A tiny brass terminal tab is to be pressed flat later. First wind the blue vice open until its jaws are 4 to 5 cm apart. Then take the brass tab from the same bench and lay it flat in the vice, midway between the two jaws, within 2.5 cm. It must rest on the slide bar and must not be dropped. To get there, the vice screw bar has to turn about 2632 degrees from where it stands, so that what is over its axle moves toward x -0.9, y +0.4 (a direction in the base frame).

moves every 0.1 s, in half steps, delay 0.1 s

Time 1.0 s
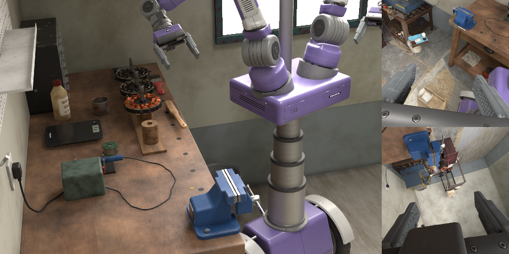C526 R487653678542551425590484540094e529590728 L641653699451561438427509568094e647591802

hold
R504502496500498502500
R509504491503494506500
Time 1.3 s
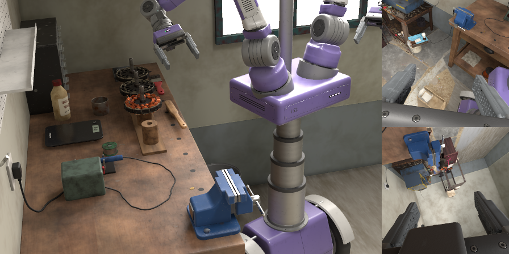C526 R487653678542551425590484540094e529590728 L641653699451561438427509568094e647591802

R520510482505486514500
R532516475508480521500
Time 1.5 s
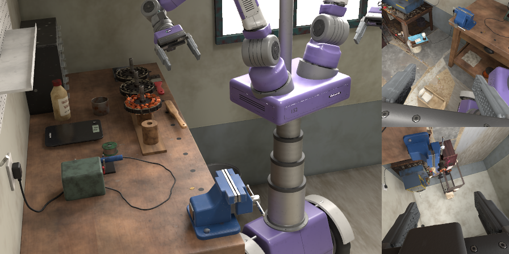C526 R488654677543554427589487543094e529590728 L641653699451561438427509568094e647591802

R537518469508476523500
R537520467508474523500
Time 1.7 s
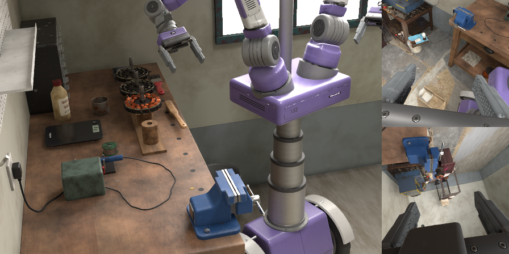C526 R492656673544560433586493550094e531589731 L641653699451561438427509568094e647591802

R537520467510474525500
R537522467510474527500
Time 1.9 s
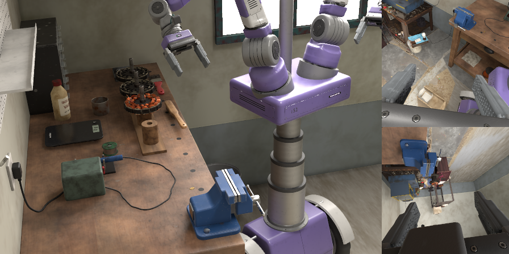C526 R496658670545566440581499559094e532589732 L641653699451561438427509568094e647591802

R537522467508474525500
R537522467508474525500
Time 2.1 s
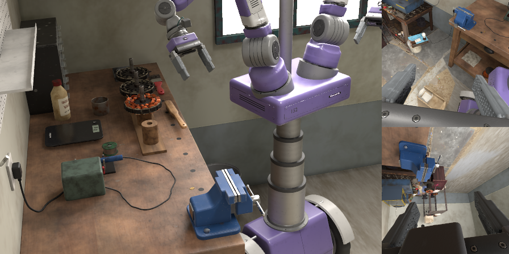C526 R500661666543573447575504566094e533589734 L641653699451561438427509568094e647591802

R535522469510474525500
R533520469510474525500
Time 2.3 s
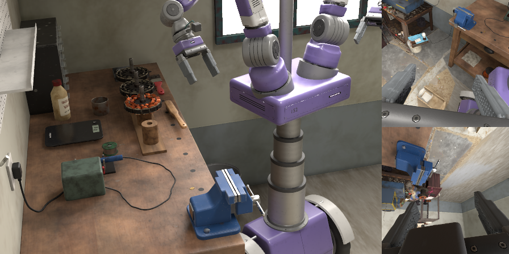C526 R505663662541579454567509574094e534588734 L641653699451561438427509568094e647591802

R533522467508474525500
R533524467508474525500
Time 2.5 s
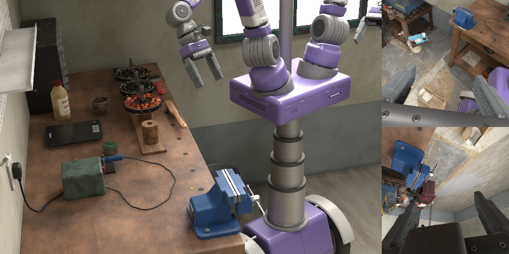C526 R508666659537584461558512581094e534588733 L641653699451561438427509568094e647591802

R533524467508474525500
R533522467508476525500
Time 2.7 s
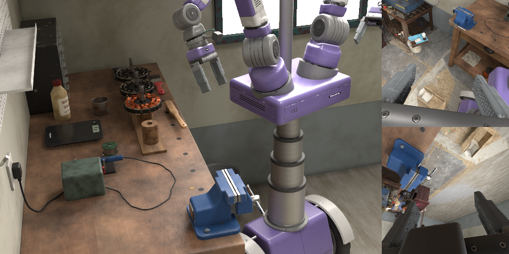C526 R512668655532589467548514587094e534588731 L641653699451561438427509568094e647591802

R533522469510476525500
R531524469510474525500
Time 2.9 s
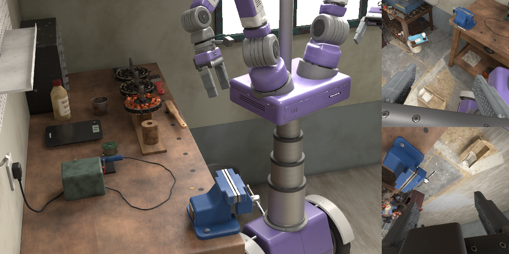C526 R516671651526593473538516591094e534589729 L641653699451561438427509568094e647591802

R531524467508474525500
R531524467508474525500
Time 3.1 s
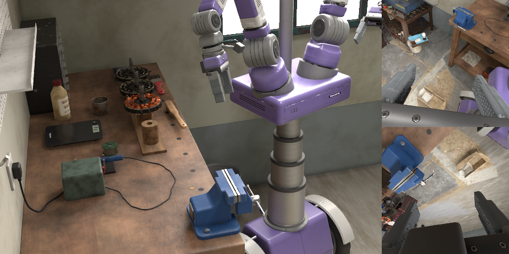C526 R519674648519596479527515595094e533589725 L641653699451561438427509568094e647591802

R529524467508474525500
R529526467510474525500
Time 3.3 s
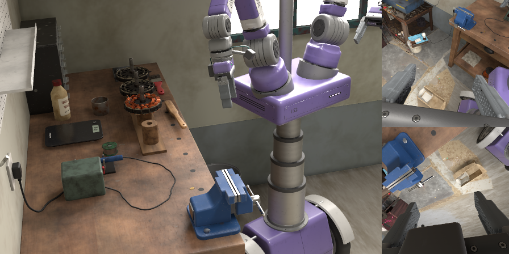C526 R523676644512598484516514598094e533589721 L641653699451561438427509568094e647591802

R529526467510474525500
R529524467508474525500
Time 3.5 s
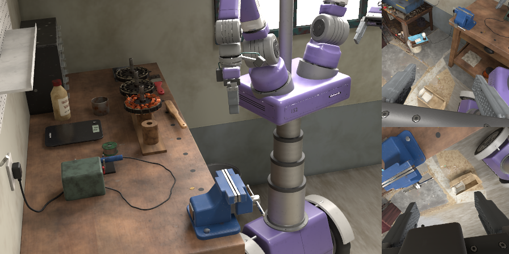C526 R526679640503599489504511599094e532590716 L641653699451561438427509568094e647591802

R529526467508474525500
R529526467508474525460
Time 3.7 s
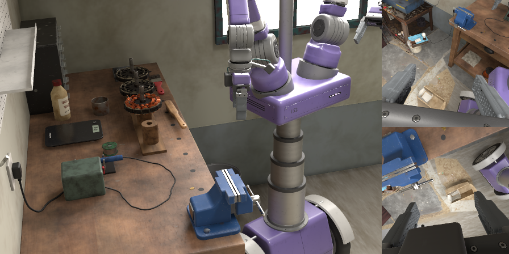C526 R529682637494600492493507600094e532592711 L641653699451561438427509568094e647591802

R529526467508474525460
R527526465508474525460
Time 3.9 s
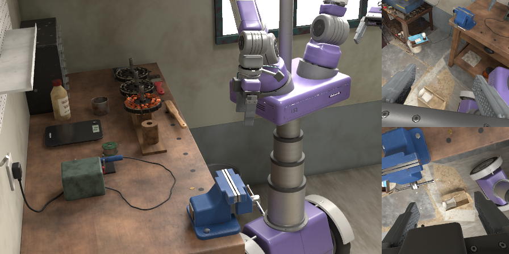C526 R532685633485599495483503599094e531594704 L641653699451561438427509568094e647591802

R527526467510474525500
R527526467510474525500
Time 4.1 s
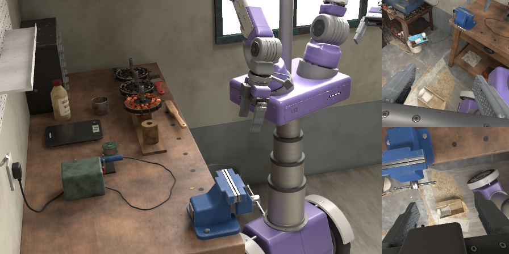C526 R535688629476597497473497596094e532597698 L641653699451561438427509568094e647591802

R529526465508474525500
R529526465508474525500
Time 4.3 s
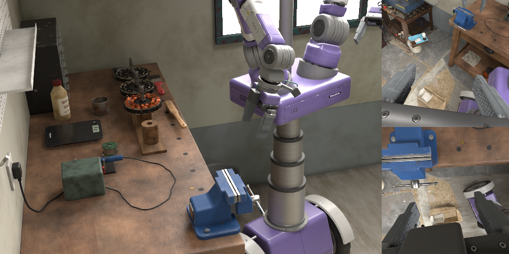C526 R538691626467594498464490593094e534600691 L641653699451561438427509568094e647591802

R527528467508474525500
R527528467508474525460
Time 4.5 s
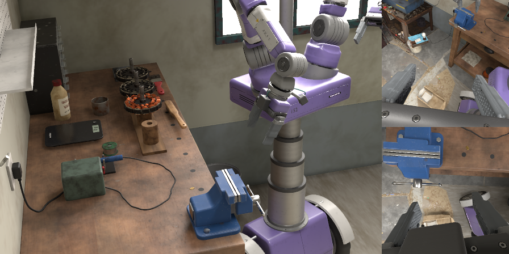C526 R542694622459591497456483588080e537604684 L641653699451561438427509568094e647591802

R527528465508474525460
R527528465508474525460
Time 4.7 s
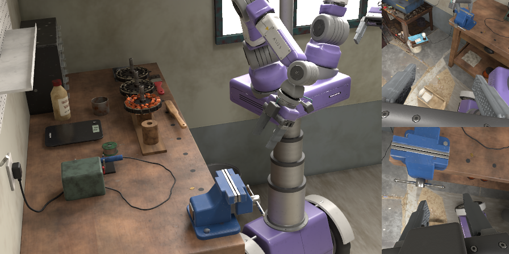C526 R545697618450587495450475583051e540608678 L641653699451561438427509568094e647591802

R529528465508474525460
R529528465508474525471e538548456
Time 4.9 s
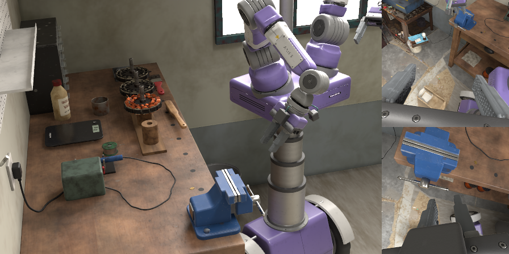C526 R548700614443582493445468577022e545612673 L641653699451561438427509568094e647591802

R527528465508474525500
R527528465508474525500
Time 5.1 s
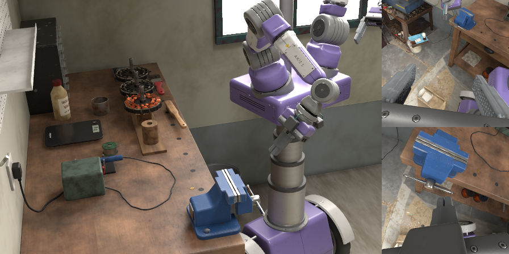C526 R551703610436576490441459570000e549617668 L641653699451561438427509568094e647591802

R524522472508480519500
R516516482505486514500
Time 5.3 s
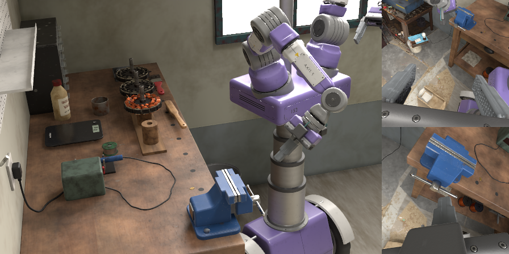C526 R554706607430570486439451562000e554623664 L641653699451561438427509568094e647591802

R507508491503492508500
R502504496
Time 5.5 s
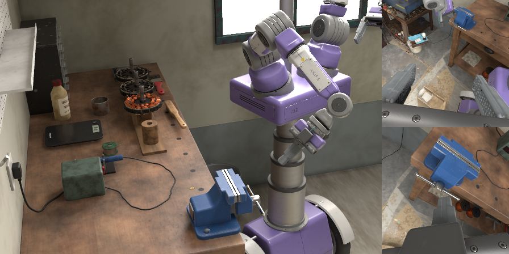C526 R555707605428567484438448559000e557626662 L641653699451561438427509568094e647591802

R500500498
hold
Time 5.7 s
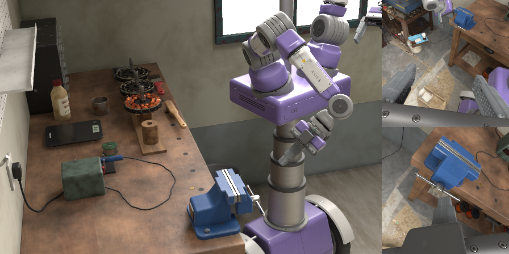C526 R555708605427567484438447558000e558627662 L641653699451561438427509568094e647591802

hold
R496504500
R488508497
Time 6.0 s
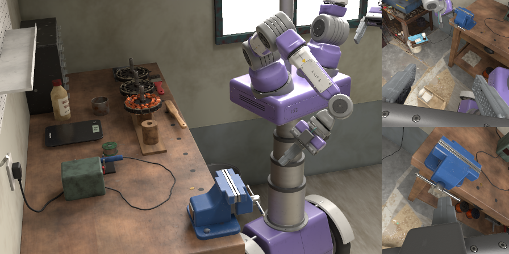C526 R555708605427567484438447558000e558627662 L641653699451561438427509568094e647591802

R473518492
R459530490
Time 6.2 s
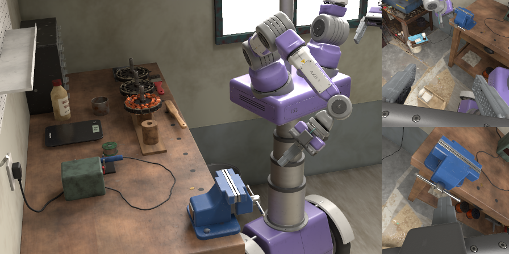C526 R554708604427567484438447559000e558627661 L641653699451561438427509568094e647591802

R449540493500498500500
R444548499
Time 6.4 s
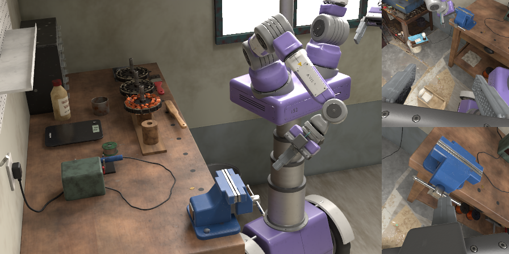C526 R550712603427567484438447559000e556628661 L641653699451561438427509568094e647591802

R449548513
R461544530
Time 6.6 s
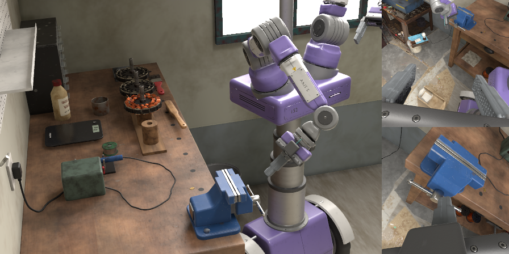C526 R544717603427567483438447558000e553630660 L641653699451561438427509568094e647591802

R467542539
R468540543e478502500
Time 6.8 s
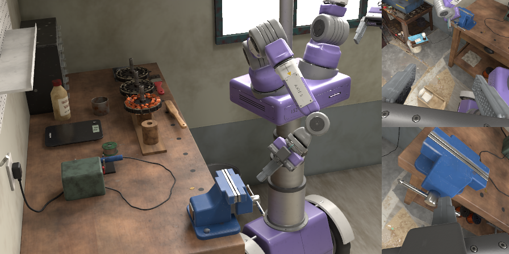C526 R539722606427567483438447558000e551630660 L641653699451561438427509568094e647591802

R475546538
R487558531
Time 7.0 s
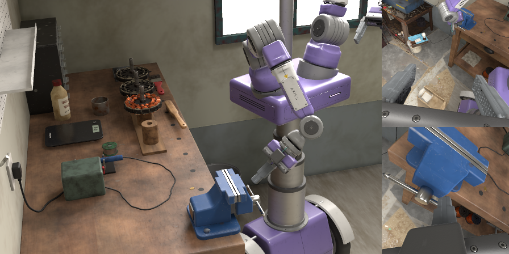C526 R536726611427567483438447558000e549630660 L641653699451561438427509568094e647591802

R497570516
R502576498
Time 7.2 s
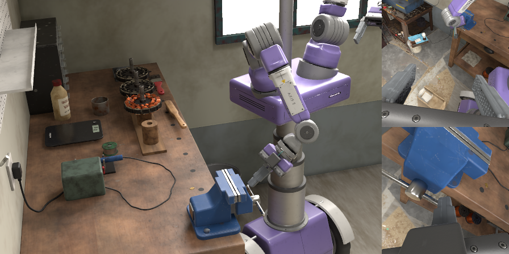C526 R534733614428567483438447558000e549633658 L641653699451561438427509568094e647591802

R507584469
R513582441502500498500
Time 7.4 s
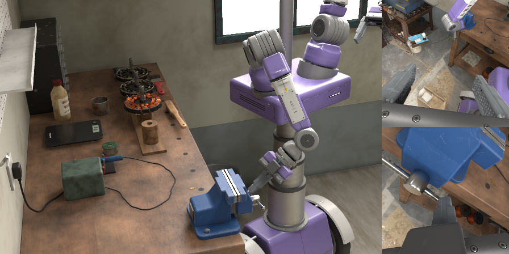C526 R534740614427566483438447559000e551639656 L641653699451561438427509568094e647591802

R521558416
R525520401e519570488
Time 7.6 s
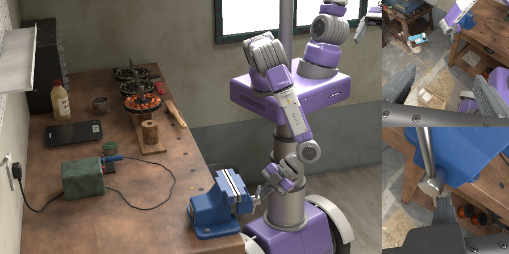C526 R535748609427566483439447559000e553648653 L641653699451561438427509568094e647591802

R525474403e516542495
R519436420e512508499
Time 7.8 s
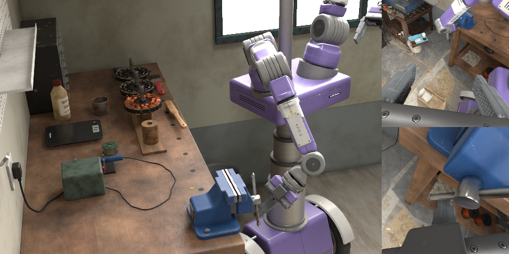C526 R538751599427567484439447558000e556656651 L641653699451561438427509568094e647591802

R511408445
R502392476
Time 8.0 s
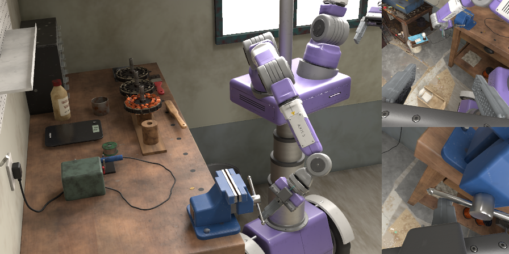C526 R541745591428567485438447558000e557658651 L641653699451561438427509568094e647591802

R490396519
R481410556
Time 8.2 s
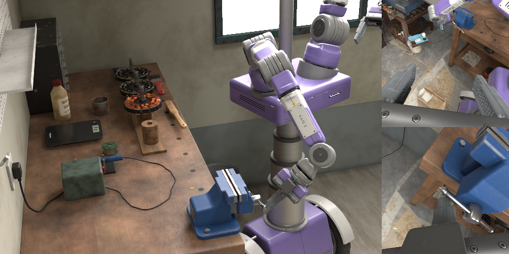C526 R542735589428568484438448558000e557651652 L641653698451561438427509568094e647591802

R475444583e463408533
R469480599e466432529
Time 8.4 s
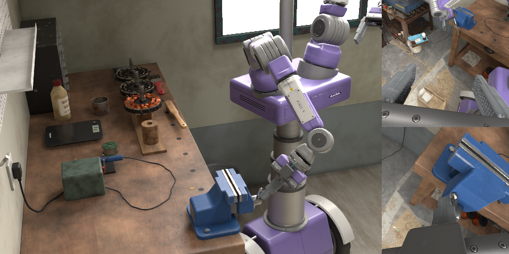C526 R541727594429568483436449558000e554640655 L641653698451561438427509568094e647591802

R469522597e479468516
R469560583e492510497
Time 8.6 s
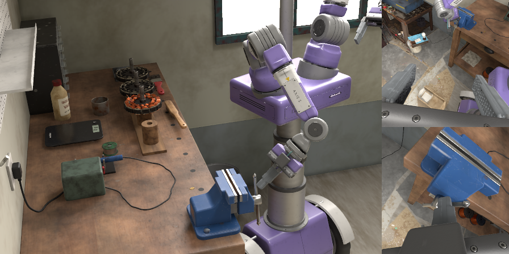C526 R539725604429568481436449558000e550632659 L641653698451561438427509568094e647591801

R476586550
R485602513
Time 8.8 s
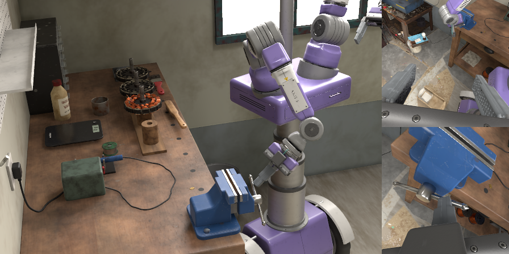C526 R538731612429568481436449558000e549632659 L641653699451561438427509568094e647591801

R495596472
R502584436
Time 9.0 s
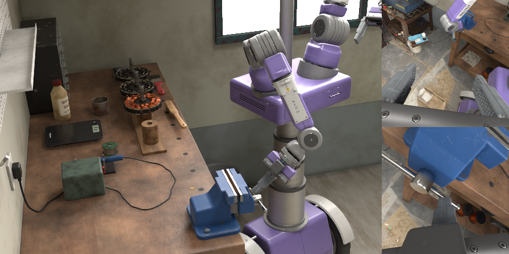C526 R538740614428567482437449558000e551639656 L641653699451561438427509568094e647591802

R508550413
R511510403
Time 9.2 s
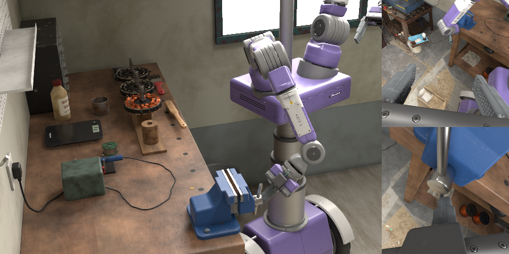C526 R539748607428567482438448558000e554649653 L641653699451561438427509568094e647591802

R510464409
R511428425e504498502
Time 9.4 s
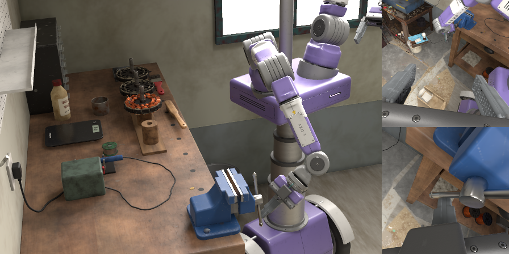C526 R541750598428567484438447558000e557657651 L641653699451561438427509568094e647591802

R506402453e493456507
R495390488e481420514
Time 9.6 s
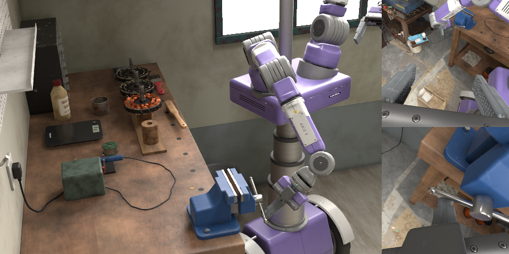C526 R543744591428568485438447558000e558657651 L641653699451561438427509568094e647591802

R485400530
R478420566
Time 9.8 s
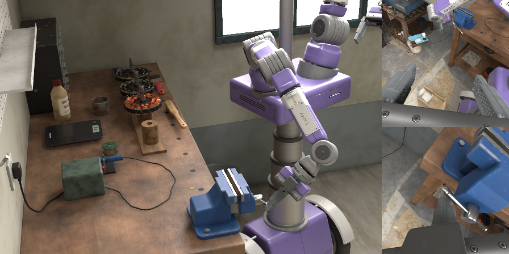C526 R543734590428568484437448558000e556649653 L641653698451561438427509568094e647591802

R474456589
R469492601
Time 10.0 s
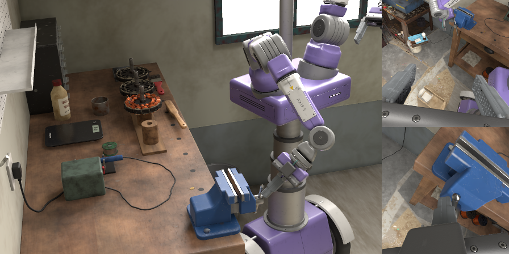C526 R542726596429568482436449558000e553638656 L641653698451561438427509568094e647591802

R468534593
R472570573e493524489
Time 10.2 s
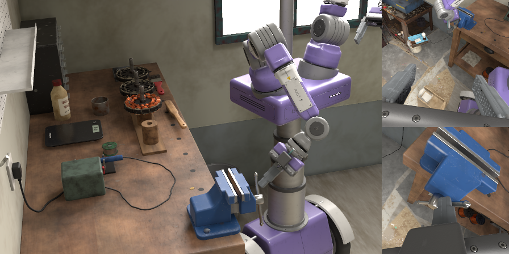C526 R540725606429568481436449558000e551631659 L641653698451561438427509568094e647591801

R479594538e502560474
R486604501
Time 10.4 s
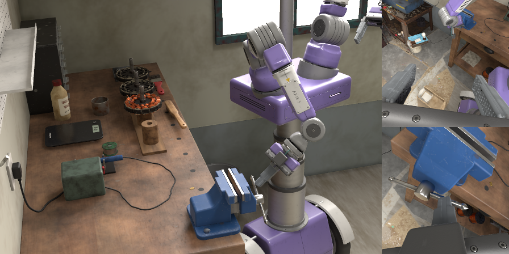C526 R539732613429568481436449558000e550633658 L641653699451561438427509568094e647591802

R493590470
R498570450
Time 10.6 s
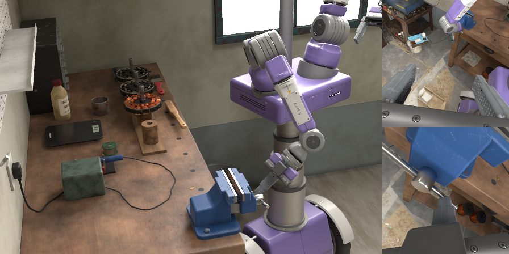C526 R539742613428567482437448558000e552641655 L641653699451561438427509568094e647591801

R496544456
R488524481
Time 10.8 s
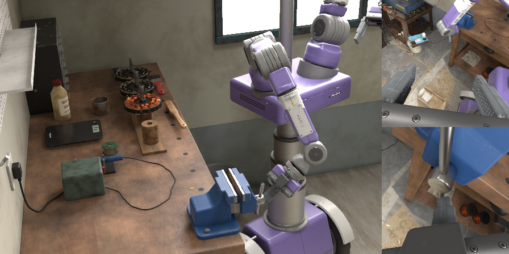C526 R541748608428567482438448558000e555649653 L641653699451561438427509568094e647591802

hold
hold
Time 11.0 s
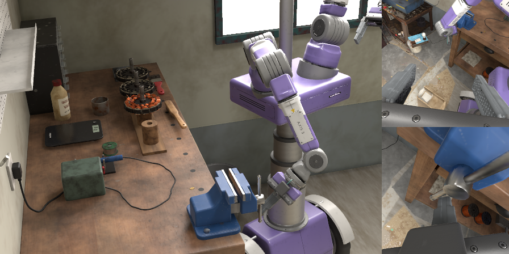C526 R539752606427567483438447558000e555653652 L641653699451561438427509568094e647591802

hold
hold
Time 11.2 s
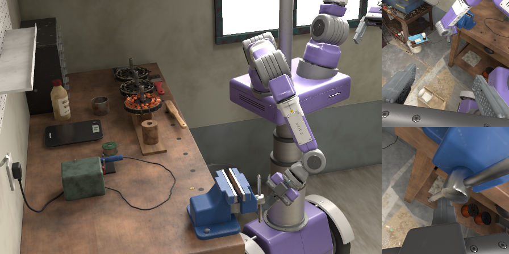C526 R539752606428567483438447558000e555653652 L641653699451561438427509568094e647591802

R502500498
hold
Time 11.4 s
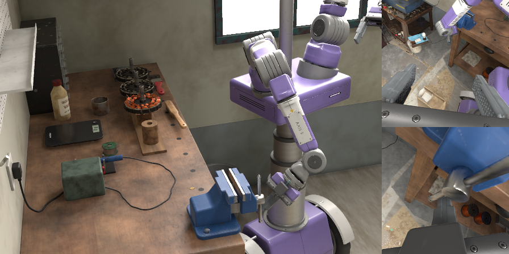C526 R539752606428567483438448558000e555653652 L641653699451561438427509568094e647591802

hold
R504500496
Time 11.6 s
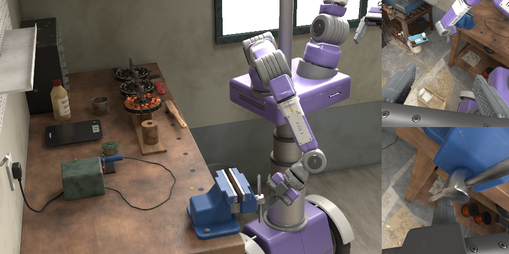C526 R539752606428567483438448558000e555653652 L641653699451561438427509568094e647591801

R507500469
R515496440
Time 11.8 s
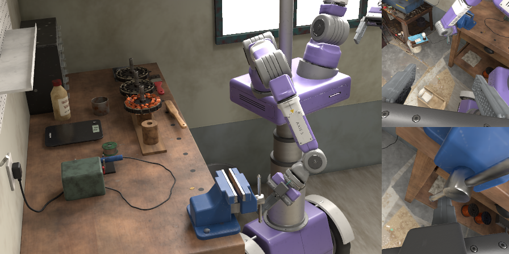C526 R539752605428567483438447558000e555653652 L641653699451561438427509568094e647591801

R521474420
R521448418
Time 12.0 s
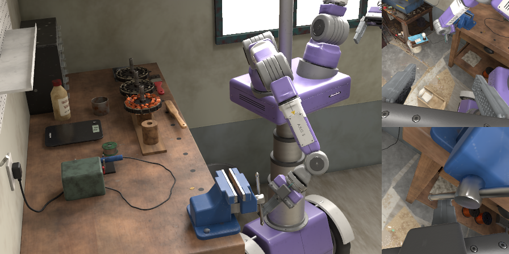C526 R541751600428567484438447558000e557656651 L641653699451561438427509568094e647591802

R514416436e502482502
R505396467
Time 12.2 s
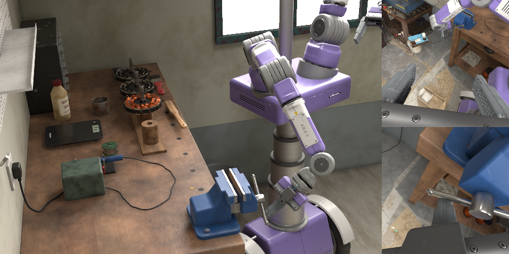C526 R543746592428567485438447558000e559658651 L641653699451561438427509568094e647591802

R491396511
R482408548
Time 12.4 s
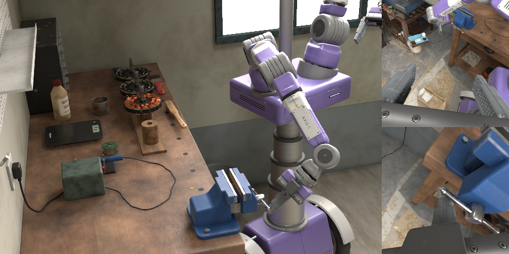C526 R545736589428568484438448558000e558653652 L641653699451561438427509568094e647591802

R475438579
R471470597
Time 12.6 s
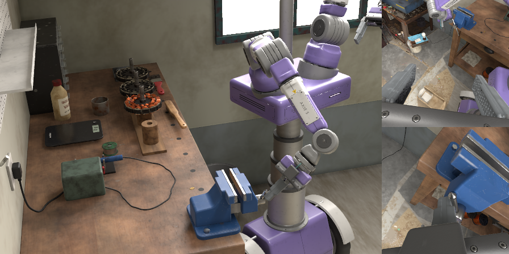C526 R544727594429568483437448558000e555642655 L641653698451561438427509568094e647591801

R469514599
R470552587e484500501
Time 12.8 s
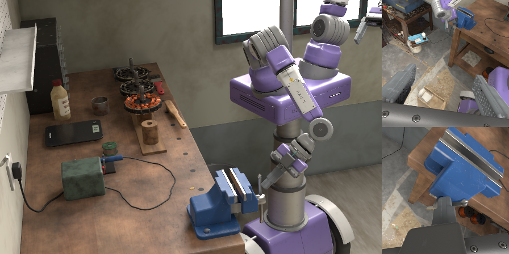C526 R542724603429568482436449558000e552633658 L641653698451561438427509568094e647591801

R475584558e494542482
R482600526e507570471
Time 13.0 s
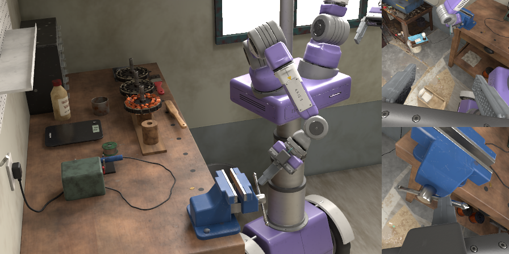C526 R541729612429568481436449558000e550632659 L641653699451561438427509568094e647591801

R492600483
R501592446
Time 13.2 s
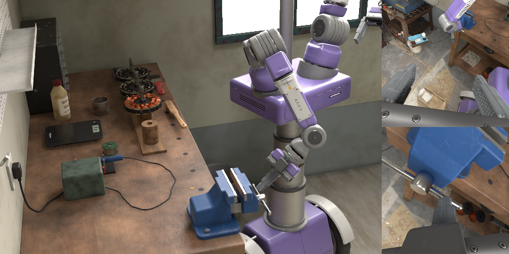C526 R540738615428567482437448558000e551639656 L641653699451561438427509568094e647591802

R506562415
R507526403
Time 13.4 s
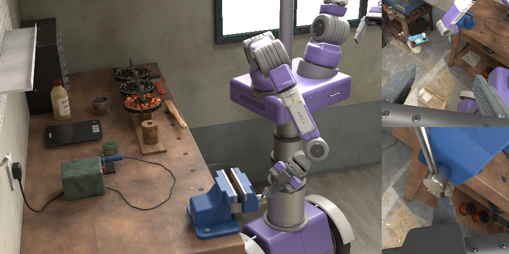C526 R542747609428567482438448558000e555648653 L641653700451561438427509568094e647591802

R505482403
R502448415
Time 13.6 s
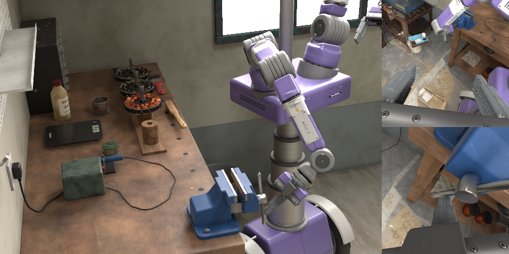C526 R545749600427567483438447558000e558656652 L641653699451561438427509568094e647591802

R499414444e494472503
R492396475
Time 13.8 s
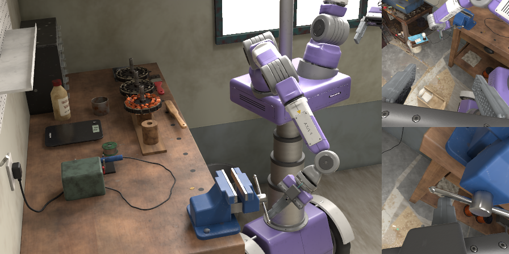C526 R546745592428568485438447558000e560658651 L641653699451561438427509568094e647591802

R482398518
R475414554
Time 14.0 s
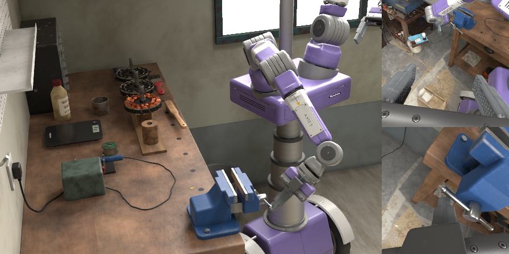C526 R547735590428568484438448558000e558651652 L641653699451561438427509568094e647591802

R471448583
R467482597
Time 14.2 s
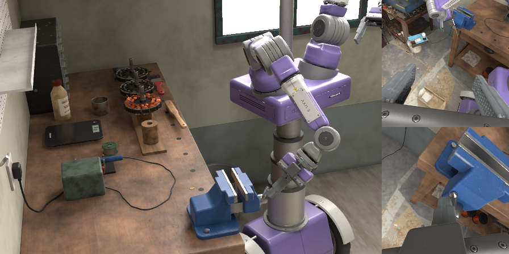C526 R545726596429568483436448558000e555640655 L641653698451561438427509568094e647591802

R466526595e477474512
R469562579e485514493
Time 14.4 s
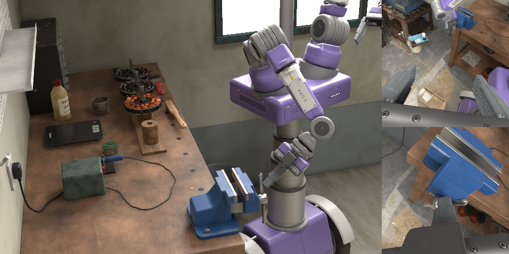C526 R544725605429568482436449558000e552632659 L641653698451561438427509568094e647591802

R476590548
R485604513
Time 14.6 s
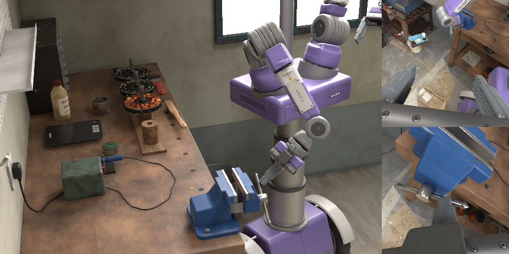C526 R542730613429568481436449558000e550633658 L641653699451561438427509568094e647591802

R495598470
R502584434
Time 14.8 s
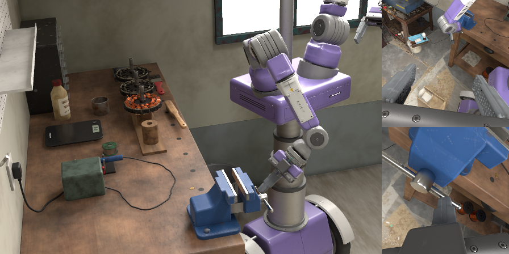C526 R542740615428567482437448558000e553640655 L641653699451561438427509568094e647591801

R506550409
R505514401
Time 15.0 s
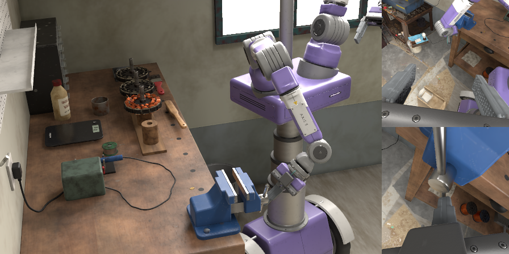C526 R544748608428567482438448559000e556650652 L641653699451561438427509568094e647591802

R502472409
R499438422e498504500
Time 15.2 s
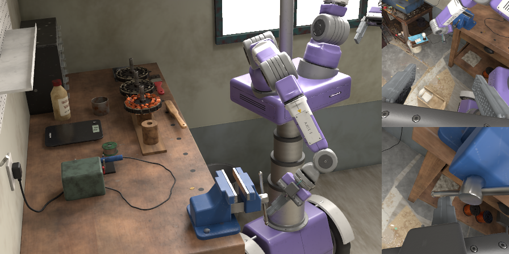C526 R547749599427567484438447558000e560657651 L641653699451561438427509568094e647591802

R493410448
R485396485
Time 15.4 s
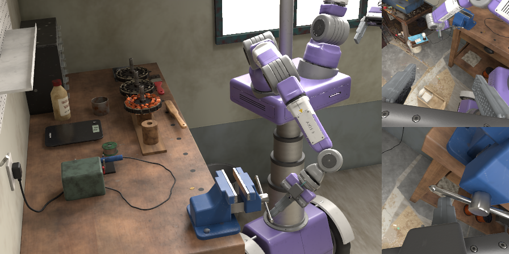C526 R548743592428568485438447558000e560658651 L641653699451561438427509568094e647591802

R476402528
R472420563
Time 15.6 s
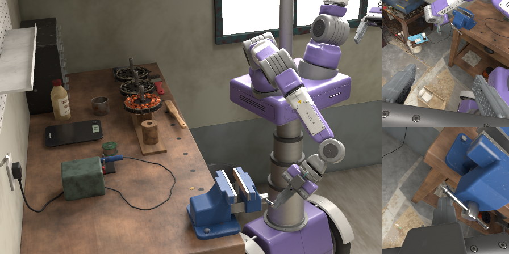C526 R548733591429568484437448558000e558650653 L641653698451561438427509568094e647591802

R468460587
R465496598
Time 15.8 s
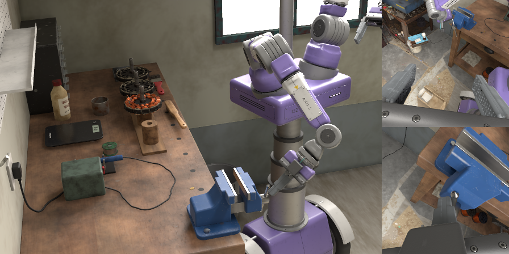C526 R547726597429569483436449557000e555639656 L641653698451561438427509568094e647591802

R466538591e480486506
R468572573e491526489
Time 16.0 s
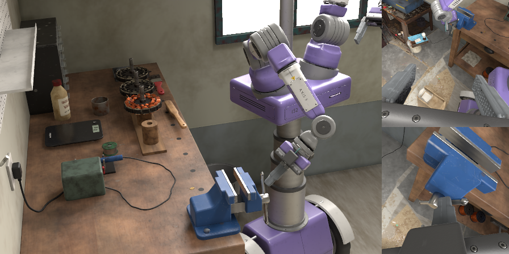C526 R545725607429568482436449558000e552632659 L641653698451561438427509568094e647591802

R477596536e506564473
R486604503
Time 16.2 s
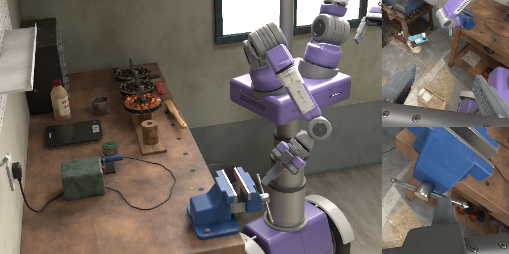C526 R544732614429568481436449558000e551634658 L641653699451561438427509568094e647591802

R493588470
R494570456
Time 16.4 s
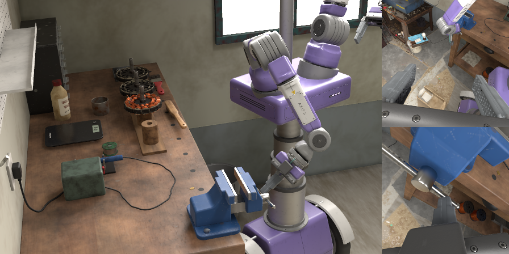C526 R544741615428567482437448558000e553642655 L641653699451561438427509568094e647591802

R489542471
R485518491
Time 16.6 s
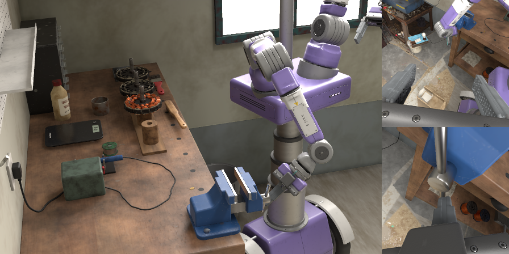C526 R545748610428567482437448558000e556650653 L641653699451561438427509568094e647591802

hold
hold
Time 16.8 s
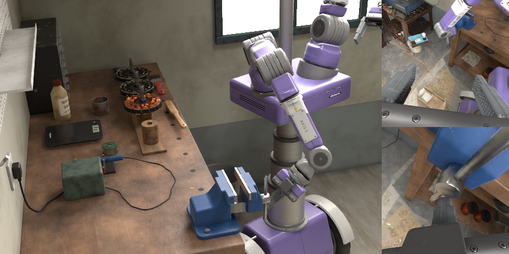C526 R543751609428567483438447558000e556652652 L641653699451561438427509568094e647591802

hold
hold
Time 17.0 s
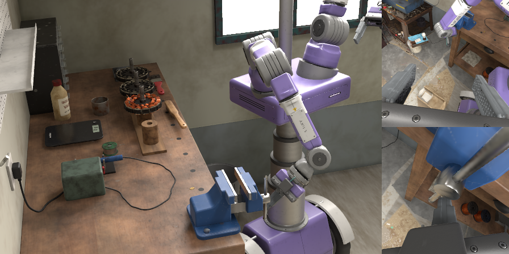C526 R543751609428567483438448558000e556652652 L641653699451561438427509568094e647591802

R507506469
R517506440
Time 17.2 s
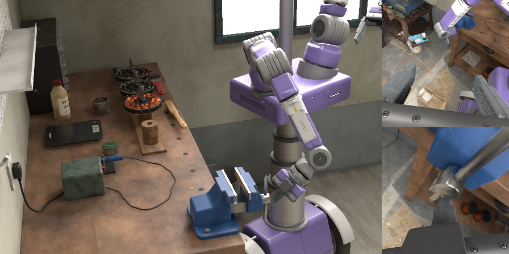C526 R543751609428567483438448558000e556652652 L641653699451561438427509568094e647591802

R523486418
R522460412
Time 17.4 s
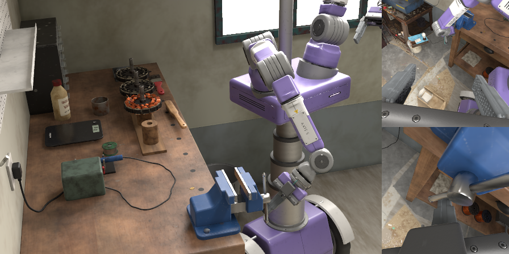C526 R545751603427567484438447558000e558656652 L641653699451561438427510568094e647591802

R517428426
R508402453e496462502
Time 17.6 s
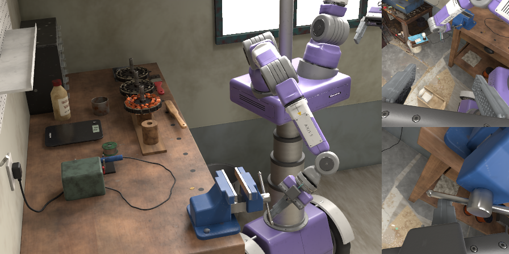C526 R547748595428567485439447558000e560659651 L641653699451561438427509568094e647591802

R497394492
R487400531
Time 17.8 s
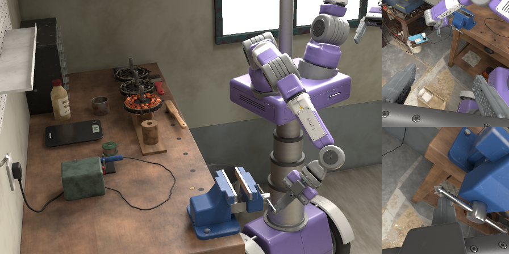C526 R549738590428568485438447558000e560655652 L641653699451561438427509568094e647591802

R478426566
R474458591
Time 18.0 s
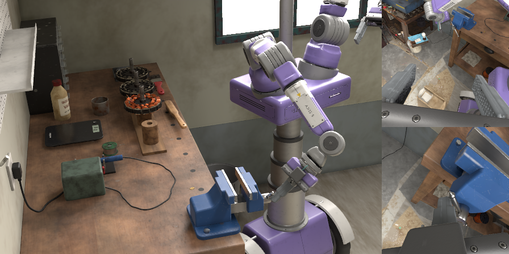C526 R548728593428568484437448558000e557644654 L641653698451561438427509568094e647591802

R471498601
R470538595e480486506
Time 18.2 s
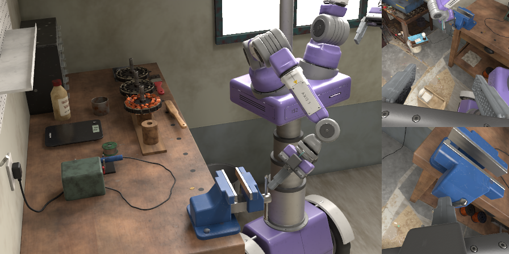C526 R547724602429568482436449558000e553635657 L641653698451561438427509568094e647591802

R474574571e493530487
R479596538
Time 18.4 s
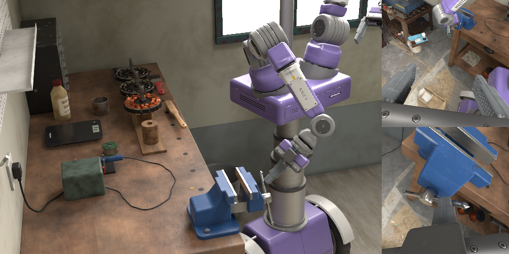C526 R545728612429568481436449558000e551632658 L641653699451561438427509568094e647591801

R490602497
R498596458
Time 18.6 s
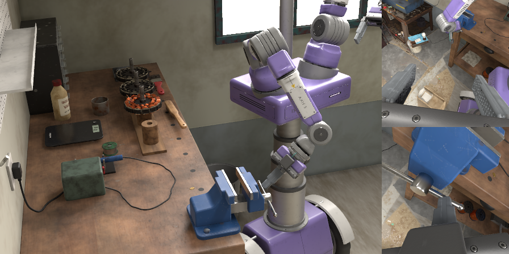C526 R545737616428567482437449558000e552638656 L641653699451561438427509568094e647591801

R505574423
R509542405
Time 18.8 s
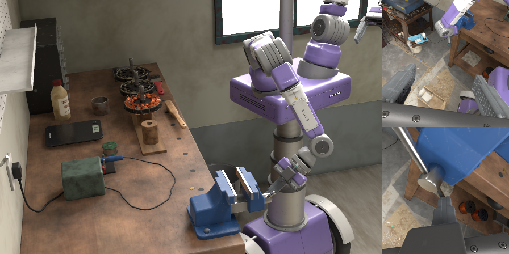C526 R546746612428567482438448559000e556647653 L641653700451561438427509568094e647591802

R511496403
R512456413e512524499
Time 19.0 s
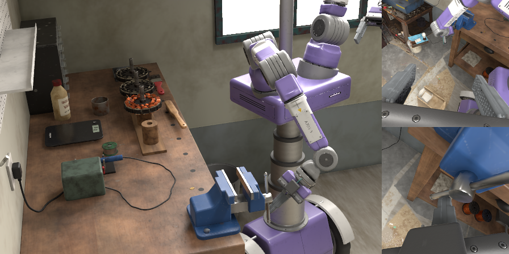C526 R548750602427567484438447558000e559656652 L641653699451561438427509568094e647591802

R508420435e500484502
R503400464e491446507
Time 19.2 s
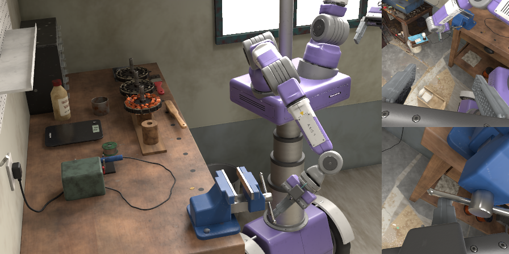C526 R550746594428567485438447558000e561659651 L641653699451561438427509568094e647591802

R492396503
R484406544
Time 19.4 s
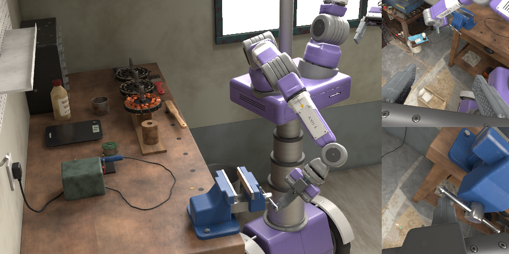C526 R551737591428568484438447558000e560654652 L641653699451561438427509568094e647591802

R477434576
R472468595
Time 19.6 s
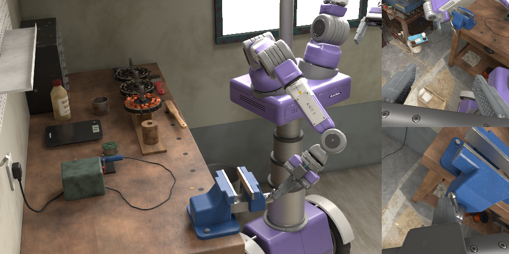C526 R550728595429568483437448558000e557643654 L641653698451561438427509568094e647591801

R469512599
R470550589e484498501
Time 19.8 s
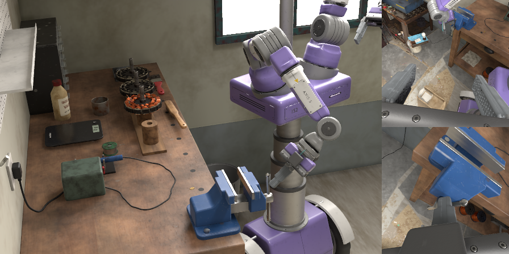C526 R548724604429568482436449558000e554634658 L641653698451561438427509568094e647591801

R475582560e496542482
R482600526
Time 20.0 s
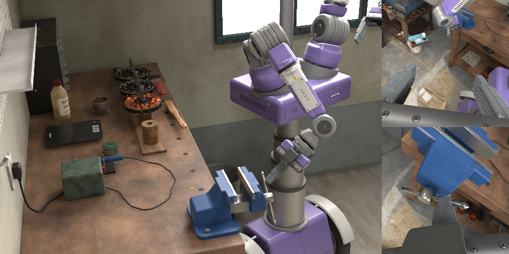C526 R547729613429568481436449558000e552633658 L641653699451561438427509568094e647591801

R493600485
R499592450
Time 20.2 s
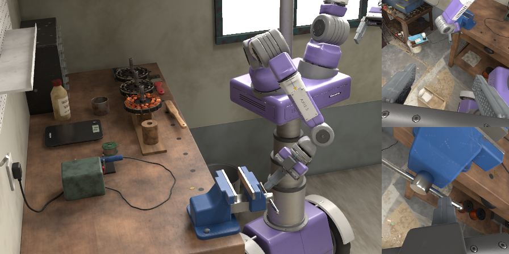C526 R546738616428567482437448558000e553640655 L641653699451561438427509568094e647591802

R502566432
R500540434
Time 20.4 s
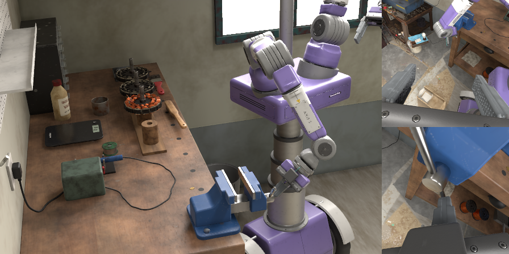C526 R548747611428567482438448558000e557649653 L641653699451561438427509568094e647591802

R494522458
R487514485
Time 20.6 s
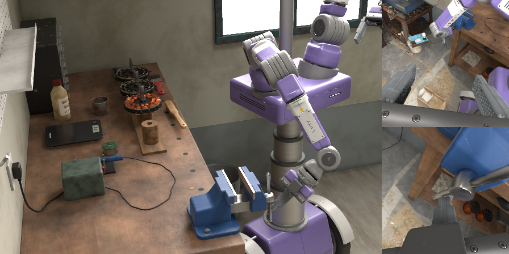C526 R550750604428567483438448558000e560655652 L641653699451561438427509568094e647591802

hold
hold
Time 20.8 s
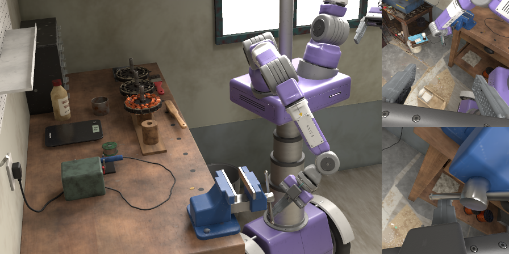C526 R548752602428567483438447558000e559657651 L641653699451561438427509568094e647591802

R502498500
hold
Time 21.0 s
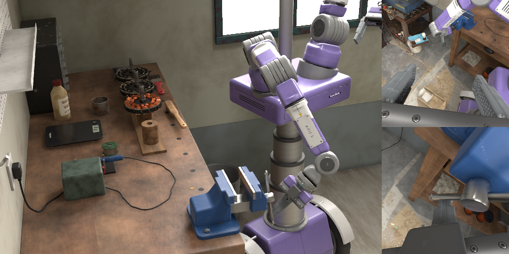C526 R548752602428567483438447558000e559657651 L641653699451561438427509568094e647591802

R508498501
R522494504
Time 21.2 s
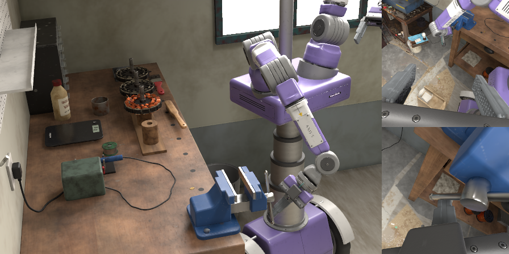C526 R548752602428567483438447558000e559657651 L641653699451561438427509568094e647591802

R532484517504496496500
R531466533511488489500e481446508
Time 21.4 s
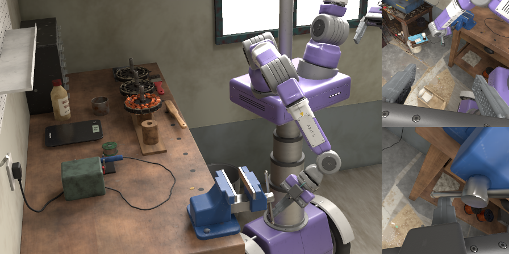C526 R550751602428567483438448558000e561657652 L641653699451561438427509568094e647591802

R518450543516484482500e457422514
R498446546520482478500e442414521
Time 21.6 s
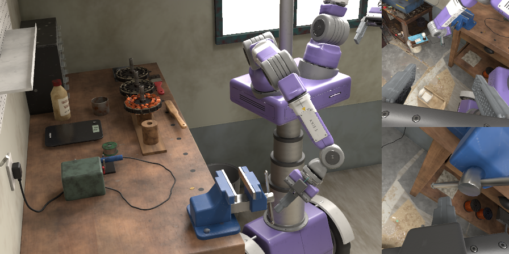C526 R554748606431570483433448553000e559651652 L641653699451561438427509568094e647591802

R478444550520486476500e429412533
R461440554518492476500e420412543
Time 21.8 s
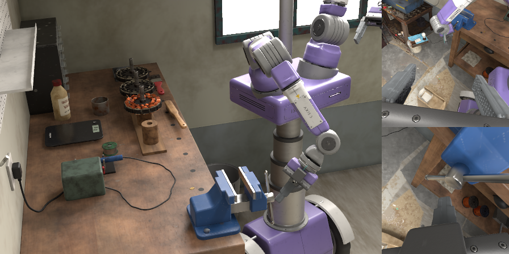C526 R554742611438577483426450545000e553642655 L641653699451561438427509568094e647591801

R443442553516498474536
R430448546510504475500
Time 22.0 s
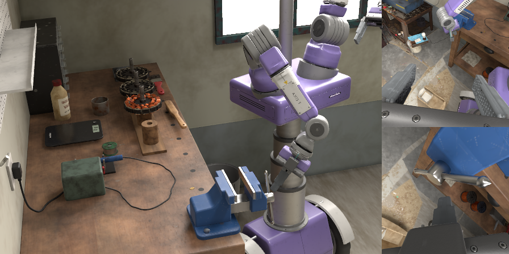C526 R550735617446583487420454539000e544632659 L641653699451561438427509568094e647591802

R421456541506510477500
R415464536502514480500
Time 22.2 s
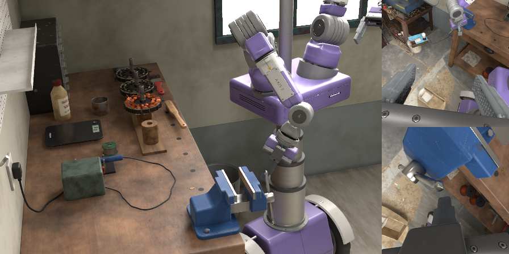C526 R543729622454588490416461538000e536623666 L641653699451561438427509568094e647591801

R408474530498516480500
R406482527494518482500
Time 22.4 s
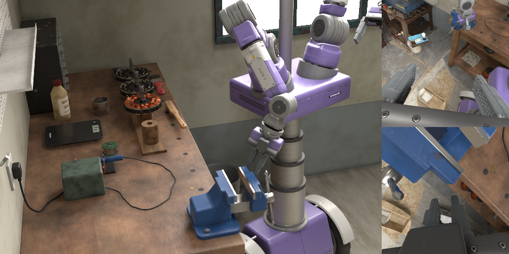C526 R534725626461592493415467542028e529617673 L641653699451561438427509568094e647591801

R404490523492520483500
R403500519491520485500
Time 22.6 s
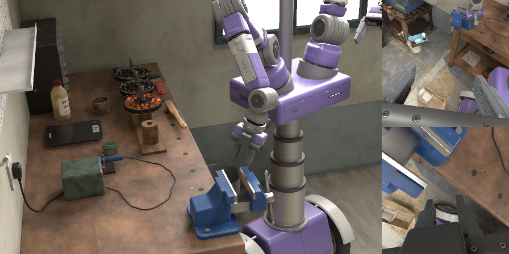C526 R523723629467594493416474548036e524612680 L641653699451561438427509568094e647591801

R403512515489520487500
R405522513489518487500
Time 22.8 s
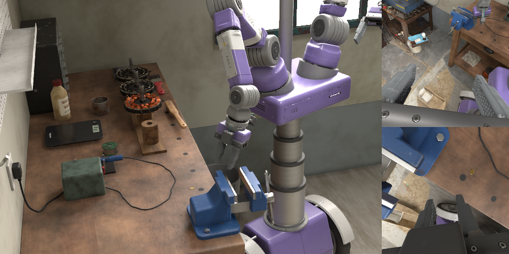C526 R512723631473596492419481555036e520611684 L641653699451561438427509568094e647591801

R411536512487514487500
R423552511487512487500e450532506
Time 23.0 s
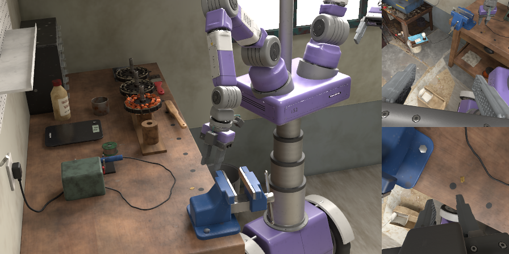C526 R502725633477597490422488562036e516611687 L641653699451561438427509568094e647591802

R441554509489510491500e454536502
R462540505491506495500
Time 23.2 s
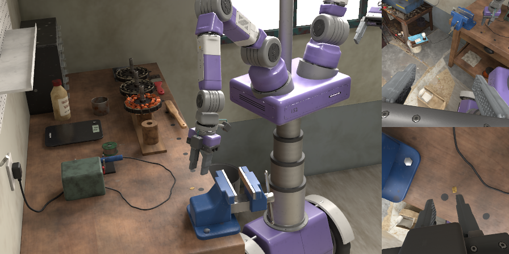C526 R493731634481597486425495566036e511615687 L641653699451561438427509568094e647591802

R482524504494502497500
hold
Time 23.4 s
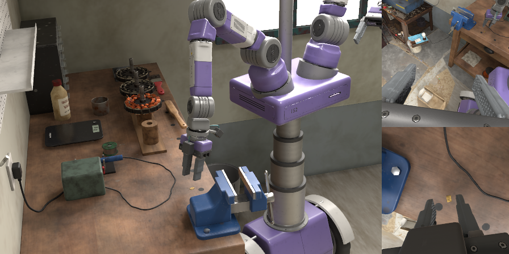C526 R489736635483597483427499568036e507618687 L641653699451561438427509568094e647591802

hold
hold
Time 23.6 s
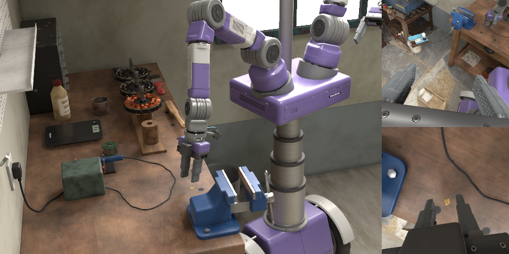C526 R488737635484597482427500568036e506619688 L641653699451561438427509568094e647591802

hold
R500508500
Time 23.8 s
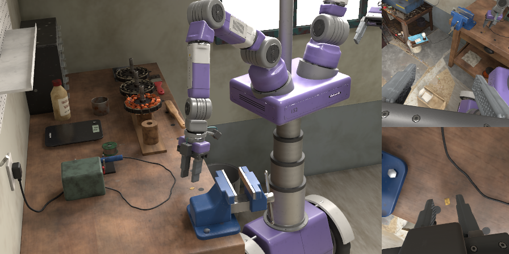C526 R488737635484597482427500568036e506619688 L641653699451561438427509568094e647591802

R500516500
R498528498502502500500
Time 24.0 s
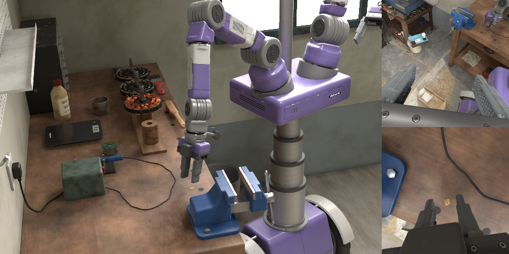C526 R488738635484597482427500568036e506619687 L641653699451561438427509568094e647591802

R496536498
R498536500
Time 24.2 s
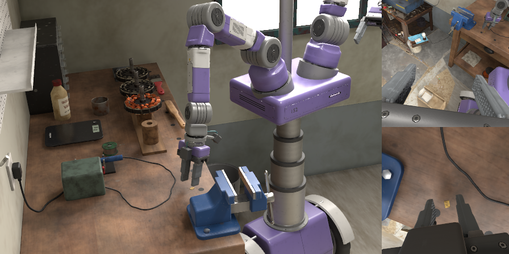C526 R487741635483597483427500569036e506621685 L641653699451561438427509568094e647591802

R500528500
R500520500
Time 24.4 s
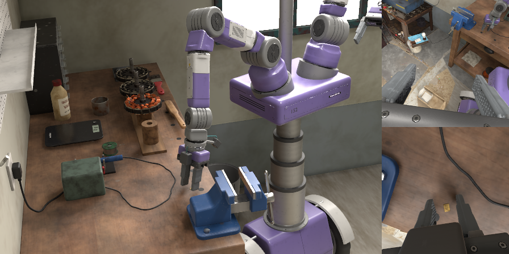C526 R487745635484597483427500569036e506624683 L641653699451561438427509568094e647591802

R502512498
R500510500
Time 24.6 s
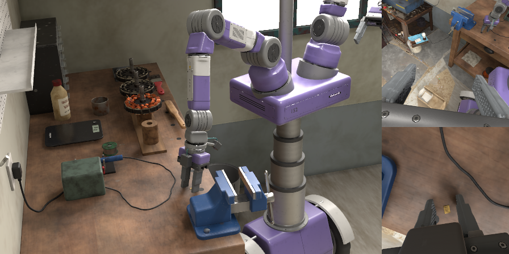C526 R487746635483597483427500569036e506625682 L641653699451561438427509568094e647591802

hold
hold
R500506500500500500464
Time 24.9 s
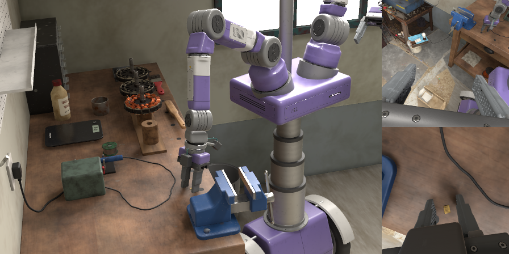C526 R487746635484597482427500569036e506625682 L641653699451561438427509568094e647591802

R500504500
hold
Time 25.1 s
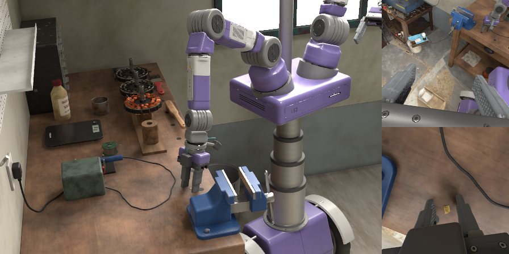C526 R487746635484597482427500569036e506625682 L641653699451561438427509568094e647591802

hold
hold
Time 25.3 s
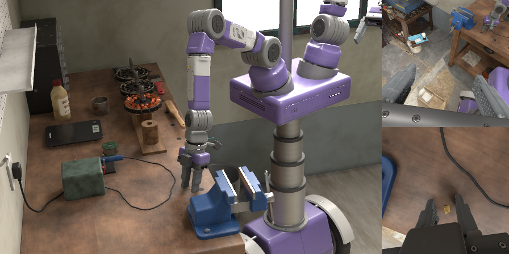C526 R487746635484597482427500568026e506625682 L641653699451561438427509568094e647591802

hold
hold
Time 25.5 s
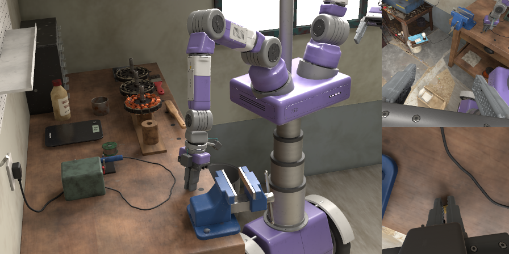C526 R488746635484597482427500568009e506625682 L641653699451561438427509568094e647591802

hold
hold
R500488500502504500500
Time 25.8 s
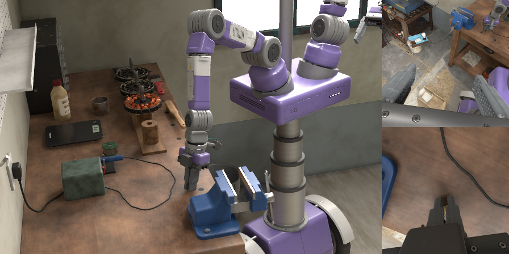C526 R487746635484597482427500568009e506625682 L641653699451561438427509568094e647591802

R502470498502508500500
R509442491500512500500
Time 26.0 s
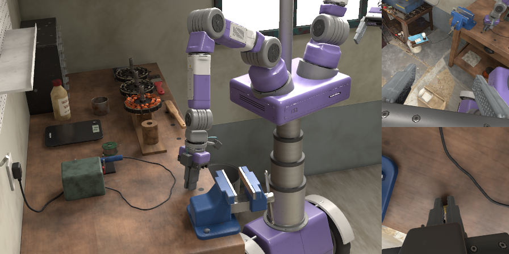C526 R487745634483597483429500570009e506624682 L641653699451561438427509568094e647591802

R517420484500516500500
R526412474500520500500
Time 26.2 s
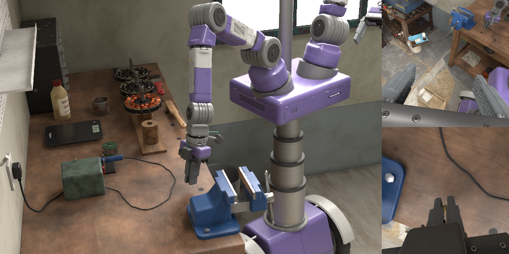C526 R489737633482597484432500574009e508621684 L641653699451561438427509568094e647591802

R535416465500522500500
R544424454500522500500e527476506
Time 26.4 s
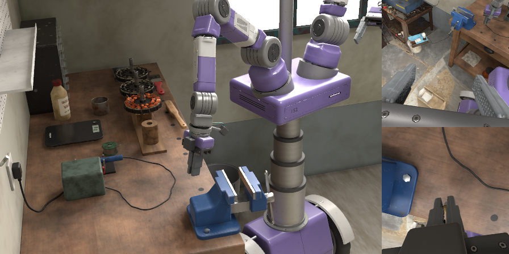C526 R492728630481597485438500579009e511615687 L641653699451561438427509568094e647591802

R553434447500522500500
R559446442500522500500
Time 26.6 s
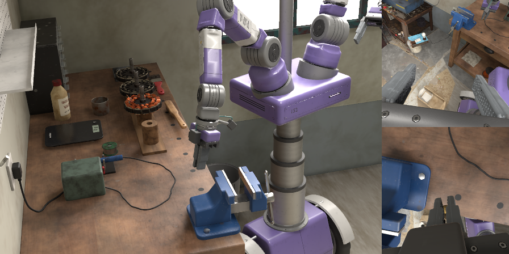C526 R497719625480597487445500584009e514612688 L641653699451561438427509568094e647591802

R563456436500522500500
R566468434500524500500
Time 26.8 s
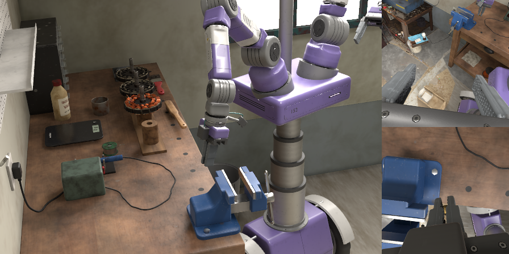C526 R504714618479597489453500588009e517612686 L641653699451561438427509568094e647591802

R568478432500524500500
R566492434500524500500
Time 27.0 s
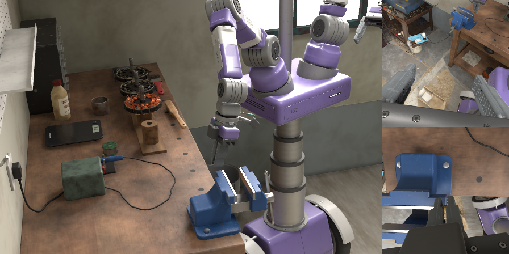C526 R511710611478597491461500592009e520614681 L641653699451561438427509568094e647591802

R563502438500524500500
R548506453500518500500e522538458
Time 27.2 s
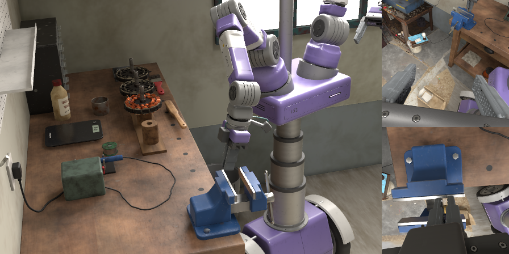C526 R519710604477597493470500595009e524618675 L641653699451561438427509568094e647591802

R530506471498512500500e512526473
R513504487498506500500
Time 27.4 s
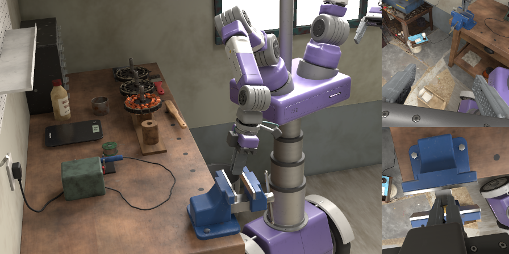C526 R523710599477597495476499597009e526622670 L641653699451561438427509568094e647591802

hold
hold
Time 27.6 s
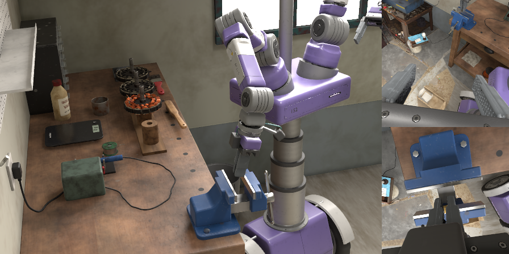C526 R524711598477597495478500598009e527624669 L641653699451561438427509568094e647591802

hold
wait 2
R498500500
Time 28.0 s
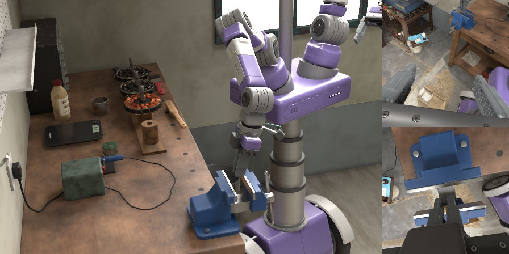C526 R524711598477597495478500597009e527624669 L641653699451561438427509568094e647591802

hold
R498500500
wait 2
R498510500
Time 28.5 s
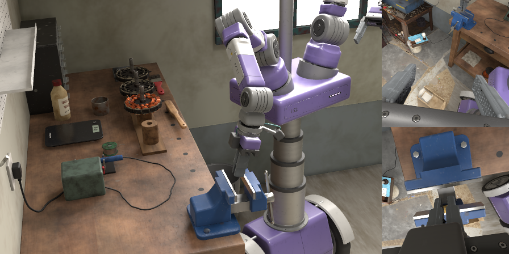C526 R524711598477597495478500597009e527624669 L641653699451561438427509568094e647591802

R496524498
R494538499
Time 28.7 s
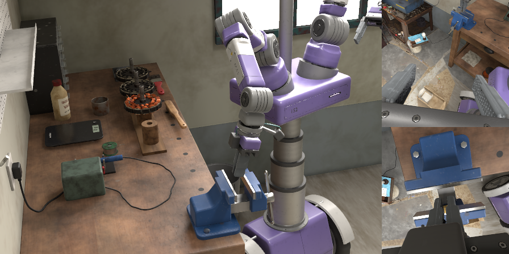C526 R524711598477597495478500597009e527624669 L641653699451561438427509568094e647591802

R496548498
R496554500
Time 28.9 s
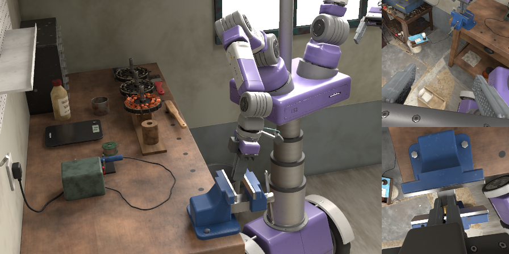C526 R523715598477597495478500597009e527626667 L641653699451561438427509568094e647591802

R494554499
R490550499
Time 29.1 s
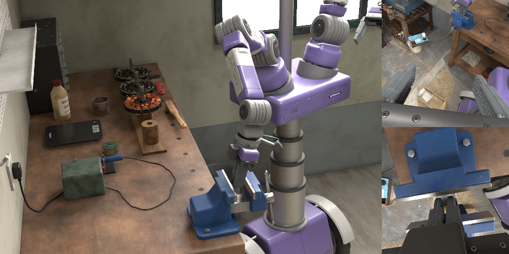C526 R523721598477597495478500597009e527629666 L641653699451561438427509568094e647591802

R490542497
R494530499
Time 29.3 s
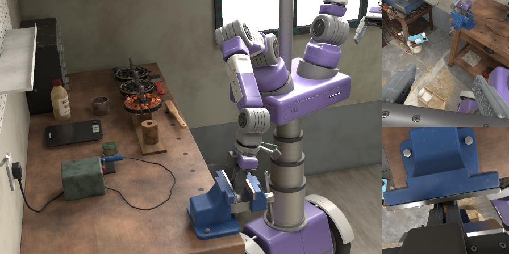C526 R522727598477597495478500597009e526632664 L641653699451561438427509568094e647591802

R496518500
R498508500
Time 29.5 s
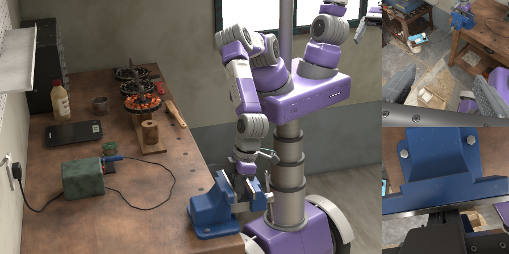C526 R521731597477597495478500597009e526634663 L641653699451561438427509568094e647591802

hold
hold
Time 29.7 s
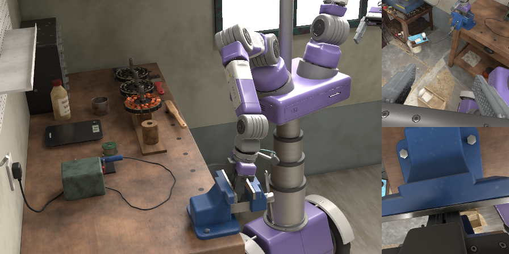C526 R521731597477597494478500597009e526634663 L641653699451561438427509568094e647591802

R498504500500500502512
R500502500
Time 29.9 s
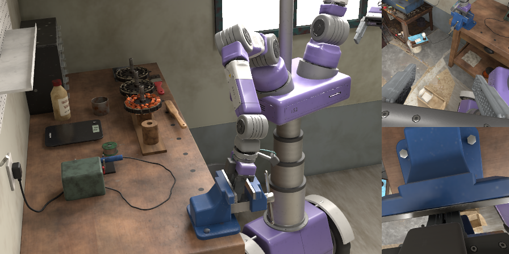C526 R521731597477597494478500597009e526634663 L641653699451561438427509568094e647591802

R502494502
R504482502
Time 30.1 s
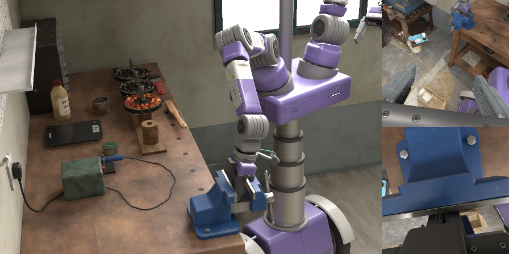C526 R521731597476597495478500597010e527634663 L641653699451561438427509568094e647591801

R508462501e497482510
R512444503500500500540
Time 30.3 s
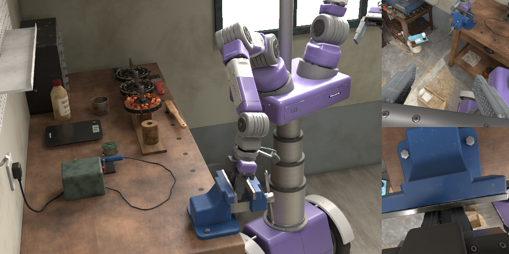C526 R521728597476597495478500597021e527633664 L641653699451561438427509568094e647591802

R510430503500500500540
R512424501500500500535
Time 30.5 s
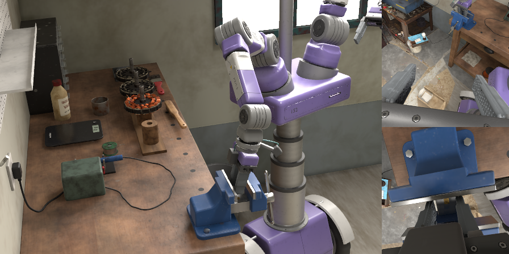C526 R523721598476597494478500597042e526630665 L641653699451561438427509568094e647591802

R514426501492500501500
R518430498482500504500
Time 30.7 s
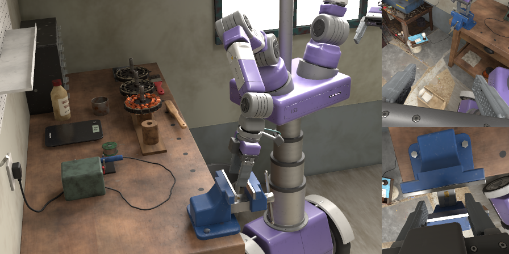C526 R524713598476597493477501597070e527625668 L641653699451561438427509568094e647591802

R516440501478500506500
R514454501480500506500
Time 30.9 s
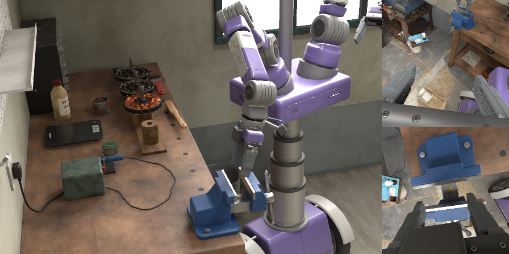C526 R526705598474596486477508597070e528619672 L641653699451561438427509568094e647591802

R510470499486500503500
R506484497490500501500
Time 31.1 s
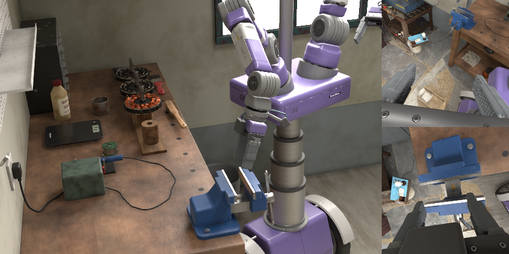C526 R527701598472594479477515596070e530614675 L641653699451561438427509568094e647591802

R504492498
hold
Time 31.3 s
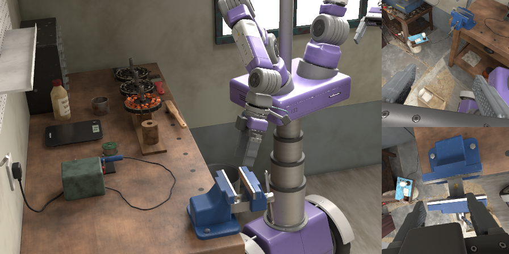C526 R528700598472593476477518596070e530612677 L641653699451561438427509568094e647591802

hold
hold
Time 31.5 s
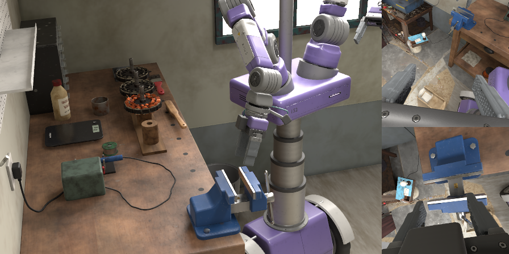C526 R528699598472593476477518596070e530612677 L641653699451561438427509568094e647591802

hold
hold
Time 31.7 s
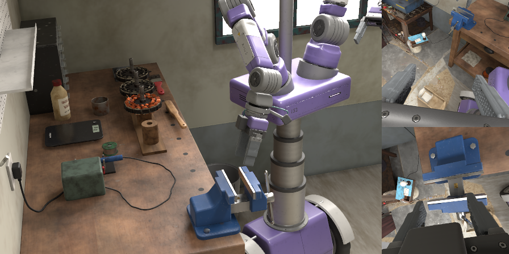C526 R528699598472593476477518596070e530612677 L641653699451561438427509568094e647591802

hold
hold
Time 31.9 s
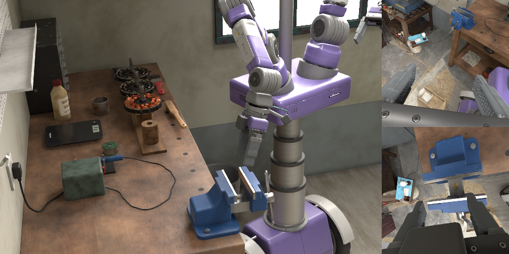C526 R528699598472593476477518596070e530612677 L641653699451561438427509568094e647591802

hold
hold
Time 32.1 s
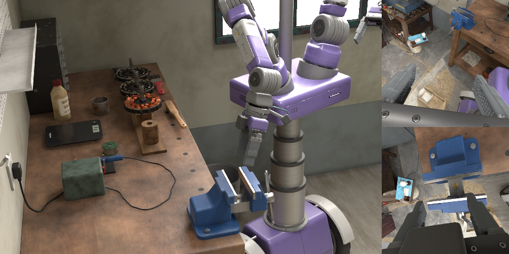C526 R528699598472593476477518596070e530612677 L641653699451561438427509568094e647591802

done
